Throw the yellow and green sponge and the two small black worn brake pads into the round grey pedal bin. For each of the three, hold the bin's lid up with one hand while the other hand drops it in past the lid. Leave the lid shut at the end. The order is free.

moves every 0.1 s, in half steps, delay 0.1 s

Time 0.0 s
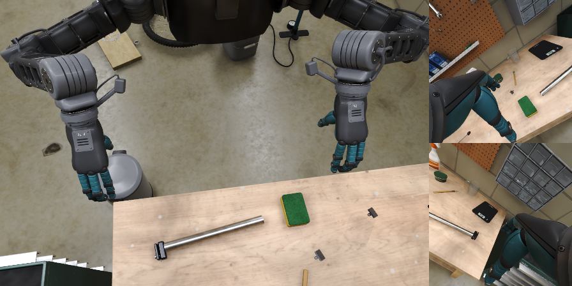C564 R448656307500600500515500401096t515488623i521606624m504606625r487607622e385654383 L573655323500600500485500599096t515512623i521394624m504394625r487393622e636644398

hold
Lm500502500
Li498500500m500519499r500511501
Li496500500m500544485r500542494
Li495500500m501555462r502563467
Lm502540457r503550448
Li498500500m502517470r502522457
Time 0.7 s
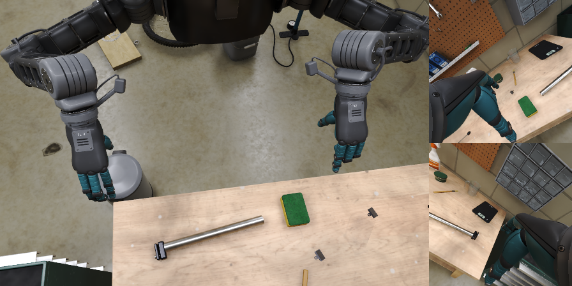C564 R448656307500600500515500401096t515488623i521606624m504606625r487607622e385654383 L573655323500600500485500599073t515512623i516396624m505453591r489457590e636644398

Lm501504488r501502478
Lm500501494r500500492
Lm500500495r500500496
Rt507504501i500503499m500501500
Rt537527501i501509496m500509499r500504499
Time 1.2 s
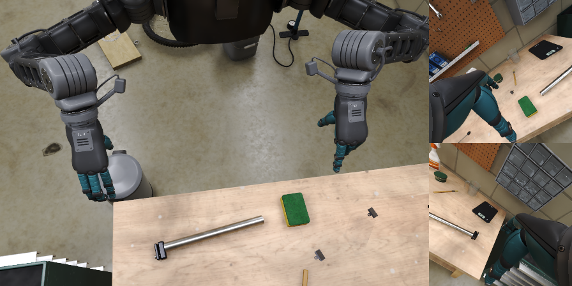C564 R448656307500600500515500401096t517489623i521606624m504606625r487607622e385654383 L573655323500600500485500599072t515512623i515394624m506457575r490460566e636644398

Rt558557487i503525486m500522495r499513495
Rt549581466i505530479m500538483r497528485
Rt509586453i504527478m500535479r496530480
Rt486560464r496521484
Rt481531480i501505495
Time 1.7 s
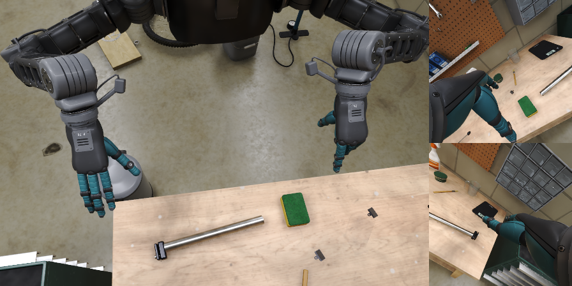C564 R448656307500600500515500401044t574584586i526637605m504648607r484638605e385654383 L573655323500600500485500599072t515512623i515394624m506457574r490460566e636644398

Rt489511494i501502497m501500500
Rt494498506i502494505m501474518r501488510
Rt491489514i502484512m501417516r504439521
Rt484482517i503482513m501394475r507402492
Rt477482513i502481510m501424444r506415449
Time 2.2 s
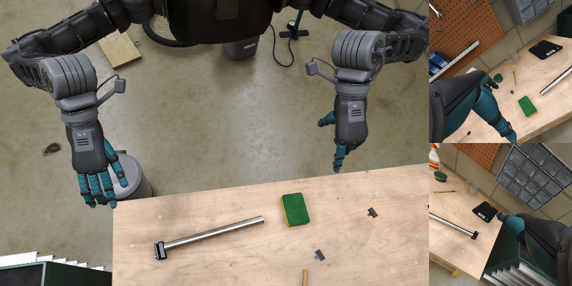C564 R448656307500600500515500401000t550591589i528621617m505567618r486578619e385654383 L573655323500600500485500599072t515512623i515394624m506457574r490460566e636644398

Rt482487507i501489504m501473447r504460440
Rt490494501i500494501
Rt498498499i500499499
Rt500498500m500500498r500500497
Rt500498500 B499500497
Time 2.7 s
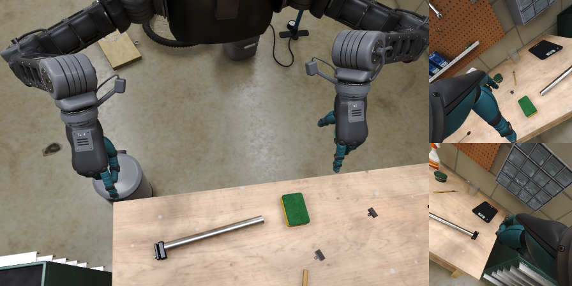C564 R448656307500600500515500401000t533579594i529609621m506540565r490538559e385654383 L573655323500600500485500599072t515512623i515394624m506457574r490460566e636644398

B497500488
B494500476
B490500463
B487500453
B484499443
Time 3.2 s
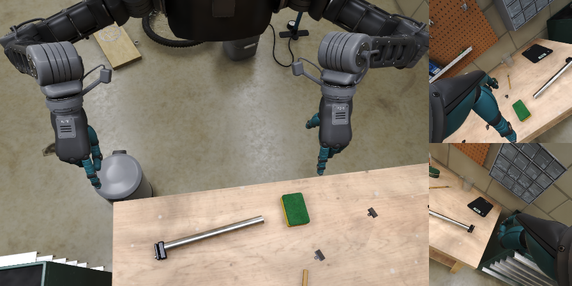C564 R436656315500600500507500400000t533578594i529609621m506540564r490538558e380654393 L562655321500600500493500600072t515512623i515394624m506457574r490460566e632644393

B482498435
B480497429
B479496425
B478495422
B478493421
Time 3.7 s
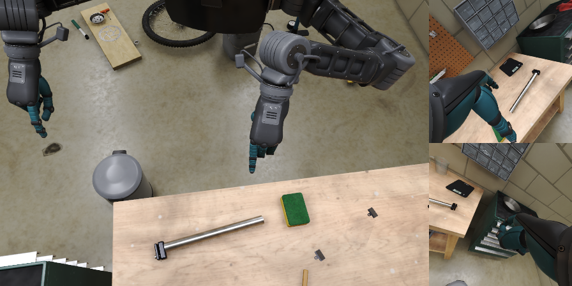C564 R399656353500600500478500402000t533578594i529609621m506540564r490538558e367654447 L521655323501600500521500598072t515512623i515394624m506457574r490460566e607644371

B479492422
B481492426
B483491432
B486491439
B488492447
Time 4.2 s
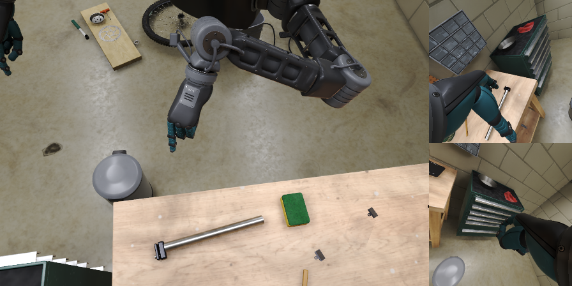C564 R371656397500600500454500411000t533578594i529609621m506540564r490538558e365654495 L482656336501600500546500589072t515512623i515394624m506457574r490460566e577644359

B491494458
B494495469
B496497481
hold
hold
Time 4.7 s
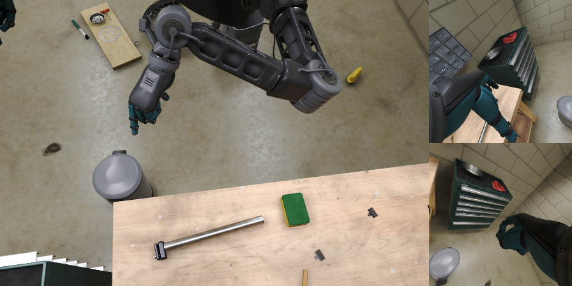C564 R364656415500600500445500417000t533578594i529609621m506540564r490538558e368654513 L468656343501600500555500584072t515512623i515394624m506457574r490460566e564644356

hold
hold
hold
hold
R500504500 L501500499t500499500i500501500
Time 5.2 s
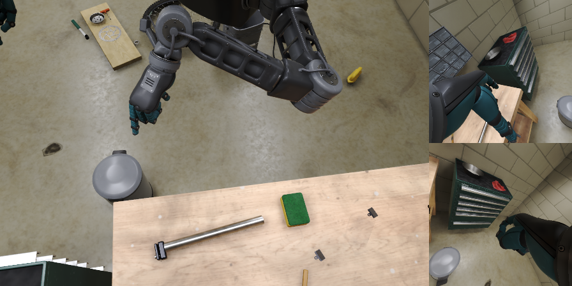C564 R364656414500600500445500417000t533578594i529609621m506540564r490538558e368654513 L468655342500600500555500584072t515512623i515394624m506457574r490460566e565644356

R500522500502500493500 L517498492499504496500t500495501i500504501
R500546497505500485500 L536494486499508490500t500495501i500506501
R499574496505500476500 L555488477498510486500t500493502i500507502
R500592497507500469500 L568484468497514481500t500486503i500515503m500500498r500500498
R499604501507502466500 L577484463498518477500t500495501i500505501m500500499r500500499
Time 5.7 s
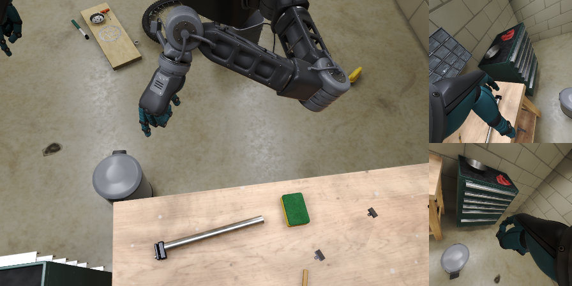C564 R365670414516599504446513417000t533578594i529609621m506540564r490538558e368657515 L479653338510599498561496579057t515503625i515405626m506456574r490460566e572643358

R501606501506504465500 L578482458500520476500t500489501i500511501m500500498r500500498
R503608506504504466500 L577480457501522477500t500482500i500517500m500500497r500500497
R504608507504506466500 L576480455502524479500t501479500i501520500m500500497
R505608512503508465500 L574480454504524478500t500508499i500492499m500500502r500500502e529486511
R506606513502510466500 L574478451505524479500t499519498i499479498m500500504
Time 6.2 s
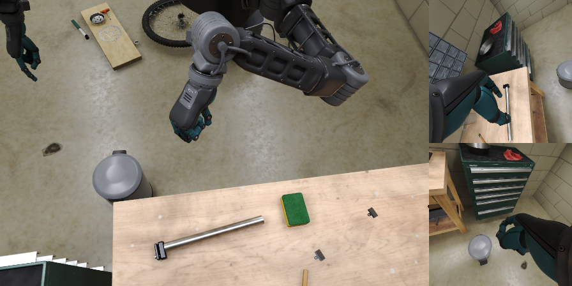C564 R367699415547588507450534420000t533578594i529609621m506540564r490538558e370664520 L500648326530595495573480565029t516484626i516423627m506457571r490460563e581640361

R506606516500512467500 L574478451506526483500t499519498r500500503
R509606519500514467500 L576480453508528488500
R512606522499516469500 L580480454509526492500
R512606525500518470500 L584482459509524498500
R513606526500520470500 L587484462507524505500
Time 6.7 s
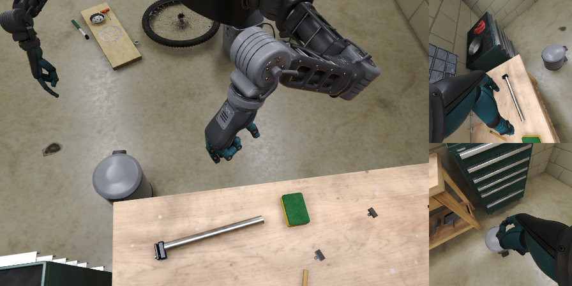C564 R370726420572570499452549427000t533578594i529609621m506540564r490538558e374671525 L522643314537593494584469544058t515503624i515404625m506456574r490460566e588639364

R516604526498522472500 L591486466508522509500
R517604528497522473500 L592488470508520515500
R518604529498524474500 L593490475508518517500
R520604531498526474500 L595492476508516520500
R520604531500526476500 L596492478506514522500
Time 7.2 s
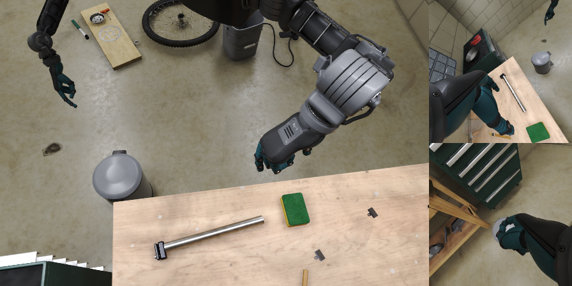C564 R375753427585549482451560436000t533578594i529609621m506540564r490538558e379680529 L546640306523597495594479526058t515503624i515404625m506456574r490460566e598640370

R521600529501524477500 L591496482505512523500
R521596526501524480500 L584498486506510522500
R519584524501522483500 L571498489505508520500
R516568521501518486500 L560498491504506516500
R511550515502514490500 L546498494502504511500
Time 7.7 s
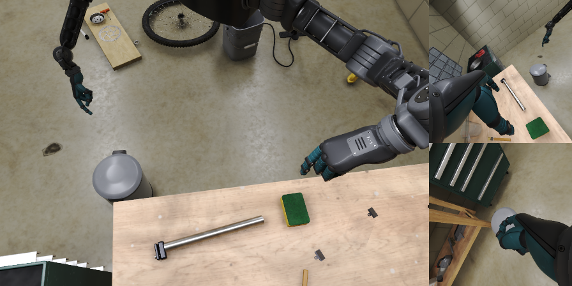C564 R381776433587533464451569447000t533578594i529609621m506540564r490538558e387692529 L566639303504600499599497516058t515503624i515404625m506456574r490460566e604640374

R508538509502510493500 L531500496502504509500e504492504
R504520504 L517500498
R503506503500502500500
hold
R499500499500500500500
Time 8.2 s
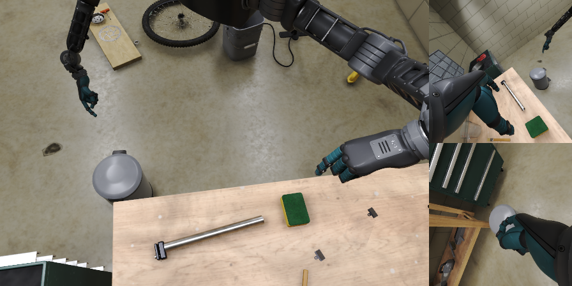C564 R382781434586531460451571450000t533578594i529609621m506540564r490538558e389695529 L571639302500600500599500515058t515503624i515404625m506456574r490460566e605639375

R500500500
hold
L500502500
R500504500 L500506500
R501512499e497510497 L500512500e500512500
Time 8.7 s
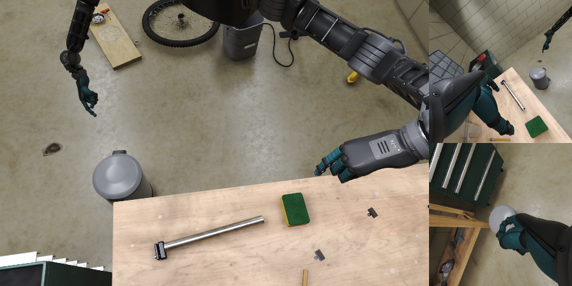C564 R382781434586531460451571450000t533578594i529609621m506540564r490538558e389696529 L570639302500600500599500515058t515503624i515404625m506456574r490460566e605640375

R501522499e497520500 L500520500e499524499
R500530500e499530501 L500530500e497532497
R499536501e499536501 L500536500e500536500
R500544500e500542500 L500544500e501542501
R500552500e502548496 L500552500e503548503
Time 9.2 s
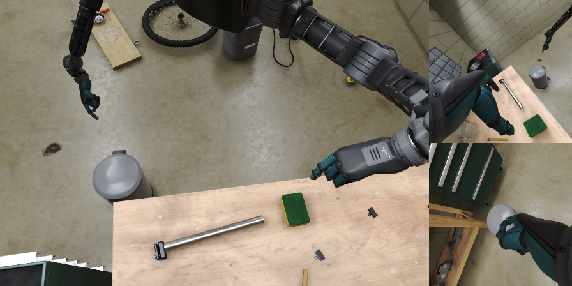C564 R382790434586531460451571450000t533578594i529609621m506540564r490538558e388704529 L570648302500600500599500515058t515503624i515404625m506456574r490460566e605648375

R500552500e503550494 L500552500e504548504
R500548500e503548497 L500548500e503544503
R500544500e500544500 L500544500e500542500
R500542500e499542501 L500542500e499544499
R500542500e500542500 L500542500e499544499
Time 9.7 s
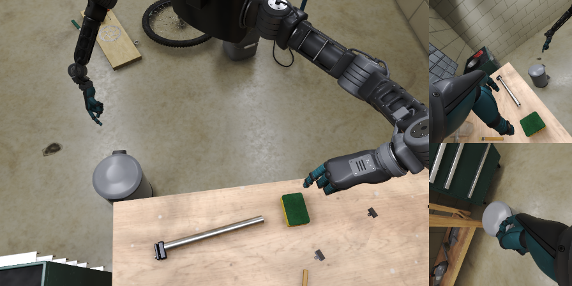C564 R382803434586531460451571450000t533578594i529609621m506540564r490538558e389716528 L571661302500600500599500515058t515503624i515404625m506456574r490460566e606660376

R500540500e500542500 L500540500e499542499
R500542500e500542500 L500542500e500540500
R500544500e500544500 L500546500e501542501
R500542500e500544500 L500542500e500544500
R500544500e500542500 L500542500e500542500
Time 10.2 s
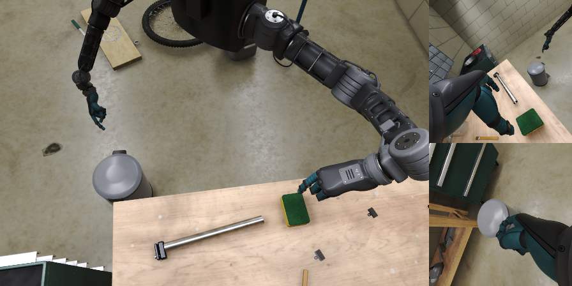C564 R382814434586531460451571449000t533578594i529609621m506540564r490538558e389728528 L571672302500600500599500515058t515503624i515404625m506456574r490460566e606672376

R500542500e500542500 L499542499e499542499
R500540500e499540501 L500540500e499542499
R500542500e500542500 L500542500e500542500
R500544500e501544499 L500544500e501542501
R500542500e500542500 L500542500e500542500
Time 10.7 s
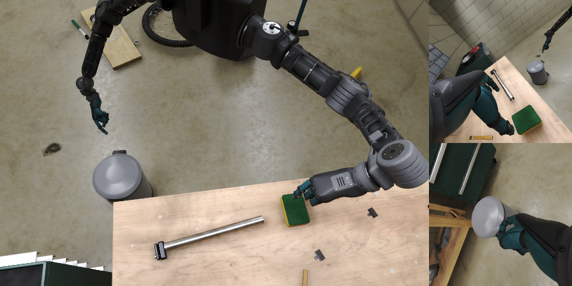C564 R382826434586531460451571449000t533578594i529609621m506540564r490538558e389739528 L570684302500600500599500515058t515503624i515404625m506456574r490460566e606683376

R500542500e499540501 L500540500e500542500
R500540500e499542501 L500542500e499542499
R500540500e500542503 L500542500e499544499
R500542500e500542500 L500544500e500544500
R500544500e501542499 L500542500e500542500
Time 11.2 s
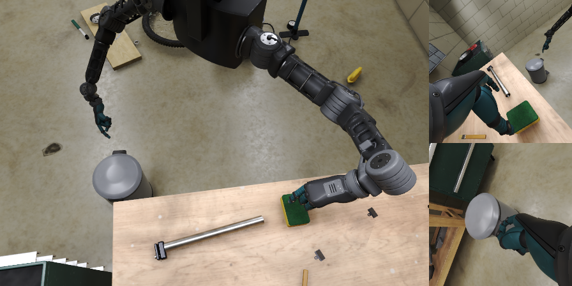C564 R382837434586531460451571450000t533578594i529609621m506540564r490538558e389751528 L570695302500600500599500515058t515503624i515404625m506456574r490460566e605695376

R500542500e500542500 L500540500e500540500
R500542500e500542500 L500542500e500542500
R500540500e499540501 L500540500e500542500
R500538500e499540501 L500540500e499542499
R500534500e497536506 L500534500e496540496
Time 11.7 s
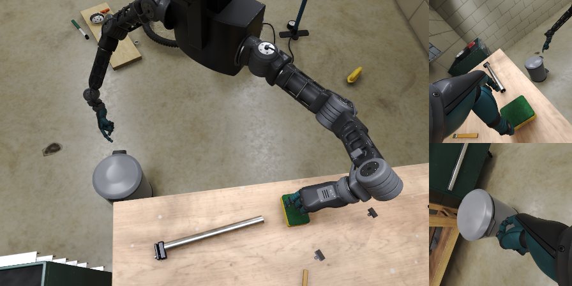C564 R382848434586531460451571450000t533578594i529609621m506540564r490538558e389762528 L570706302500600500599500515058t515503624i515404625m506456574r490460566e605706376

R500526500e497530506 L500526500e494534497
R500518500e498520504 L500516500e497522497
L500508500
R500504500 L500504500
hold
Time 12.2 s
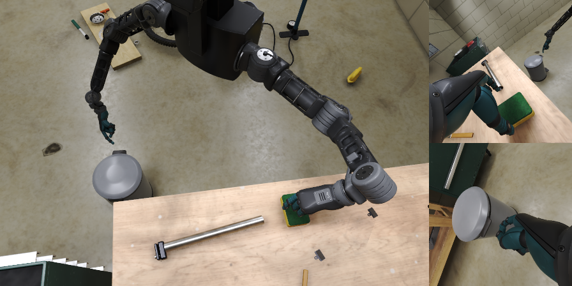C564 R382852434586531460451571450000t533578594i529609621m506540564r490538558e388766529 L570710302500600500599500515058t515503624i515404625m506456574r490460566e605711375

hold
hold
R519512488 L499522501
R538522476 L499544501
R548526467 L499554501
R544522462 L497554500t500494500i500506500
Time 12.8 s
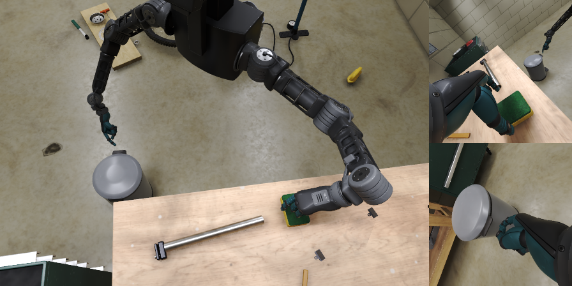C564 R387855431586531460451571449000t533578594i529609621m506540564r490538558e390769527 L570716303500600500599500515058t515503624i515404625m506456574r490460566e608713378

R529514455 L496548498t501491496i500512491
R512504454 L497536500t500489490i500512489
R503492465 L499520501501500501500t501488484i501511484
R501480477 Lt501489486i501506491
R501466489 Lt500494492i501504494
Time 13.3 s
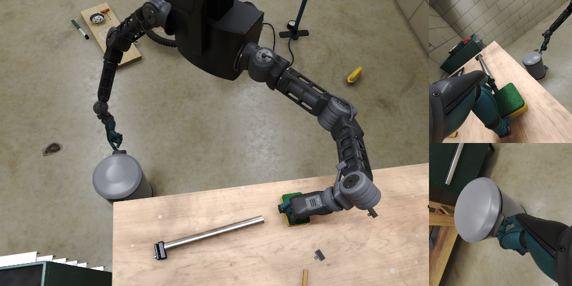C564 R392857421586531460451571450000t533578594i528609621m506540564r490538558e391772521 L570725303500600500599500514038t516490615i515418614m506456574r490460566e611714381

R501454489 Lt499498498i500501500
R501442486i502501500 Lt499498500i500504499m500500499r500500499
R499432482 L500498497t500495499i501507498m500500497r500500497
R501418477 Lt500493499i501509498
R501410475 Lm500500497r500500497
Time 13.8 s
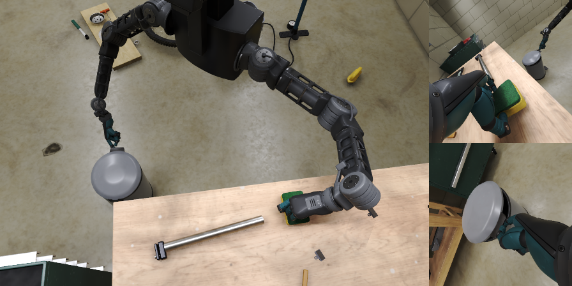C564 R392842418586531460451572450000t533578594i528610621m506540564r490538558e385763526 L570725303500600501599500514030t516484608i516422608m506456572r490460564e611714381

R503406468i502500500 Lt501493498i501506498m500500497r500500497
R503408462 Li501506498m500500497
R502412455 Lt501494498i501507498m500500497r500500497
R502416449 Lt500496499i501505499m500500497r500499497
R504420442 Lt500497499i501503499m500500497
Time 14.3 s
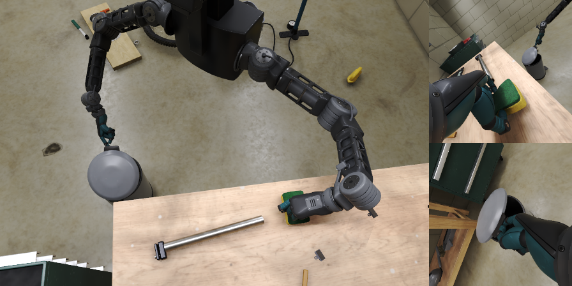C564 R393819409586531460451572450000t533578594i529611621m506540564r490538558e379754524 L570725303500600500599500514024t517480607i516426607m506456568r490460560e611714381

R505424434 L500496500t500498499m500499498r500499499
R505432428 L500480500t500498499i500502499m500499500r500499501
R506438427 L500460500t500498500i500502500m500500502r500500502
R506448429 L499448499t500499500i500502500m500501503r500500503
R505460434i500500499 L501446499i500502500m500501503r500501503
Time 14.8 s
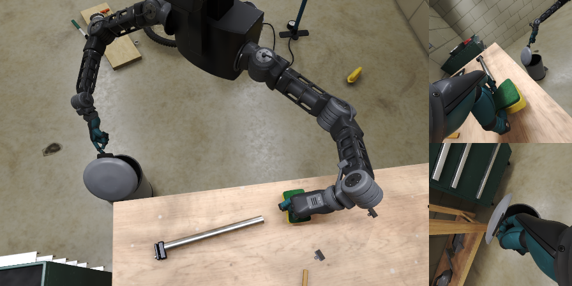C564 R394800391586531461451571450000t533578594i529611621m506540564r490538558e377755511 L570720303500600500599500514026t516481607i516425608m506456567r490459559e608713378

R504472448 L500454500m500500503r500501503
R503480465i500499500 L500468500t500499499i500502499m500500503
R501490483i500498500 L500484500r500500502
Ri500498501 L500494500m500500502
hold
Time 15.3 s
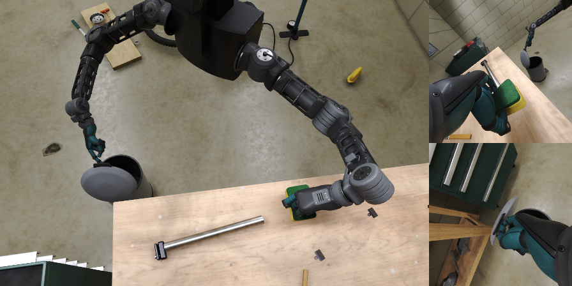C564 R395794381586531460451571450000t533578594i529609621m506540564r490538558e377755503 L570711303500600500599500515027t517482607i516423608m506457571r490460563e605711375

Ri500501500 Lt500498499i501504499
Ri500501500 L497500503t500497499m500500499r500500499
L478492509m500500498
L458484516r500500498
L434478528499500499500
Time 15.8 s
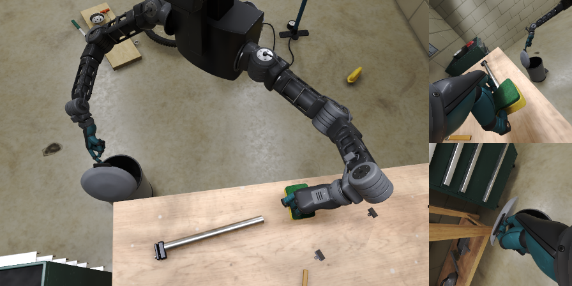C564 R395794381586531460451571450000t533578594i529609621m506540564r490538558e377755504 L567710304500600500599500515026t517481606i516424608m506456571r490459563e605711375

Ri500501500 L415476537499502496500m500500499
L405480544499504496500
L400488548499506496500e489494491
L401498549497506494500
L401506552496506493500
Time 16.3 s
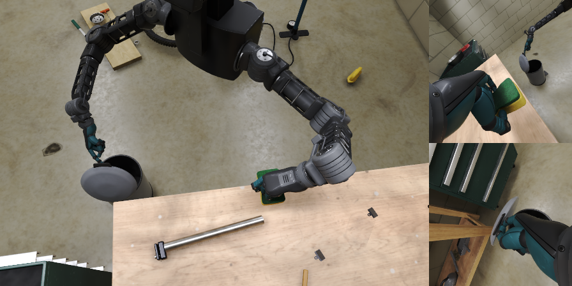C564 R395794381586531460451571450000t533578594i529609622m506540564r490538558e377755504 L543705314504600499599496512026t517481606i516424608m506456570r490459562e602711373

Ri500502499 L401516552498506491500
Ri500502499 L404522552499506490500
L407532549499504490500
Ri500502499 L409540548499502487500e470500482
L411548548501498486500e464500479
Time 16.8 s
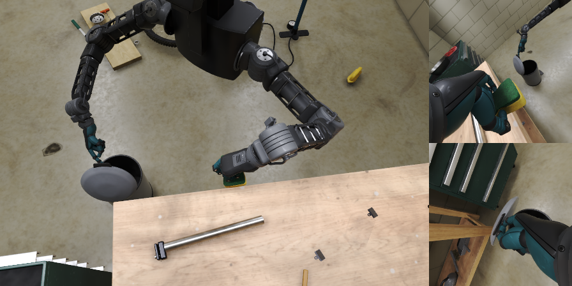C564 R395794381586531460451571450000t533578594i529609622m506540564r490538558e377755504 L518711328513599496599487507026t517481606i516424608m506456570r490459562e594712367

L414554546501496486500
L417562543501494486500
L420568543502492485500
L423572540503490486500m500500501
Ri500502499 L427576539505490487500
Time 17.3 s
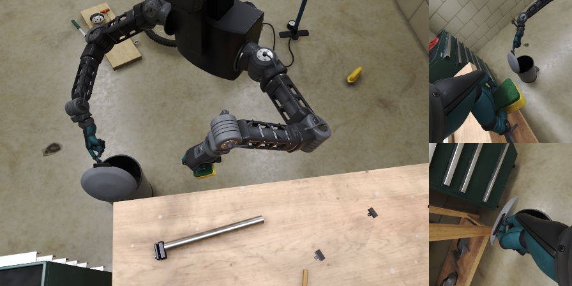C564 R395794381586531460451571450000t533578594i529610621m506540564r490538558e377755504 L496727340528596498595473512026t517481606i516424608m506456570r490459562e581715361

L430576536505490490500r500500501
L433580537505490490500e451516485
L436580537505488493500
L436582537502488496500
L436582537501490499500
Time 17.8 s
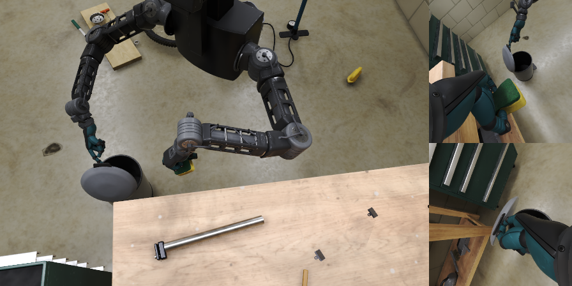C564 R395794381586531460451571450000t533578594i529610621m506540564r490538558e377755504 L478748350536593505591464521026t517481606i516424608m506456570r490459563e567720357

L439582537501492501500
L442582537501492504500
Ri500502500 L442584540500492508500
L442584540497494511500
L442582540497496514500
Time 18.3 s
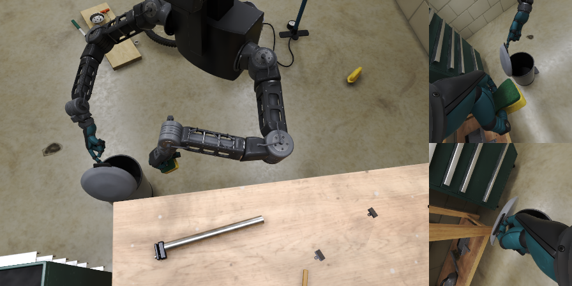C564 R395794381586531460451571450000t533578594i529610621m506540564r490538558e377755504 L463768359533594508590465527026t517481606i516424608m506456571r490459563e558728356

L442580540495498515500e473536506
Ri500503499 L441580543493498520500
L441580543492498521500
Ri500504498 L440580541493500522500
Ri500503498 L440580538492500524500
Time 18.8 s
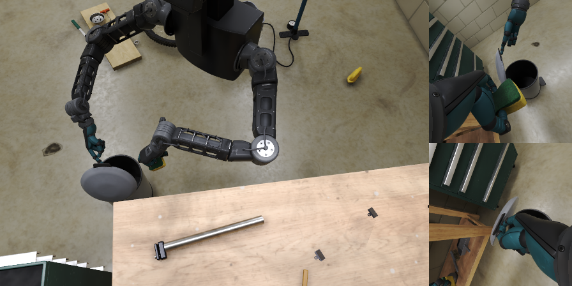C564 R395794381586531460451571449000t533578594i529610622m506540564r490538558e377755504 L445792371517598504594482531026t517481606i516424608m506456571r490459563e548742359

L440582535490500525500
L437582535490502525500
L435582532489502524500e466554531
L434580528489502524500e463552534
L434580522490502525500
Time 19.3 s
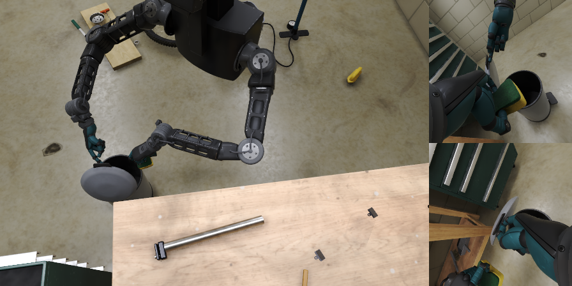C564 R395794381586531460451571450000t533578594i529610621m506540564r490538558e377755504 L427814381496600496595505530026t517481606i516424608m506456571r490459563e539757367

L431582517490502522500
L430582512492502521500
Ri499502500 L427580507492502518500
L426580499494502517500
L427576494494502514500
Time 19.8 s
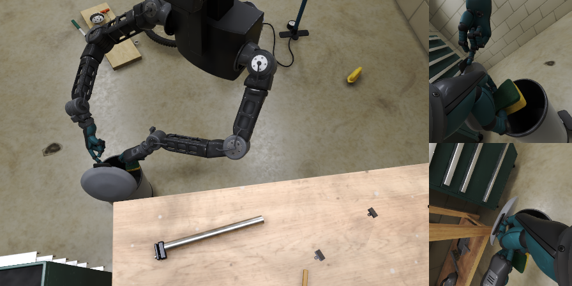C564 R395794381586531460451571450000t533578594i529610621m506540564r490538558e377755504 L408835385478597489594524526026t517481606i516424608m506456571r490459563e526771382

L431570487495500510500
Ri500503499 L440558484495500507500
L450546483
Ri500504498 L464534484
L475522485500498503500
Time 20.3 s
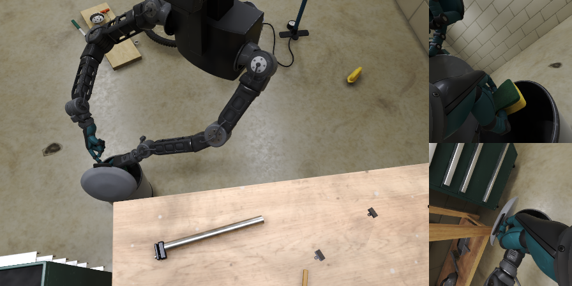C564 R395794381586531460451571449000t533578594i529610622m506540564r490538558e377755504 L391851382472595487592530524026t517481606i516424608m506456571r490459563e507773398

hold
Ri500503499 L499504496
hold
Ri499502499
hold
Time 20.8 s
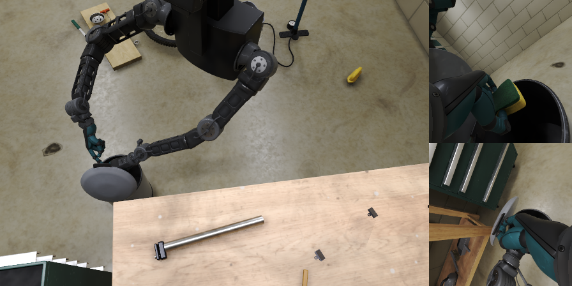C564 R395794381586531460451571449000t533578594i529610621m506540564r490538558e377755504 L389853381471595487592531525026t517481606i516424608m506456571r490459563e505772400

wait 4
Ri500502499 Lt500499502i500502502
Lt501504510i499497510m500500502r500500502
Lt499511516i498489516m500500503r500500503
Lt500513514i499488513m500500503
Lt499511508i500492507m500500502
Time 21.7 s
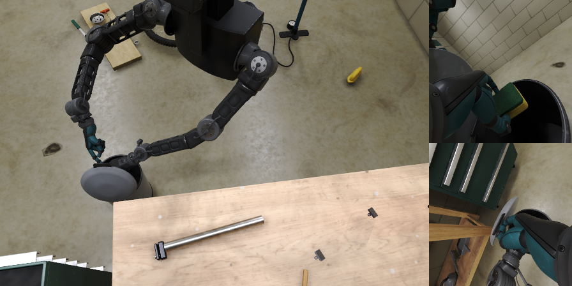C564 R395794381586531460451571450000t533578594i529610621m506540564r490538558e377755504 L389853381471595487592531525040t517490620i514414622m506456573r490460565e505772400

Lt501505503i501497502
Lt499502500
hold
L504490502t498501500
L511472506t499500500e529498463
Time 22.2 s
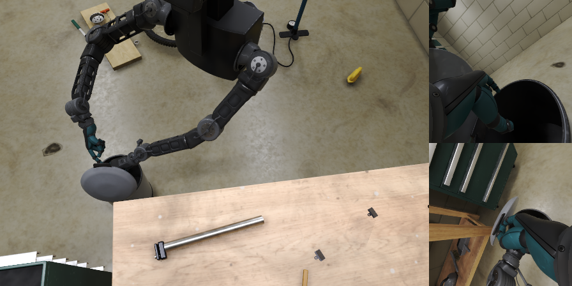C564 R395794381586531460451571450000t533578594i529610621m506540564r490538558e377755504 L389852381471595487592531525050t515498624i515409626m506456574r490459566e506772399

R501500499 L524448511499500499500
Ri500501500 L535426514
L545414516500498497500
L550406514502494496500
L555406507500494494500t501495496i500506492e558476445
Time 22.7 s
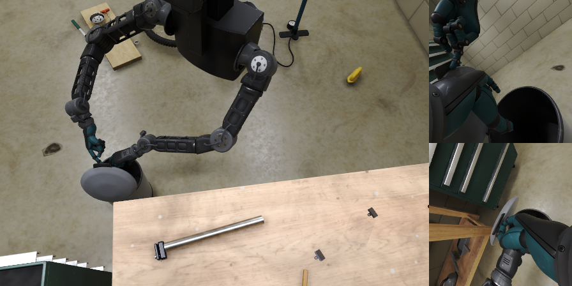C564 R395794381586531460451571450000t533578594i529611621m506540564r490538558e377755504 L399833384473595486591530527050t515497624i515409626m506456574r490459566e521771384

L558406498500492494500t502489489i500510486e552470447
L561410487500490494500t501489483i501511483e550468451
Ri500500501 L565414482499488493500t500491486i500505491
Ri500500501 L565416476500486492500t498499499i500502499m500500499
Ri500501500 L566418472500486492500t499498498i500502499m500500501
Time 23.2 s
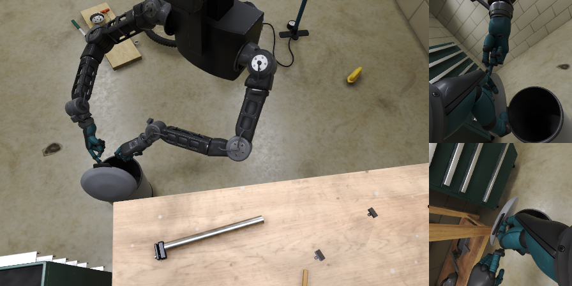C564 R395794381586531460451571450000t533578594i529610622m506540564r490538558e377755504 L416809381479596483590526536029t516483609i516422610m506456574r490459566e535763372

Ri499497500 L568422465499484490500t500498498i501503497m500500499
L570424458498482491500t501495496i501505496m500500498r500500498e542462469
Ri500501499 L569426456499482493500t500500498i500500499m500500501r500500501e544458471
L569428454499482493500t500501500m500500501
L569430451499482490500r500500501
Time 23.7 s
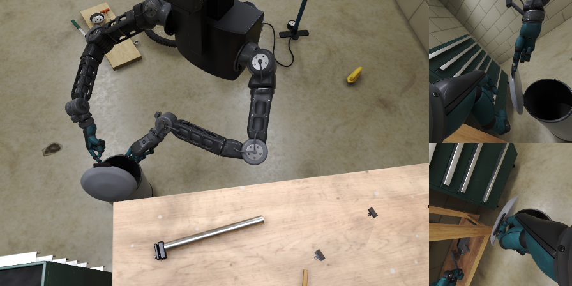C564 R395794381586531460451571450000t533578594i528609622m506540564r490538558e377755504 L435789371489597479585520549026t516482606i516425607m506457574r490460566e548754364

L569430448499480493500
L569432448497480494500
L569432448497480494500
L567430449497480494500e542456486
L566428451496482496500e546454488
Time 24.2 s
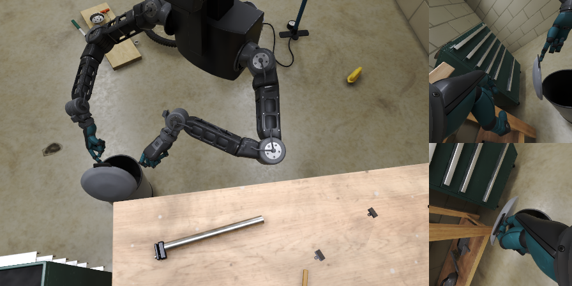C564 R395794381586531460451571450000t533578594i529609622m506540564r490538558e377755504 L452772359497597477577517562027t516482607i516424607m506456574r490459566e558746361

L566426451494482497500
L566426454493480498500
L566426454493480498500
Ri501502499 L566428454493482498500
L567428455494482500500
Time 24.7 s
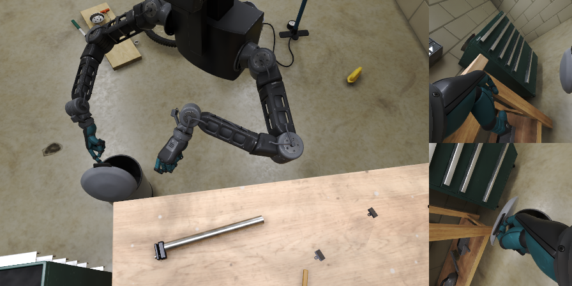C564 R395794381586531460451571450000t533578594i529610621m506540564r490538558e377755504 L472751345503595471564521574027t516482607i516424607m506456574r490459566e572734360

L569428454494480500500
Ri500502499 L570430452494480500500e545460508
L572432451494480500500
L573434450496478501500
L575438448496478501500
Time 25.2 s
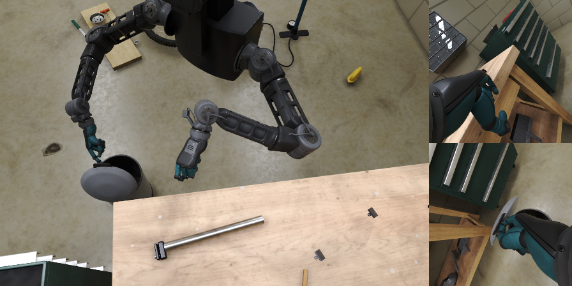C564 R395794381586531460451571450000t533578594i529610621m506540564r490538558e377756504 L491732332509594467549525584027t516482607i516424607m506456574r490459566e584725362

L577444448499476501500
Ri500501500 L580448446500476503500
L583454443500476503500
L585462442503474503500e534478520
L586468440506472503500
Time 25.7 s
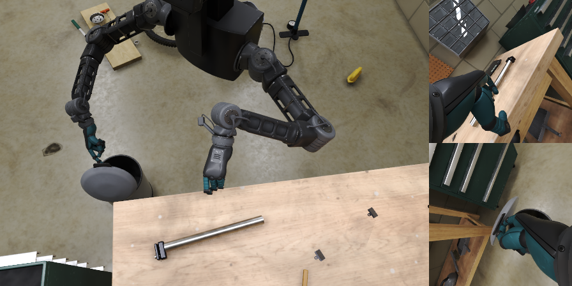C564 R395794381586531460451571450000t533578594i529610621m506540564r490538558e377755504 L513719317513594470528525592027t516482607i516424607m506456574r490459566e595720367

L588472439507472505500
L589478438508474506500
Ri499501500 L592482438510472508500
L594488436511472509500
L592492438511472509500
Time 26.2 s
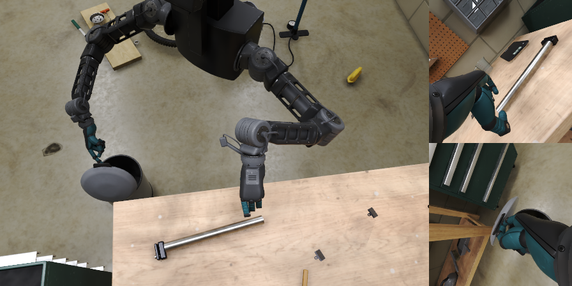C564 R395794381586531460451571450000t533578594i529610622m506540564r490538558e377755504 L537714301513597482502518598027t516482607i516424607m506456574r490459566e601717371

Ri500502499 L592496438511472509500
L594498436509472510500
L594502436509470510500
L595504438509470510500
Re500502500 L592506441507470510500e493492495
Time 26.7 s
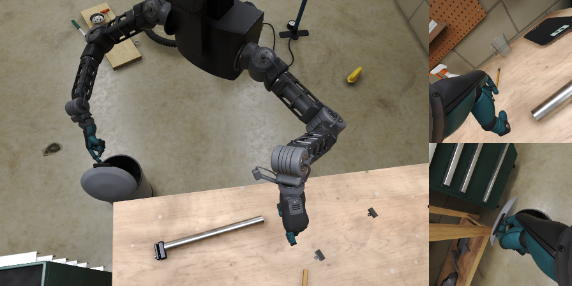C564 R395794381586531460451571450000t533578594i529610621m506540564r490538558e377755504 L562714285507600495475506597027t516482607i516424607m506456574r490459566e600716371

L590510442505472509500
L585512447504474507500
L570512455503476506500
L555510466500480503500
L539508475500486500500
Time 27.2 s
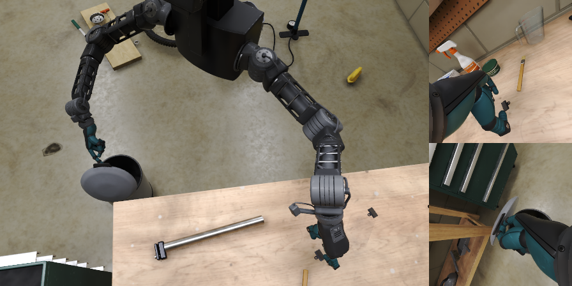C564 R395794381586531460451571450000t533578594i529610621m506540564r490538558e377755504 L583716273500600500453500588027t516482607i516424607m506456574r490459566e596715369

L526506484500492500500
hold
Ri500501499 L501500499
hold
hold
L499518499
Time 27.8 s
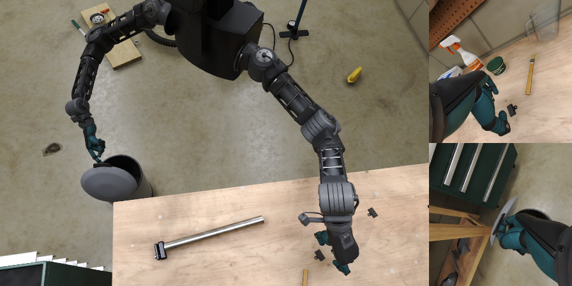C564 R395794381586531460451571450000t533578594i529610621m506540564r490538558e377755504 L586717271500600500450500587027t516482607i516424607m506456574r490459566e595714368

Ri499500500 L499536499
L497546500
L497542500
L499536501
Ri501499501 L500530500
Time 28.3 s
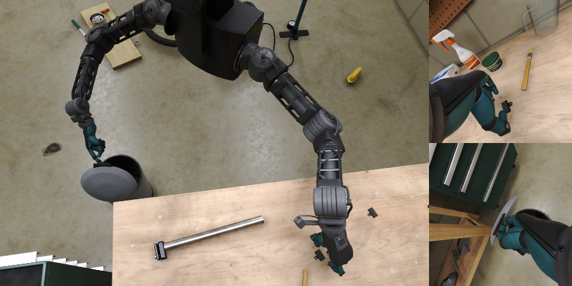C564 R395794381586531460451571450000t533578594i528610621m506540564r490538558e377755504 L586726271500600500450500587027t516482607i516424607m506456574r490459566e599718370

L500526500
Ri501500500 L499524499
L500514500
Ri500501500
hold
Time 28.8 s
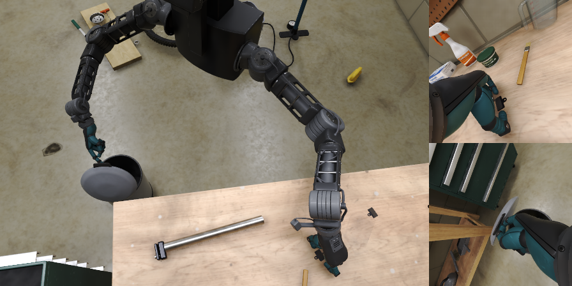C564 R395794381586531460451571450000t533578594i529609621m506540564r490538558e377755504 L585732271500600500450500587027t516482607i516424607m506456574r490459566e601719372

Lt501495500i501504501
hold
Li500505501
Ri500502499 Lt500498500i500505501
Li500505500
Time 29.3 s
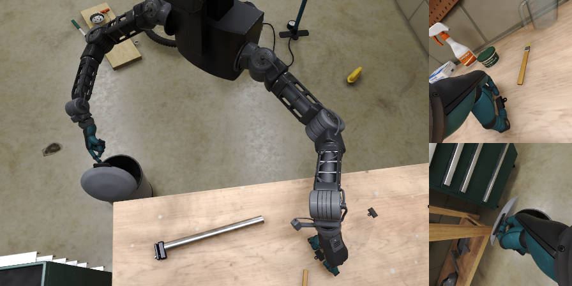C564 R395794381586531460451571450000t533578594i529609622m506540564r490538558e377755504 L586732271500600500450500587019t517477607i517429608m506456574r490459566e601719372

Lt500499500i501505500
Lt500497500i500505500
Lt500496500i500505501
Li500504501
Lt500500499i500501499
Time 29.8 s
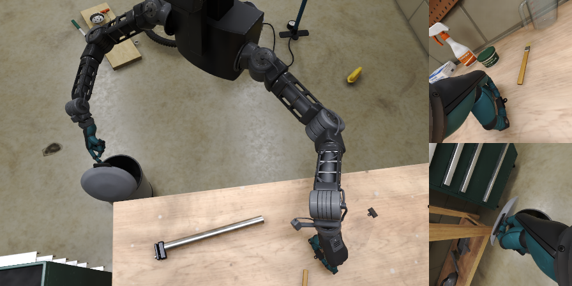C564 R395794381586531460451571449000t533578594i529609622m506540564r490538558e377755504 L586731271500600500450500587015t517475607i517435608m506457574r490459566e601719372

Ri501502499 Lt500497498i500503498m500500498r500500498
Lt501495497i501505497m500500497r500500497
L500502500m500500497r500500497
Ri500502499 Lt500496498m500500497r500500497
Lm500500497r500500497
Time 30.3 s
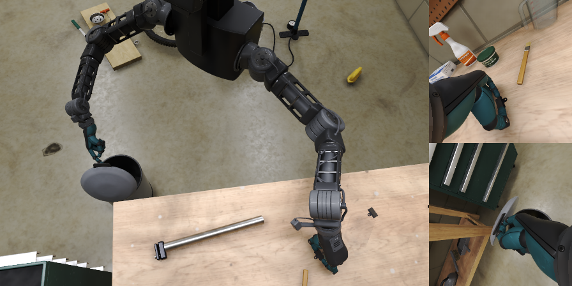C564 R395794381586531460451571450000t533578594i529610621m506540564r490538558e377755504 L586732271500600500450500587014t518474607i517434607m506456571r490459562e601719372

Lm500500497
Lm500500497r500499497
hold
L500500500m500500497r500499497
L500496500
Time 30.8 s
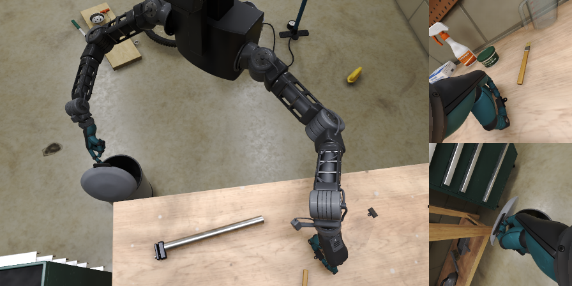C564 R395794381586531460451571450000t533578594i529610621m506540564r490538558e377755504 L586732271500600500450500587014t518474607i517434607m506456566r490458558e601719372

L500488500m500500497r500499498
L500482500
Ri499502500 L500478500
L499474499t499496498m500499499
L494462503
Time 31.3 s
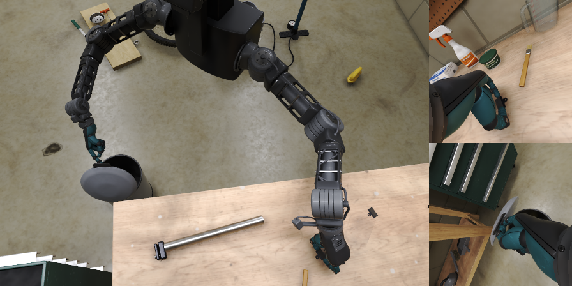C564 R395794381586531460451571450000t533578594i529610622m506540564r490538558e377755504 L586727271500600500450500587014t518474607i517434608m506456563r490457556e599718370

Ri500502499 L487452509500502500500
Ri500503498 L465446524499508499500e493484498
L439450540499514499500e504488504
Ri500502499 L421464553499520496500
L414480560497522494500
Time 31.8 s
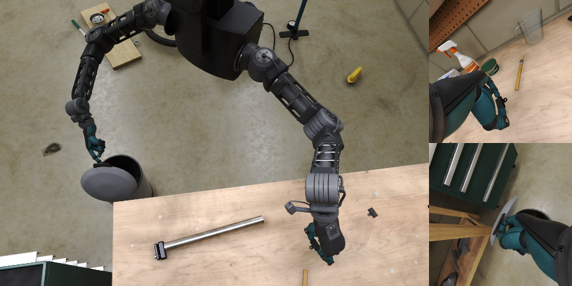C564 R395794381586531460451571449000t533578594i529610621m506540564r490538558e377755504 L574715278501600499459502591015t517474607i517434608m506455563r490457556e598715370

L411490562497524494500
L408498562496526493500
L405500562495528491500
L407500561493530493500
L408500562492532491500
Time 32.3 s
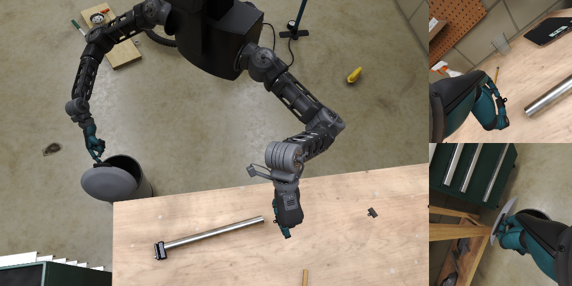C564 R395794381586531460451571450000t533578594i529610621m506540564r490538558e377755504 L549713295508599492482509598015t517474607i517434608m506455563r490457556e600717371

L408504562491532490500e499500496
L407506561489532491500
L407506561490534492500
L408512562490534492500
L409516561490532492500
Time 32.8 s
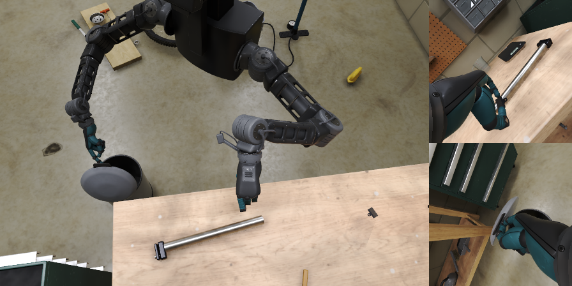C564 R395794381586531460451571450000t533578594i529610621m506540564r490538558e377755504 L525715311512597479514519597015t517474607i517434608m506455563r490457556e597718369

L411522560492530494500
Ri500501500 L412526558493528495500
L414534557494528497500e468508483
L415542556497526497500
L420546554500522497500
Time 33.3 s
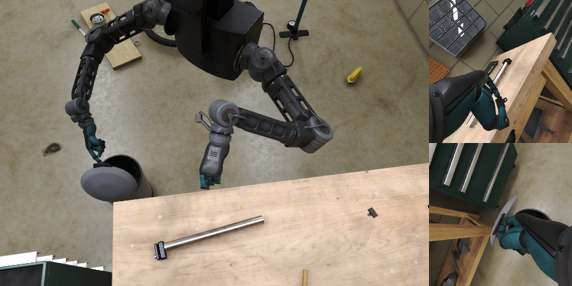C564 R395794381586531460451571450000t533578594i529610621m506540564r490538558e377755504 L501723326510595470539524589015t517474607i517434608m506455563r490457556e589721364

L421554553502520496500
L424558550504518496500
L426562549506518497500
L428566546506516497500
L430568548506516497500
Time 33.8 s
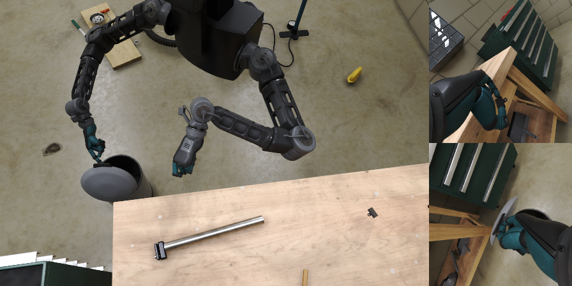C564 R395794381586531460451571450000t533578594i529610622m506540564r490538558e377755504 L481739339508596472554519582015t517474607i517434608m506455563r490457556e575729359

L431570546506516497500e452528492
L433570545507514499500e452528495
L434572544506514500500e450532499
L433574545506516500500e450536502
L433574545504516502500e450536505
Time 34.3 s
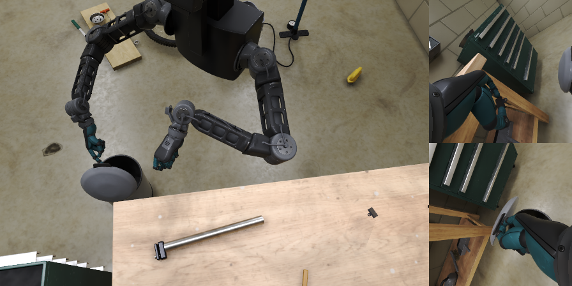C564 R395794381586531460451571450000t533578594i529610622m506540564r490538558e377755504 L462758352506597476565514574015t517474607i517434608m506455563r490457556e561737358

Ri500501499 L434572546504518502500e454534506
L436572545504518504500
L436572545503518506500
L434572546501520507500
L434572546501522507500
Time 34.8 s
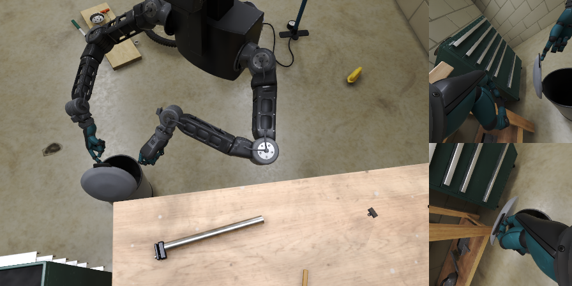C564 R395794381586531460451571450000t533578594i529610621m506540564r490538558e377755504 L444777364499598478577515563015t517474607i517434608m506455563r490457556e549747361

L436572545501522507500
L434572544501522510500e465532518
L434574541501520510500e467530520
L436576537501520510500e466532522
Ri500500501 L435578535501520510500t498496498
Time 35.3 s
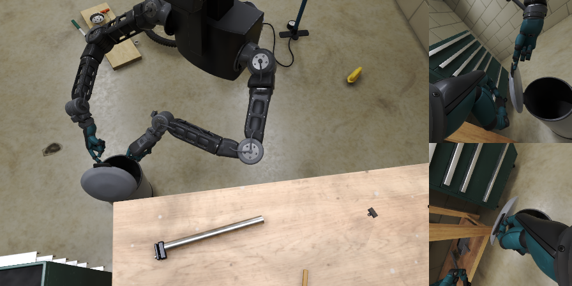C564 R395794381586531460451571450000t533578594i529610621m506540564r490538558e377755504 L426797376488597480586520547015t517474607i517434608m506455563r490457556e540756367

L436580531501520510500
L437582525501518510500
Ri500501499 L437584520501516510500
Ri500500499 L438586516501516510500e459528535
Ri500502499 L440588511501514510500e456524538
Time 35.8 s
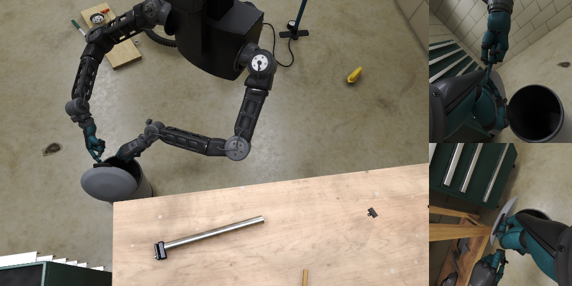C564 R395794381586531460451571450000t533578594i529610621m506540564r490538558e377755504 L409820383478596484591526532014t516474607i517434608m506455563r490457556e529765376

Ri500501500 L442590502500510508500e450524543
L443592497501508507500
L448588493501506504500
L455582489500504503500
L464568487500504503500
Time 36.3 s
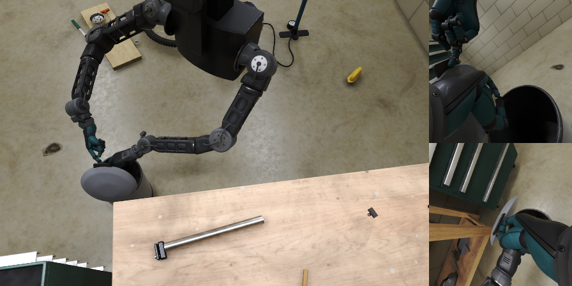C564 R395794381586531460451571450000t533578594i529609622m506540564r490538558e377755504 L394843383472595486592530525014t516474607i517434608m506455563r490457556e514771389

L472554487
L481540488
Ri500501499 L489528491
L495512494
hold
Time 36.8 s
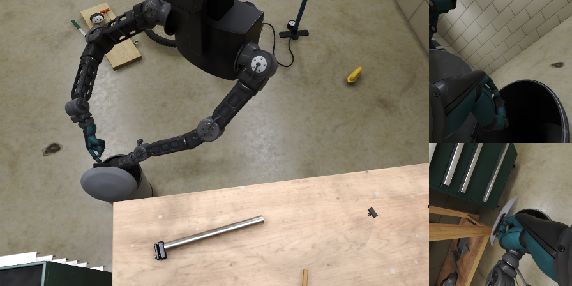C564 R395794381586531460451571450000t533578594i529610621m506540564r490538558e377755504 L389853381471595487592531524014t516474607i517434608m506455563r490457556e504771399

L500500497
hold
Lt501497498i501504498
Lt500499499i500502499
Lt500501500i500499500
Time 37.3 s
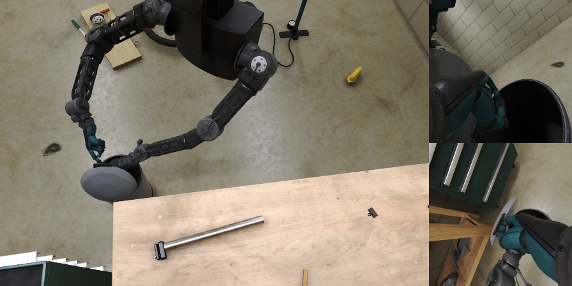C564 R395794381586531460451571450000t533578594i529610621m506540564r490538558e377755504 L389853381471595487592531524015t516474607i518434608m506455563r490457556e504771399

Lt499504501i499497500
Lt499506501i500495500
Lt499507500i499491500m500501505r500502504
Ri500501500 Lt500505499m500502507r500501505
Li499496500m500502507r500501505
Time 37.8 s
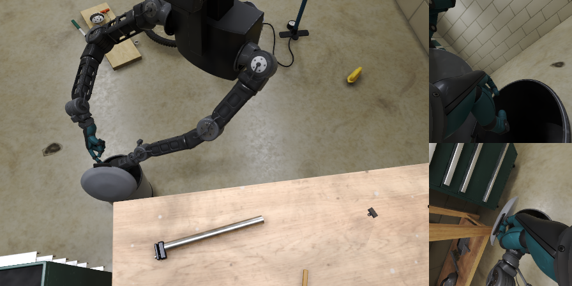C564 R395794381586531460451571450000t533578594i529610621m506540564r490538558e377755504 L389853381471595487592531524026t515482607i516425608m506457567r490459559e504771399

Lm500500506r500501506
Lt501500500m500499504
L503498500m500499503
L515486505r500500501
L532470511500498500500m500500501r500500501
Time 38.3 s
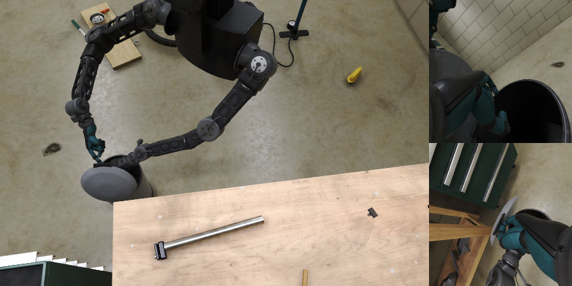C564 R395794381586531460451571450000t533578594i529610621m506540564r490538558e377755504 L390852381471595487592531525027t516483607i516424608m506457574r490460565e507772397

L553452514500496497500e574504435
L567440514500496494500
L575430511502492490500
L579426507502488487500
L579424501504486483500
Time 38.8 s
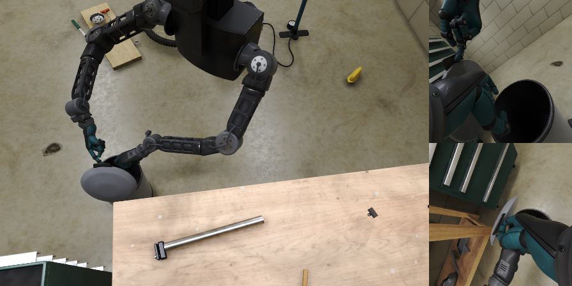C564 R395794381586531460451571450000t533578594i529610621m506540564r490538558e377755504 L408835384478596485592526531027t516483607i516424608m506457574r490460566e527771381

L580426492504484480500e552466453
L579424485505480479500e543462455
L577424478507478478500
L578426472508476476500
L577428468510476475500
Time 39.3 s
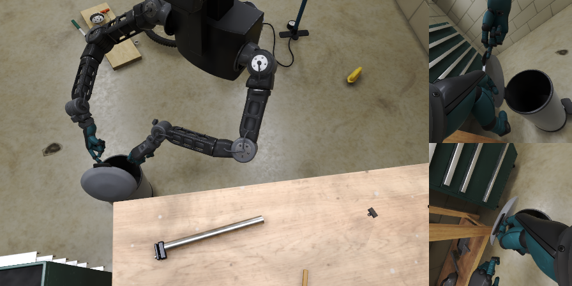C564 R395794381586531460451571450000t533578594i529610621m506540564r490538558e377755504 L430816380498599488587508549027t516483607i516424608m506457574r490460566e540763370

L575428464511474474500
L575426461512474475500e525458471
L574426460512476478500e530456473
L574428457514476479500e532458476
L573428455514476482500
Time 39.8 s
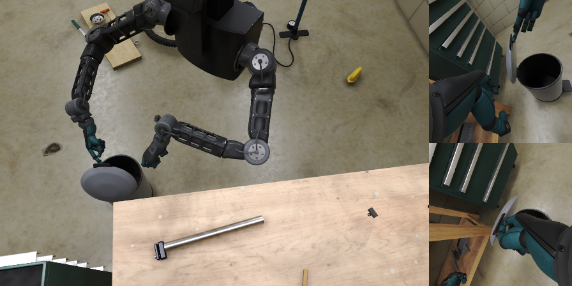C564 R395794381586531460451571450000t533578594i529610621m506540564r490538558e377755504 L452797371519598501573485566027t516482607i516424608m506457574r490460566e549752364

L573428455513478485500
L574424457512482489500
L577424460510484491500
L577424463509486495500
L577424465507488499500
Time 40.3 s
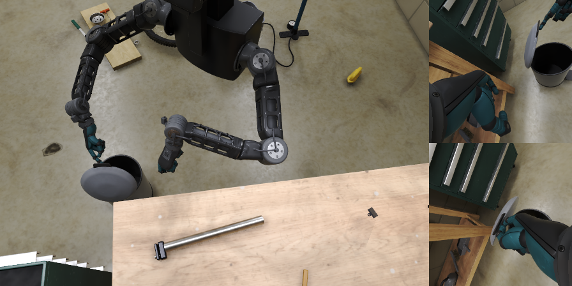C564 R395794381586531460451571450000t533578594i529610621m506540564r490538558e377755504 L472777361526595514560473575027t516483607i516424608m506457574r490460566e563743360

L577422468507490502500
L578422470504492504500
L579422471501496507500e583454514
L582424474500496508500e587450521
L583426476498496510500
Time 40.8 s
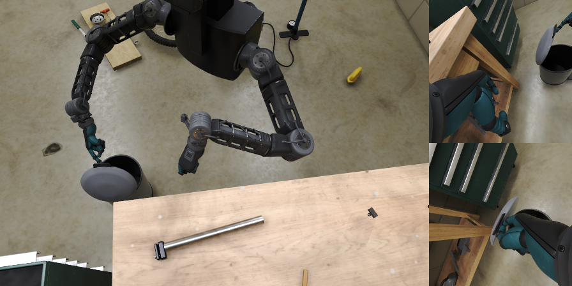C564 R395794381586531460451571450000t533578594i529610621m506540564r490538558e377755504 L493756353520596518556474578027t516483607i516424608m506457574r490460566e584732363

L586428476497494511500
L587430477495494513500
L590434477495494513500
L592438476495492513500
L595440473495490513500
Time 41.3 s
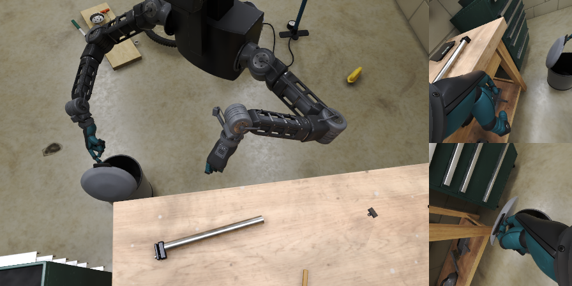C564 R395794381586531460451571450000t533578594i529610621m506540564r490538558e377755504 L516738347508599514554484583027t516483607i516424608m506457574r490460566e609718379

L596444472494488511500
L599448472492486510500
L599454472492482510500e553454600
L600458471493480507500
L602462467494476505500
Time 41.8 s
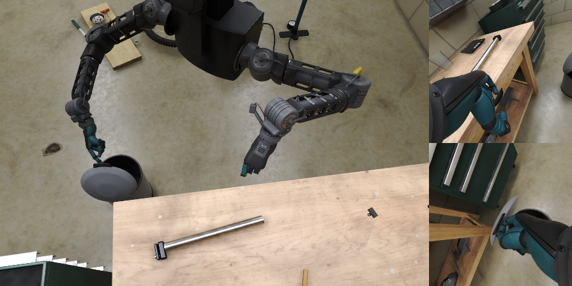C564 R395794381586531460451571450000t533578594i529610621m506540564r490538558e377755504 L542725339498600508543494590027t516483607i516424608m506457574r490460566e626704405

L604468465494474503500
L604472465494472503500
L604476462494472500500
L604478462496470498500
L604482462497468497500
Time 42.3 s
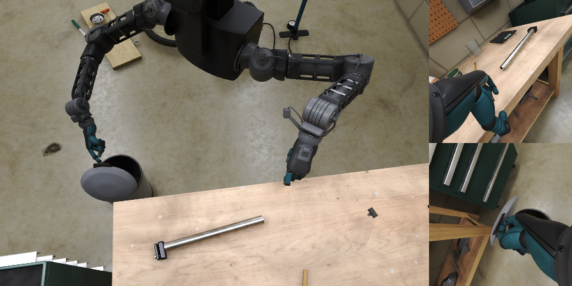C564 R395794381586531460451571450000t533578594i529610621m506540564r490538558e377755504 L570717329495600502519499598027t516483607i516424608m506457574r490460566e630700420

L604486460497466497500
L602488458497466497500
L602490458497466497500
L604494457500466497500
L603498455502466496500
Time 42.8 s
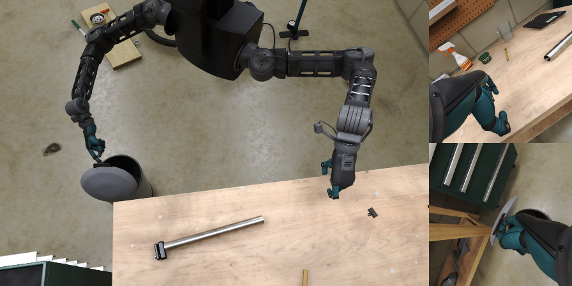C564 R395794381586531460451571450000t533578594i529610621m506540564r490538558e377755504 L598714318496600500487500599027t516483607i516424608m506457574r490460566e629696422

L601500454500466494500e494496476
L600504455499466496500e494502473
L595508456500468497500e493502469
L584510459500474497500
L568510462500478497500
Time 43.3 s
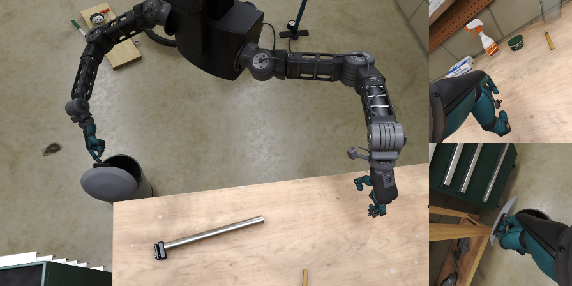C564 R395794381586531460451571450000t533578594i529610621m506540564r490538558e377755504 L624715307499600500460500591027t516483607i516424608m506457574r490460566e628696415

L549510471500484497500
L535508479499490499500
L519504488
L506502495500498500500
L500500500
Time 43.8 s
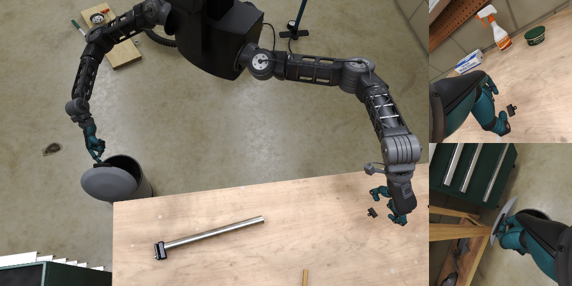C564 R395794381586531460451571450000t533578594i529610621m506540564r490538558e377755504 L632717302500600500452500588027t516483607i516424608m506457574r490460566e626697410

hold
hold
hold
hold
L500518500500502500500
L499536499500504500500
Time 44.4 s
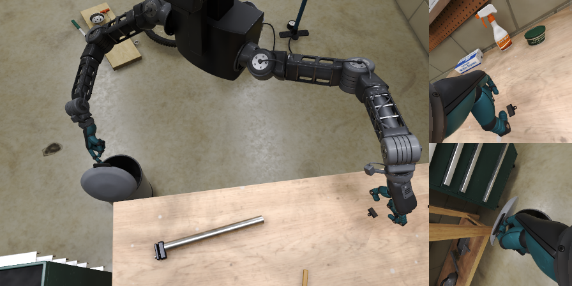C564 R395794381586531460451571450000t533578594i529610621m506540564r490538558e377755504 L632718302500600500452500588027t516483607i516424608m506457574r490460566e627697411

L499544499500506500500
L500542500500506500500
L500536500
L500530500
L500526500
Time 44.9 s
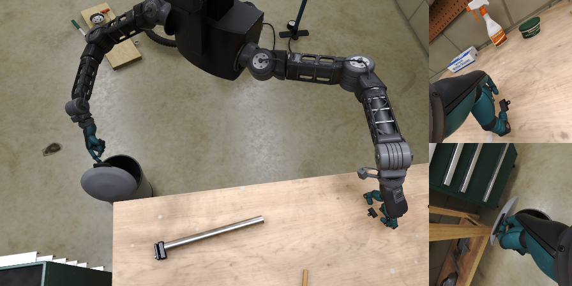C564 R395794381586531460451571450000t533578594i529610621m506540564r490538558e377755504 L632729302500600500455500589027t516483607i516424608m506457574r490460566e628698413

L500524500
L500514500
hold
hold
Lt501494499i501505500
hold
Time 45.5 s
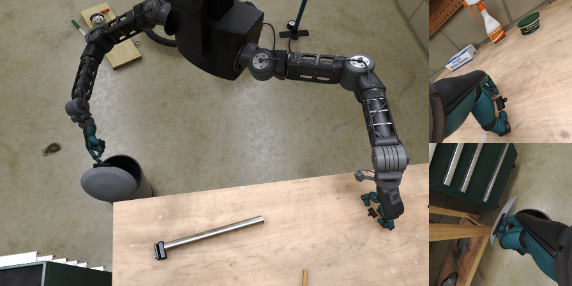C564 R395794381586531460451571450000t533578594i529610621m506540564r490538558e377755504 L632731302500600500455500589025t516481607i516425607m506457574r490460566e628698414

Lt500496500
Li500505500
Lt500499500
Lt500502500i500504501
L500502500t500504500i501504501
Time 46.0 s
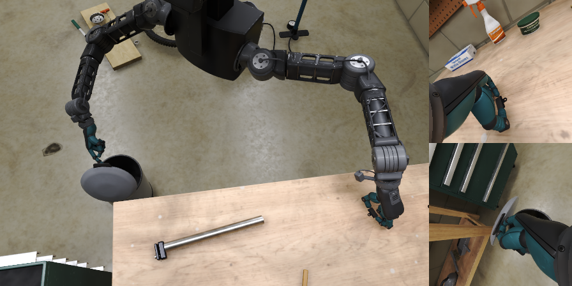C564 R395794381586531460451571450000t533578594i529610621m506540564r490538558e377755504 L632732302500600500455500589017t517477606i517433607m506457574r490460566e628698414

Li500504500
Li501505500
Li500505500
hold
Li500504500
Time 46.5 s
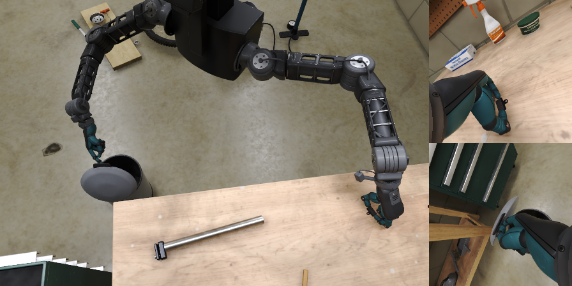C564 R395794381586531460451571450000t533578594i529610621m506540564r490538558e377755504 L632732302500600500455500589018t517481606i518439607m506457574r490460566e628698414

Li501504500
Li500500501
Lt500497499i500501499r500500499
Lt500494499i500503498m500500497r500500497
Lt500494499i501504498
Lm500500497r500500497
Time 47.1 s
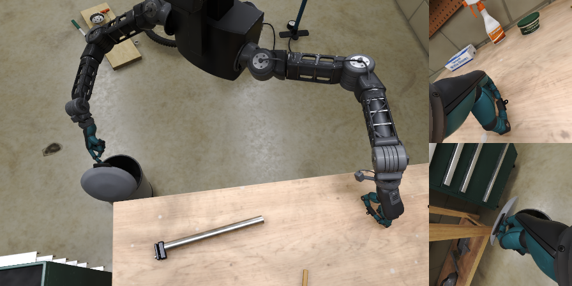C564 R395794381586531460451571450000t533578594i529610621m506540564r490538558e377755504 L632731302500600500455500589017t517479607i518438608m506457572r490460564e628698414

Lm500500497r500500497
Li501507497m500500497
Lm500500497r500500497
L500502500
L500500500m500500497r500499497
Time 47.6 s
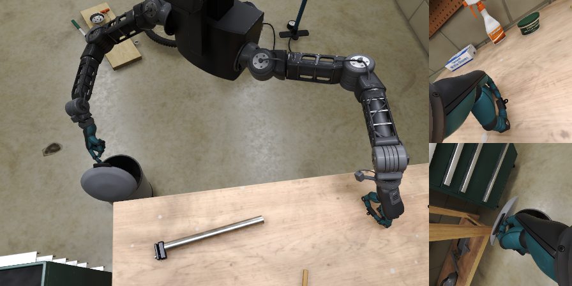C564 R395794381586531460451571450000t533578594i529610621m506540564r490538558e377755504 L632731302500600500455500589016t517478607i518438608m506457568r490460560e628698414

L500494500
L500486500m500500497r500499498
L500480500
Ri500501499 L500478500
L497470500m500499499r500499499
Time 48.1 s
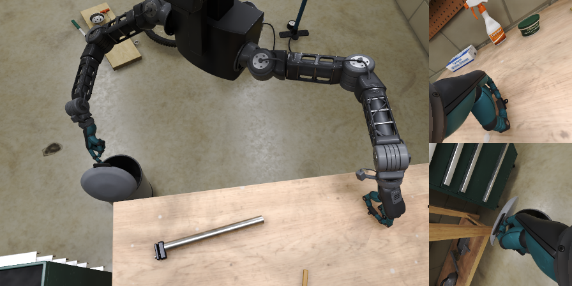C564 R395794381586531460451571450000t533578594i529610621m506540564r490538558e377755504 L632728302500600500455500589016t517478608i518438608m506456564r490459557e628698413

L493456501500502500500
Ri500499500 L474444510500506500500
Ri500499501 L448442523499512501500
Ri500500501 L422454533497518500500
L406472540497524500500
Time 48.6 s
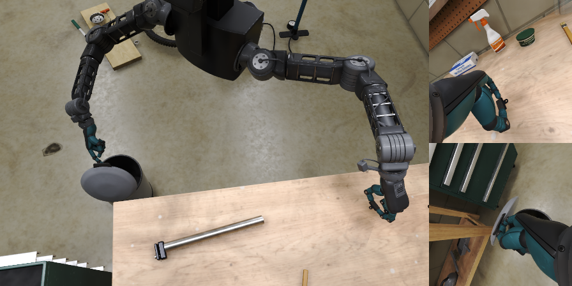C564 R395794381586531460451571450000t533578594i529609621m506540564r490538558e377755504 L624716305499600499461501592016t517478608i518438608m506456563r490458556e628697415

L398490542497526503500
L398498542497526506500
L398504542497528506500
Ri500501499 L398506542494528505500
L396508543495528507500
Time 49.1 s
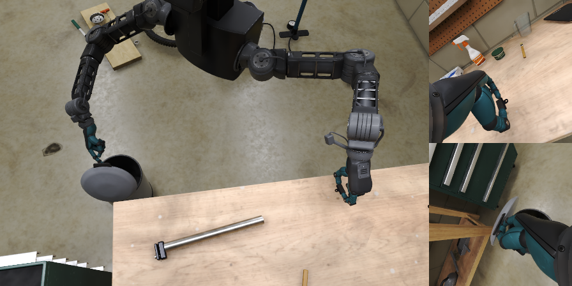C564 R395794381586531460451571450000t533578594i529609622m506540564r490538558e377755504 L597714316497600496484503599016t517478608i518438608m506456563r490458556e629697422

L398508542497528506500
L398510539497528506500
L396514538498528507500
L396518538500528506500
L396520538501526504500
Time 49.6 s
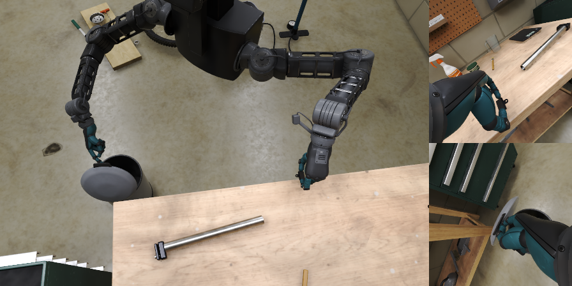C564 R395794381586531460451571450000t533578594i529609621m506540564r490538558e377755504 L569717327491599494509507599016t517478608i518438608m506456563r490458556e630700421

L396524535503526503500
L397528532503524503500
L398532531503522500500
Ri501501500 L400538529506522497500
L400542529507520493500
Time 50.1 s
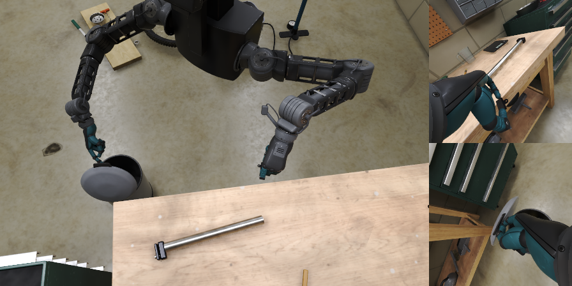C564 R395794381586531460451571450000t533578594i529610621m506540564r490538558e377755504 L541725336489599499531504595016t517478608i518438608m506456563r490458556e626703407

L401546525509518492500
L403550524508518490500
L404554522509516489500
L404558522509514486500e409576391
L406562521509514483500
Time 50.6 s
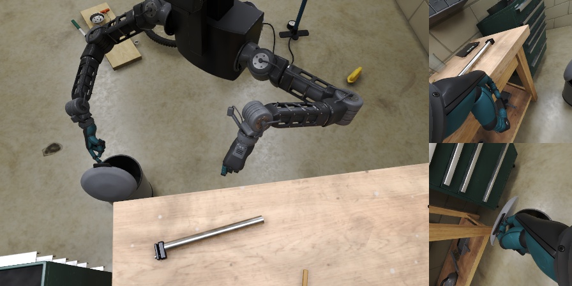C564 R395794381586531460451571450000t533578594i529610622m506540564r490538558e377755504 L516738343498600508546494589016t517478608i518438608m506456563r490458556e610718379

Ri499502500 L407564520508514482500
L410568520508512482500
L411570521506512483500
Ri499500500 L415572523504512483500
Ri499499500 L417574524502512485500
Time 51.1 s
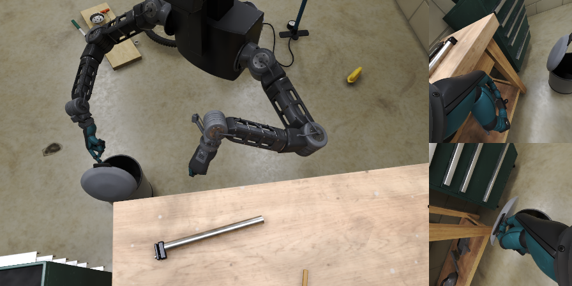C564 R395794381586531460451571449000t533578594i529609622m506540564r490538558e377755504 L492756349515598515554479582016t517478608i518438608m506456563r490458556e582734363

Ri500500499 L418576526502512487500
Ri501503498 L419576527501512489500
Ri501502499 L421576529499514490500
L423576532497516494500e428530501
L426578535494516497500e436526504
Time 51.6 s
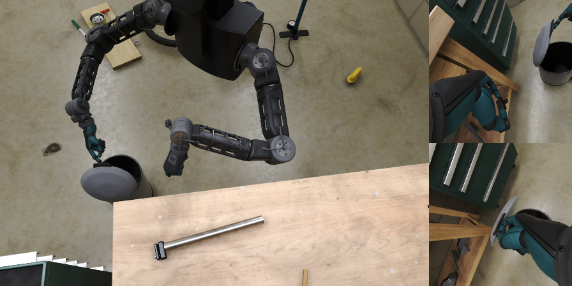C564 R395794381586531460451571450000t533578594i529609622m506540564r490538558e377755504 L471776356528595513560472575016t517478608i518438608m506456563r490458556e559744360

L429576538491518502500t498497498m500499499r500499500
L430576542490520507500
L433576545491520511500
L434576546489522515500
Ri500502499 L434574546488524519500
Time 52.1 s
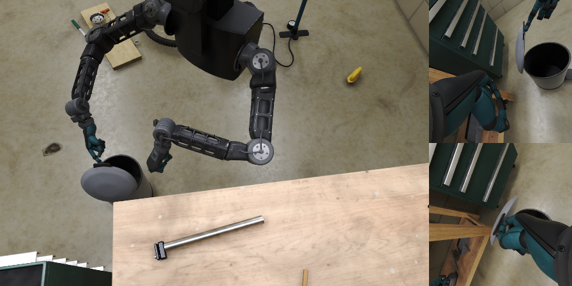C564 R395794381586531460451571450000t533578594i529609622m506540564r490538558e377755504 L452796366526597501573480565017t516478608i518438608m506455562r490457556e546753364

L435574548489524524500
L434576546490524525500e483536523
L434576544492524527500
L432574538493524528500
L430574534493524528500
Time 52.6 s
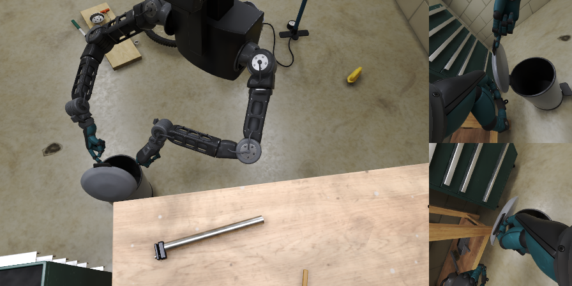C564 R395794381586531460451571450000t533578594i529610621m506540564r490538558e377755504 L433817378505599488588502547017t516478608i518438608m506455562r490457556e540763371

L428574528495522527500
L424574521497520527500e466534537
L420574513499516525500e456530540
L418572505498514521500
L418568496499510517500
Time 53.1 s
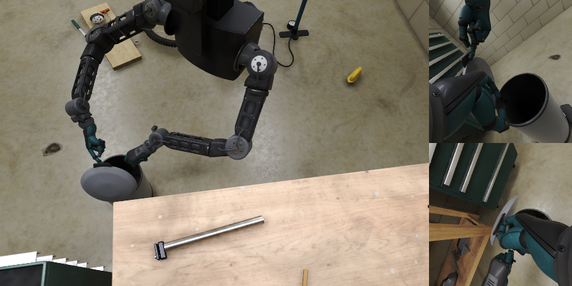C564 R395794381586531460451571450000t533578594i529610621m506540564r490538558e377755504 L414834384482597485593521531017t516478608i518438608m506455562r490457556e532771379

L420560489501508513500
L430552485501506510500t501498498
L441542483
L455532484
L468520486500498503500
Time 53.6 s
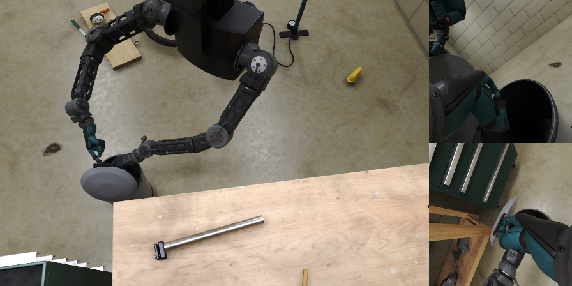C564 R395794381586531460451571450000t533578594i529610621m506540564r490538558e377755504 L393851382472595487592530524017t517478607i518438608m506455562r490457556e508772396

L482512492
hold
hold
hold
hold
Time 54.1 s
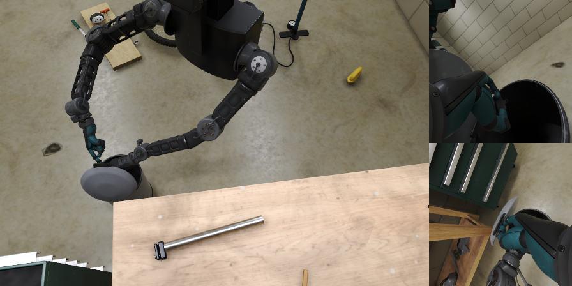C564 R395794381586531460451571450000t533578594i529610621m506540564r490538558e377755504 L389853381471595487592531525017t517478607i518438608m506455562r490457556e505772400

Lt499499499i500503499
Lt500499500i500501500
Lt500502500i500498500
Lt499505500i500495499
Lt498510502i498486499m500501503r500501502
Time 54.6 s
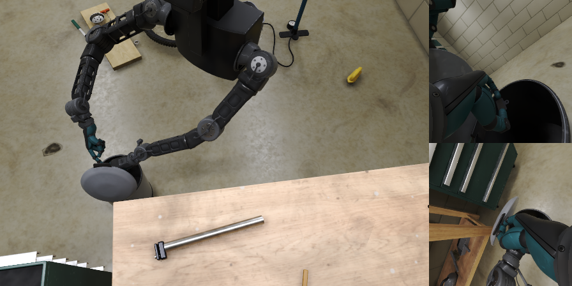C564 R395794381586531460451571450000t533578594i529610621m506540564r490538558e377755504 L389853381471595487592531525018t517479607i518437608m506455562r490457556e505772400

Ri500502500 Lt499504500m500502507r500502506
Lt500499499m500502507r500503507
Lm500501507r500502506
L508496500m500500505r500501504
Ri500501499 L524488505
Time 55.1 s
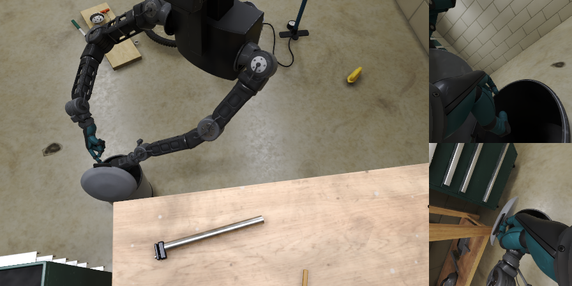C564 R395794381586531460451571450000t533578594i529610622m506540564r490538558e377755504 L390853381471595487592531525027t516483607i516424608m506457572r490460564e506772399

L545474508500500497500m500499502r500500502
Ri500502499 L566462510500498497500i500501500m500500501e584506435
L579452509500496494500m500500501e588498433
L583448508502494490500
L582442504503492486500
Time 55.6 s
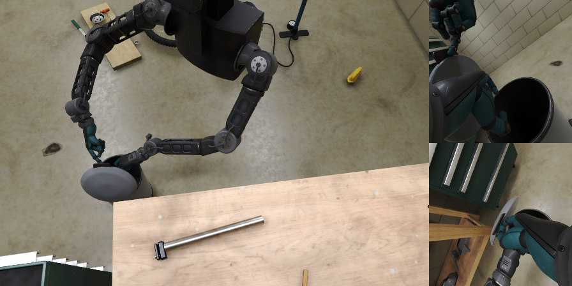C564 R395794381586531460451571450000t533578594i529610621m506540564r490538558e377755504 L405843383474596486592529527027t516483607i516424608m506457574r490460566e522774387

L581440497504488483500
Ri499502499 L580438490505486482500t499506507i499490511
L579438485505484479500t500513515i499479518
R499508511 L573436479507482478500t499524516i499473513e537462461
R497518532 L569434475510480475500t498522509e529458463
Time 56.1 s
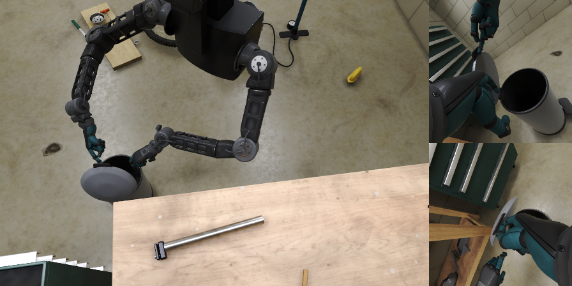C564 R395795382586531460451571449000t533578594i528611621m506540564r490538558e377755504 L429826381493599488590511541053t516497622i515402625m506457574r490460566e542767373

R496532555i500500499 L568434471510480475500t501516501e524460467
R495544572i501498501 L564438472510480475500t500507499e521462473
R495556578 L554444473510482478500
R494562573 L544450474509484483500i500499500
R494568568 L532462476508488488500
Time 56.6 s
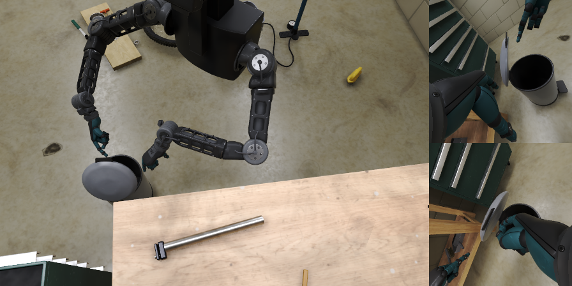C564 R394807399586531460451571450000t533578594i529610621m506540564r490538558e378754519 L446810374513599497582490556071t515512623i515395624m506457574r490460566e548757366

R496574564 L525472483506492489500
R496580558 L515482489503494492500
R496584552
R497586544
R498590537
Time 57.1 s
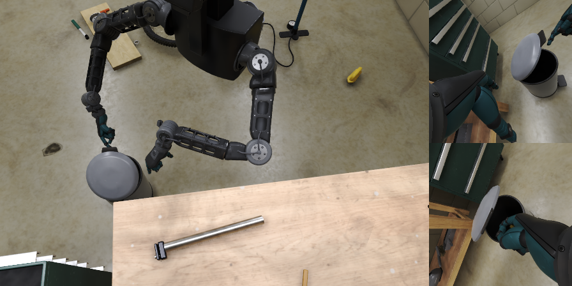C564 R393829414586531460451571449000t533578594i529610622m506540564r490538558e382758526 L449806371519598501579485560071t515512623i515395624m506457574r490460566e549755365

R500586527
R501578518
R498566513 L500500500
R498558510e515524484
R500550508
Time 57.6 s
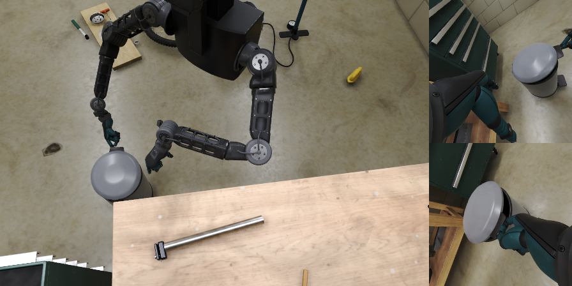C564 R392848419587530460452571450000t533578594i529610622m506540564r490538558e388768524 L450806372519598501579484560071t515512623i515395624m506457574r490460566e549755365

R500544506
R501538510i500500499
R499528517
R498514534i500502499
R494502559i500499500
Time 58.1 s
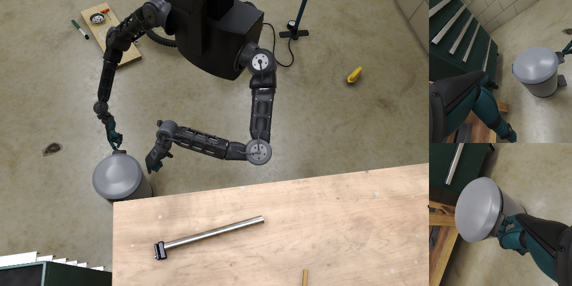C564 R392857423586531460451571449000t533578594i529610621m506540564r490538558e391771523 L450806371519598501579484560071t515512623i515395624m506457574r490460566e549755365

R493496579i500500501
R493494582
R495494569
R496496549
R499498528
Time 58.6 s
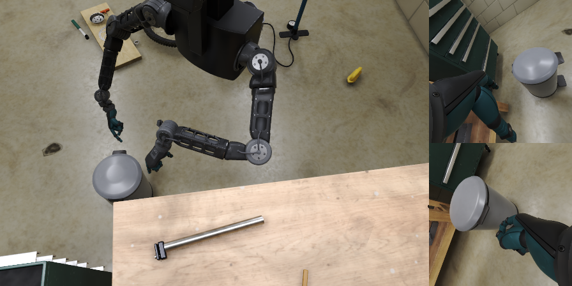C564 R391856442586531460451571450000t533578594i529610622m506540564r490538558e391765536 L449806372519598501579484560071t515512623i515395624m506457574r490460566e549755365

R499498511
hold
R500500500
hold
hold
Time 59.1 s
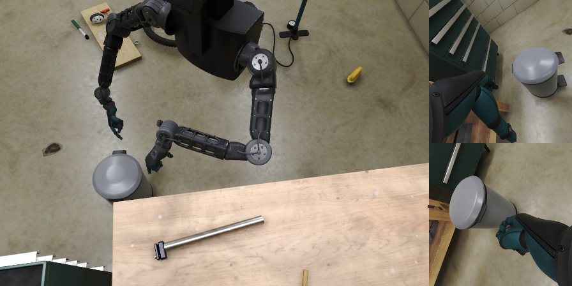C564 R391856443586531460451571450000t533578594i529610622m506540564r490538558e391764537 L450806371519598501579484560071t515512623i515395624m506457574r490460566e549755365

hold
hold
hold
hold
hold
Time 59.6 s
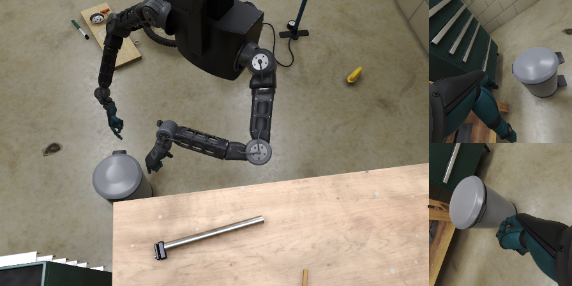C564 R391856443586531460451571450000t533578594i529610622m506540564r490538558e391764537 L449806371519598501579484560071t515512623i515395624m506457574r490460566e549755365

done
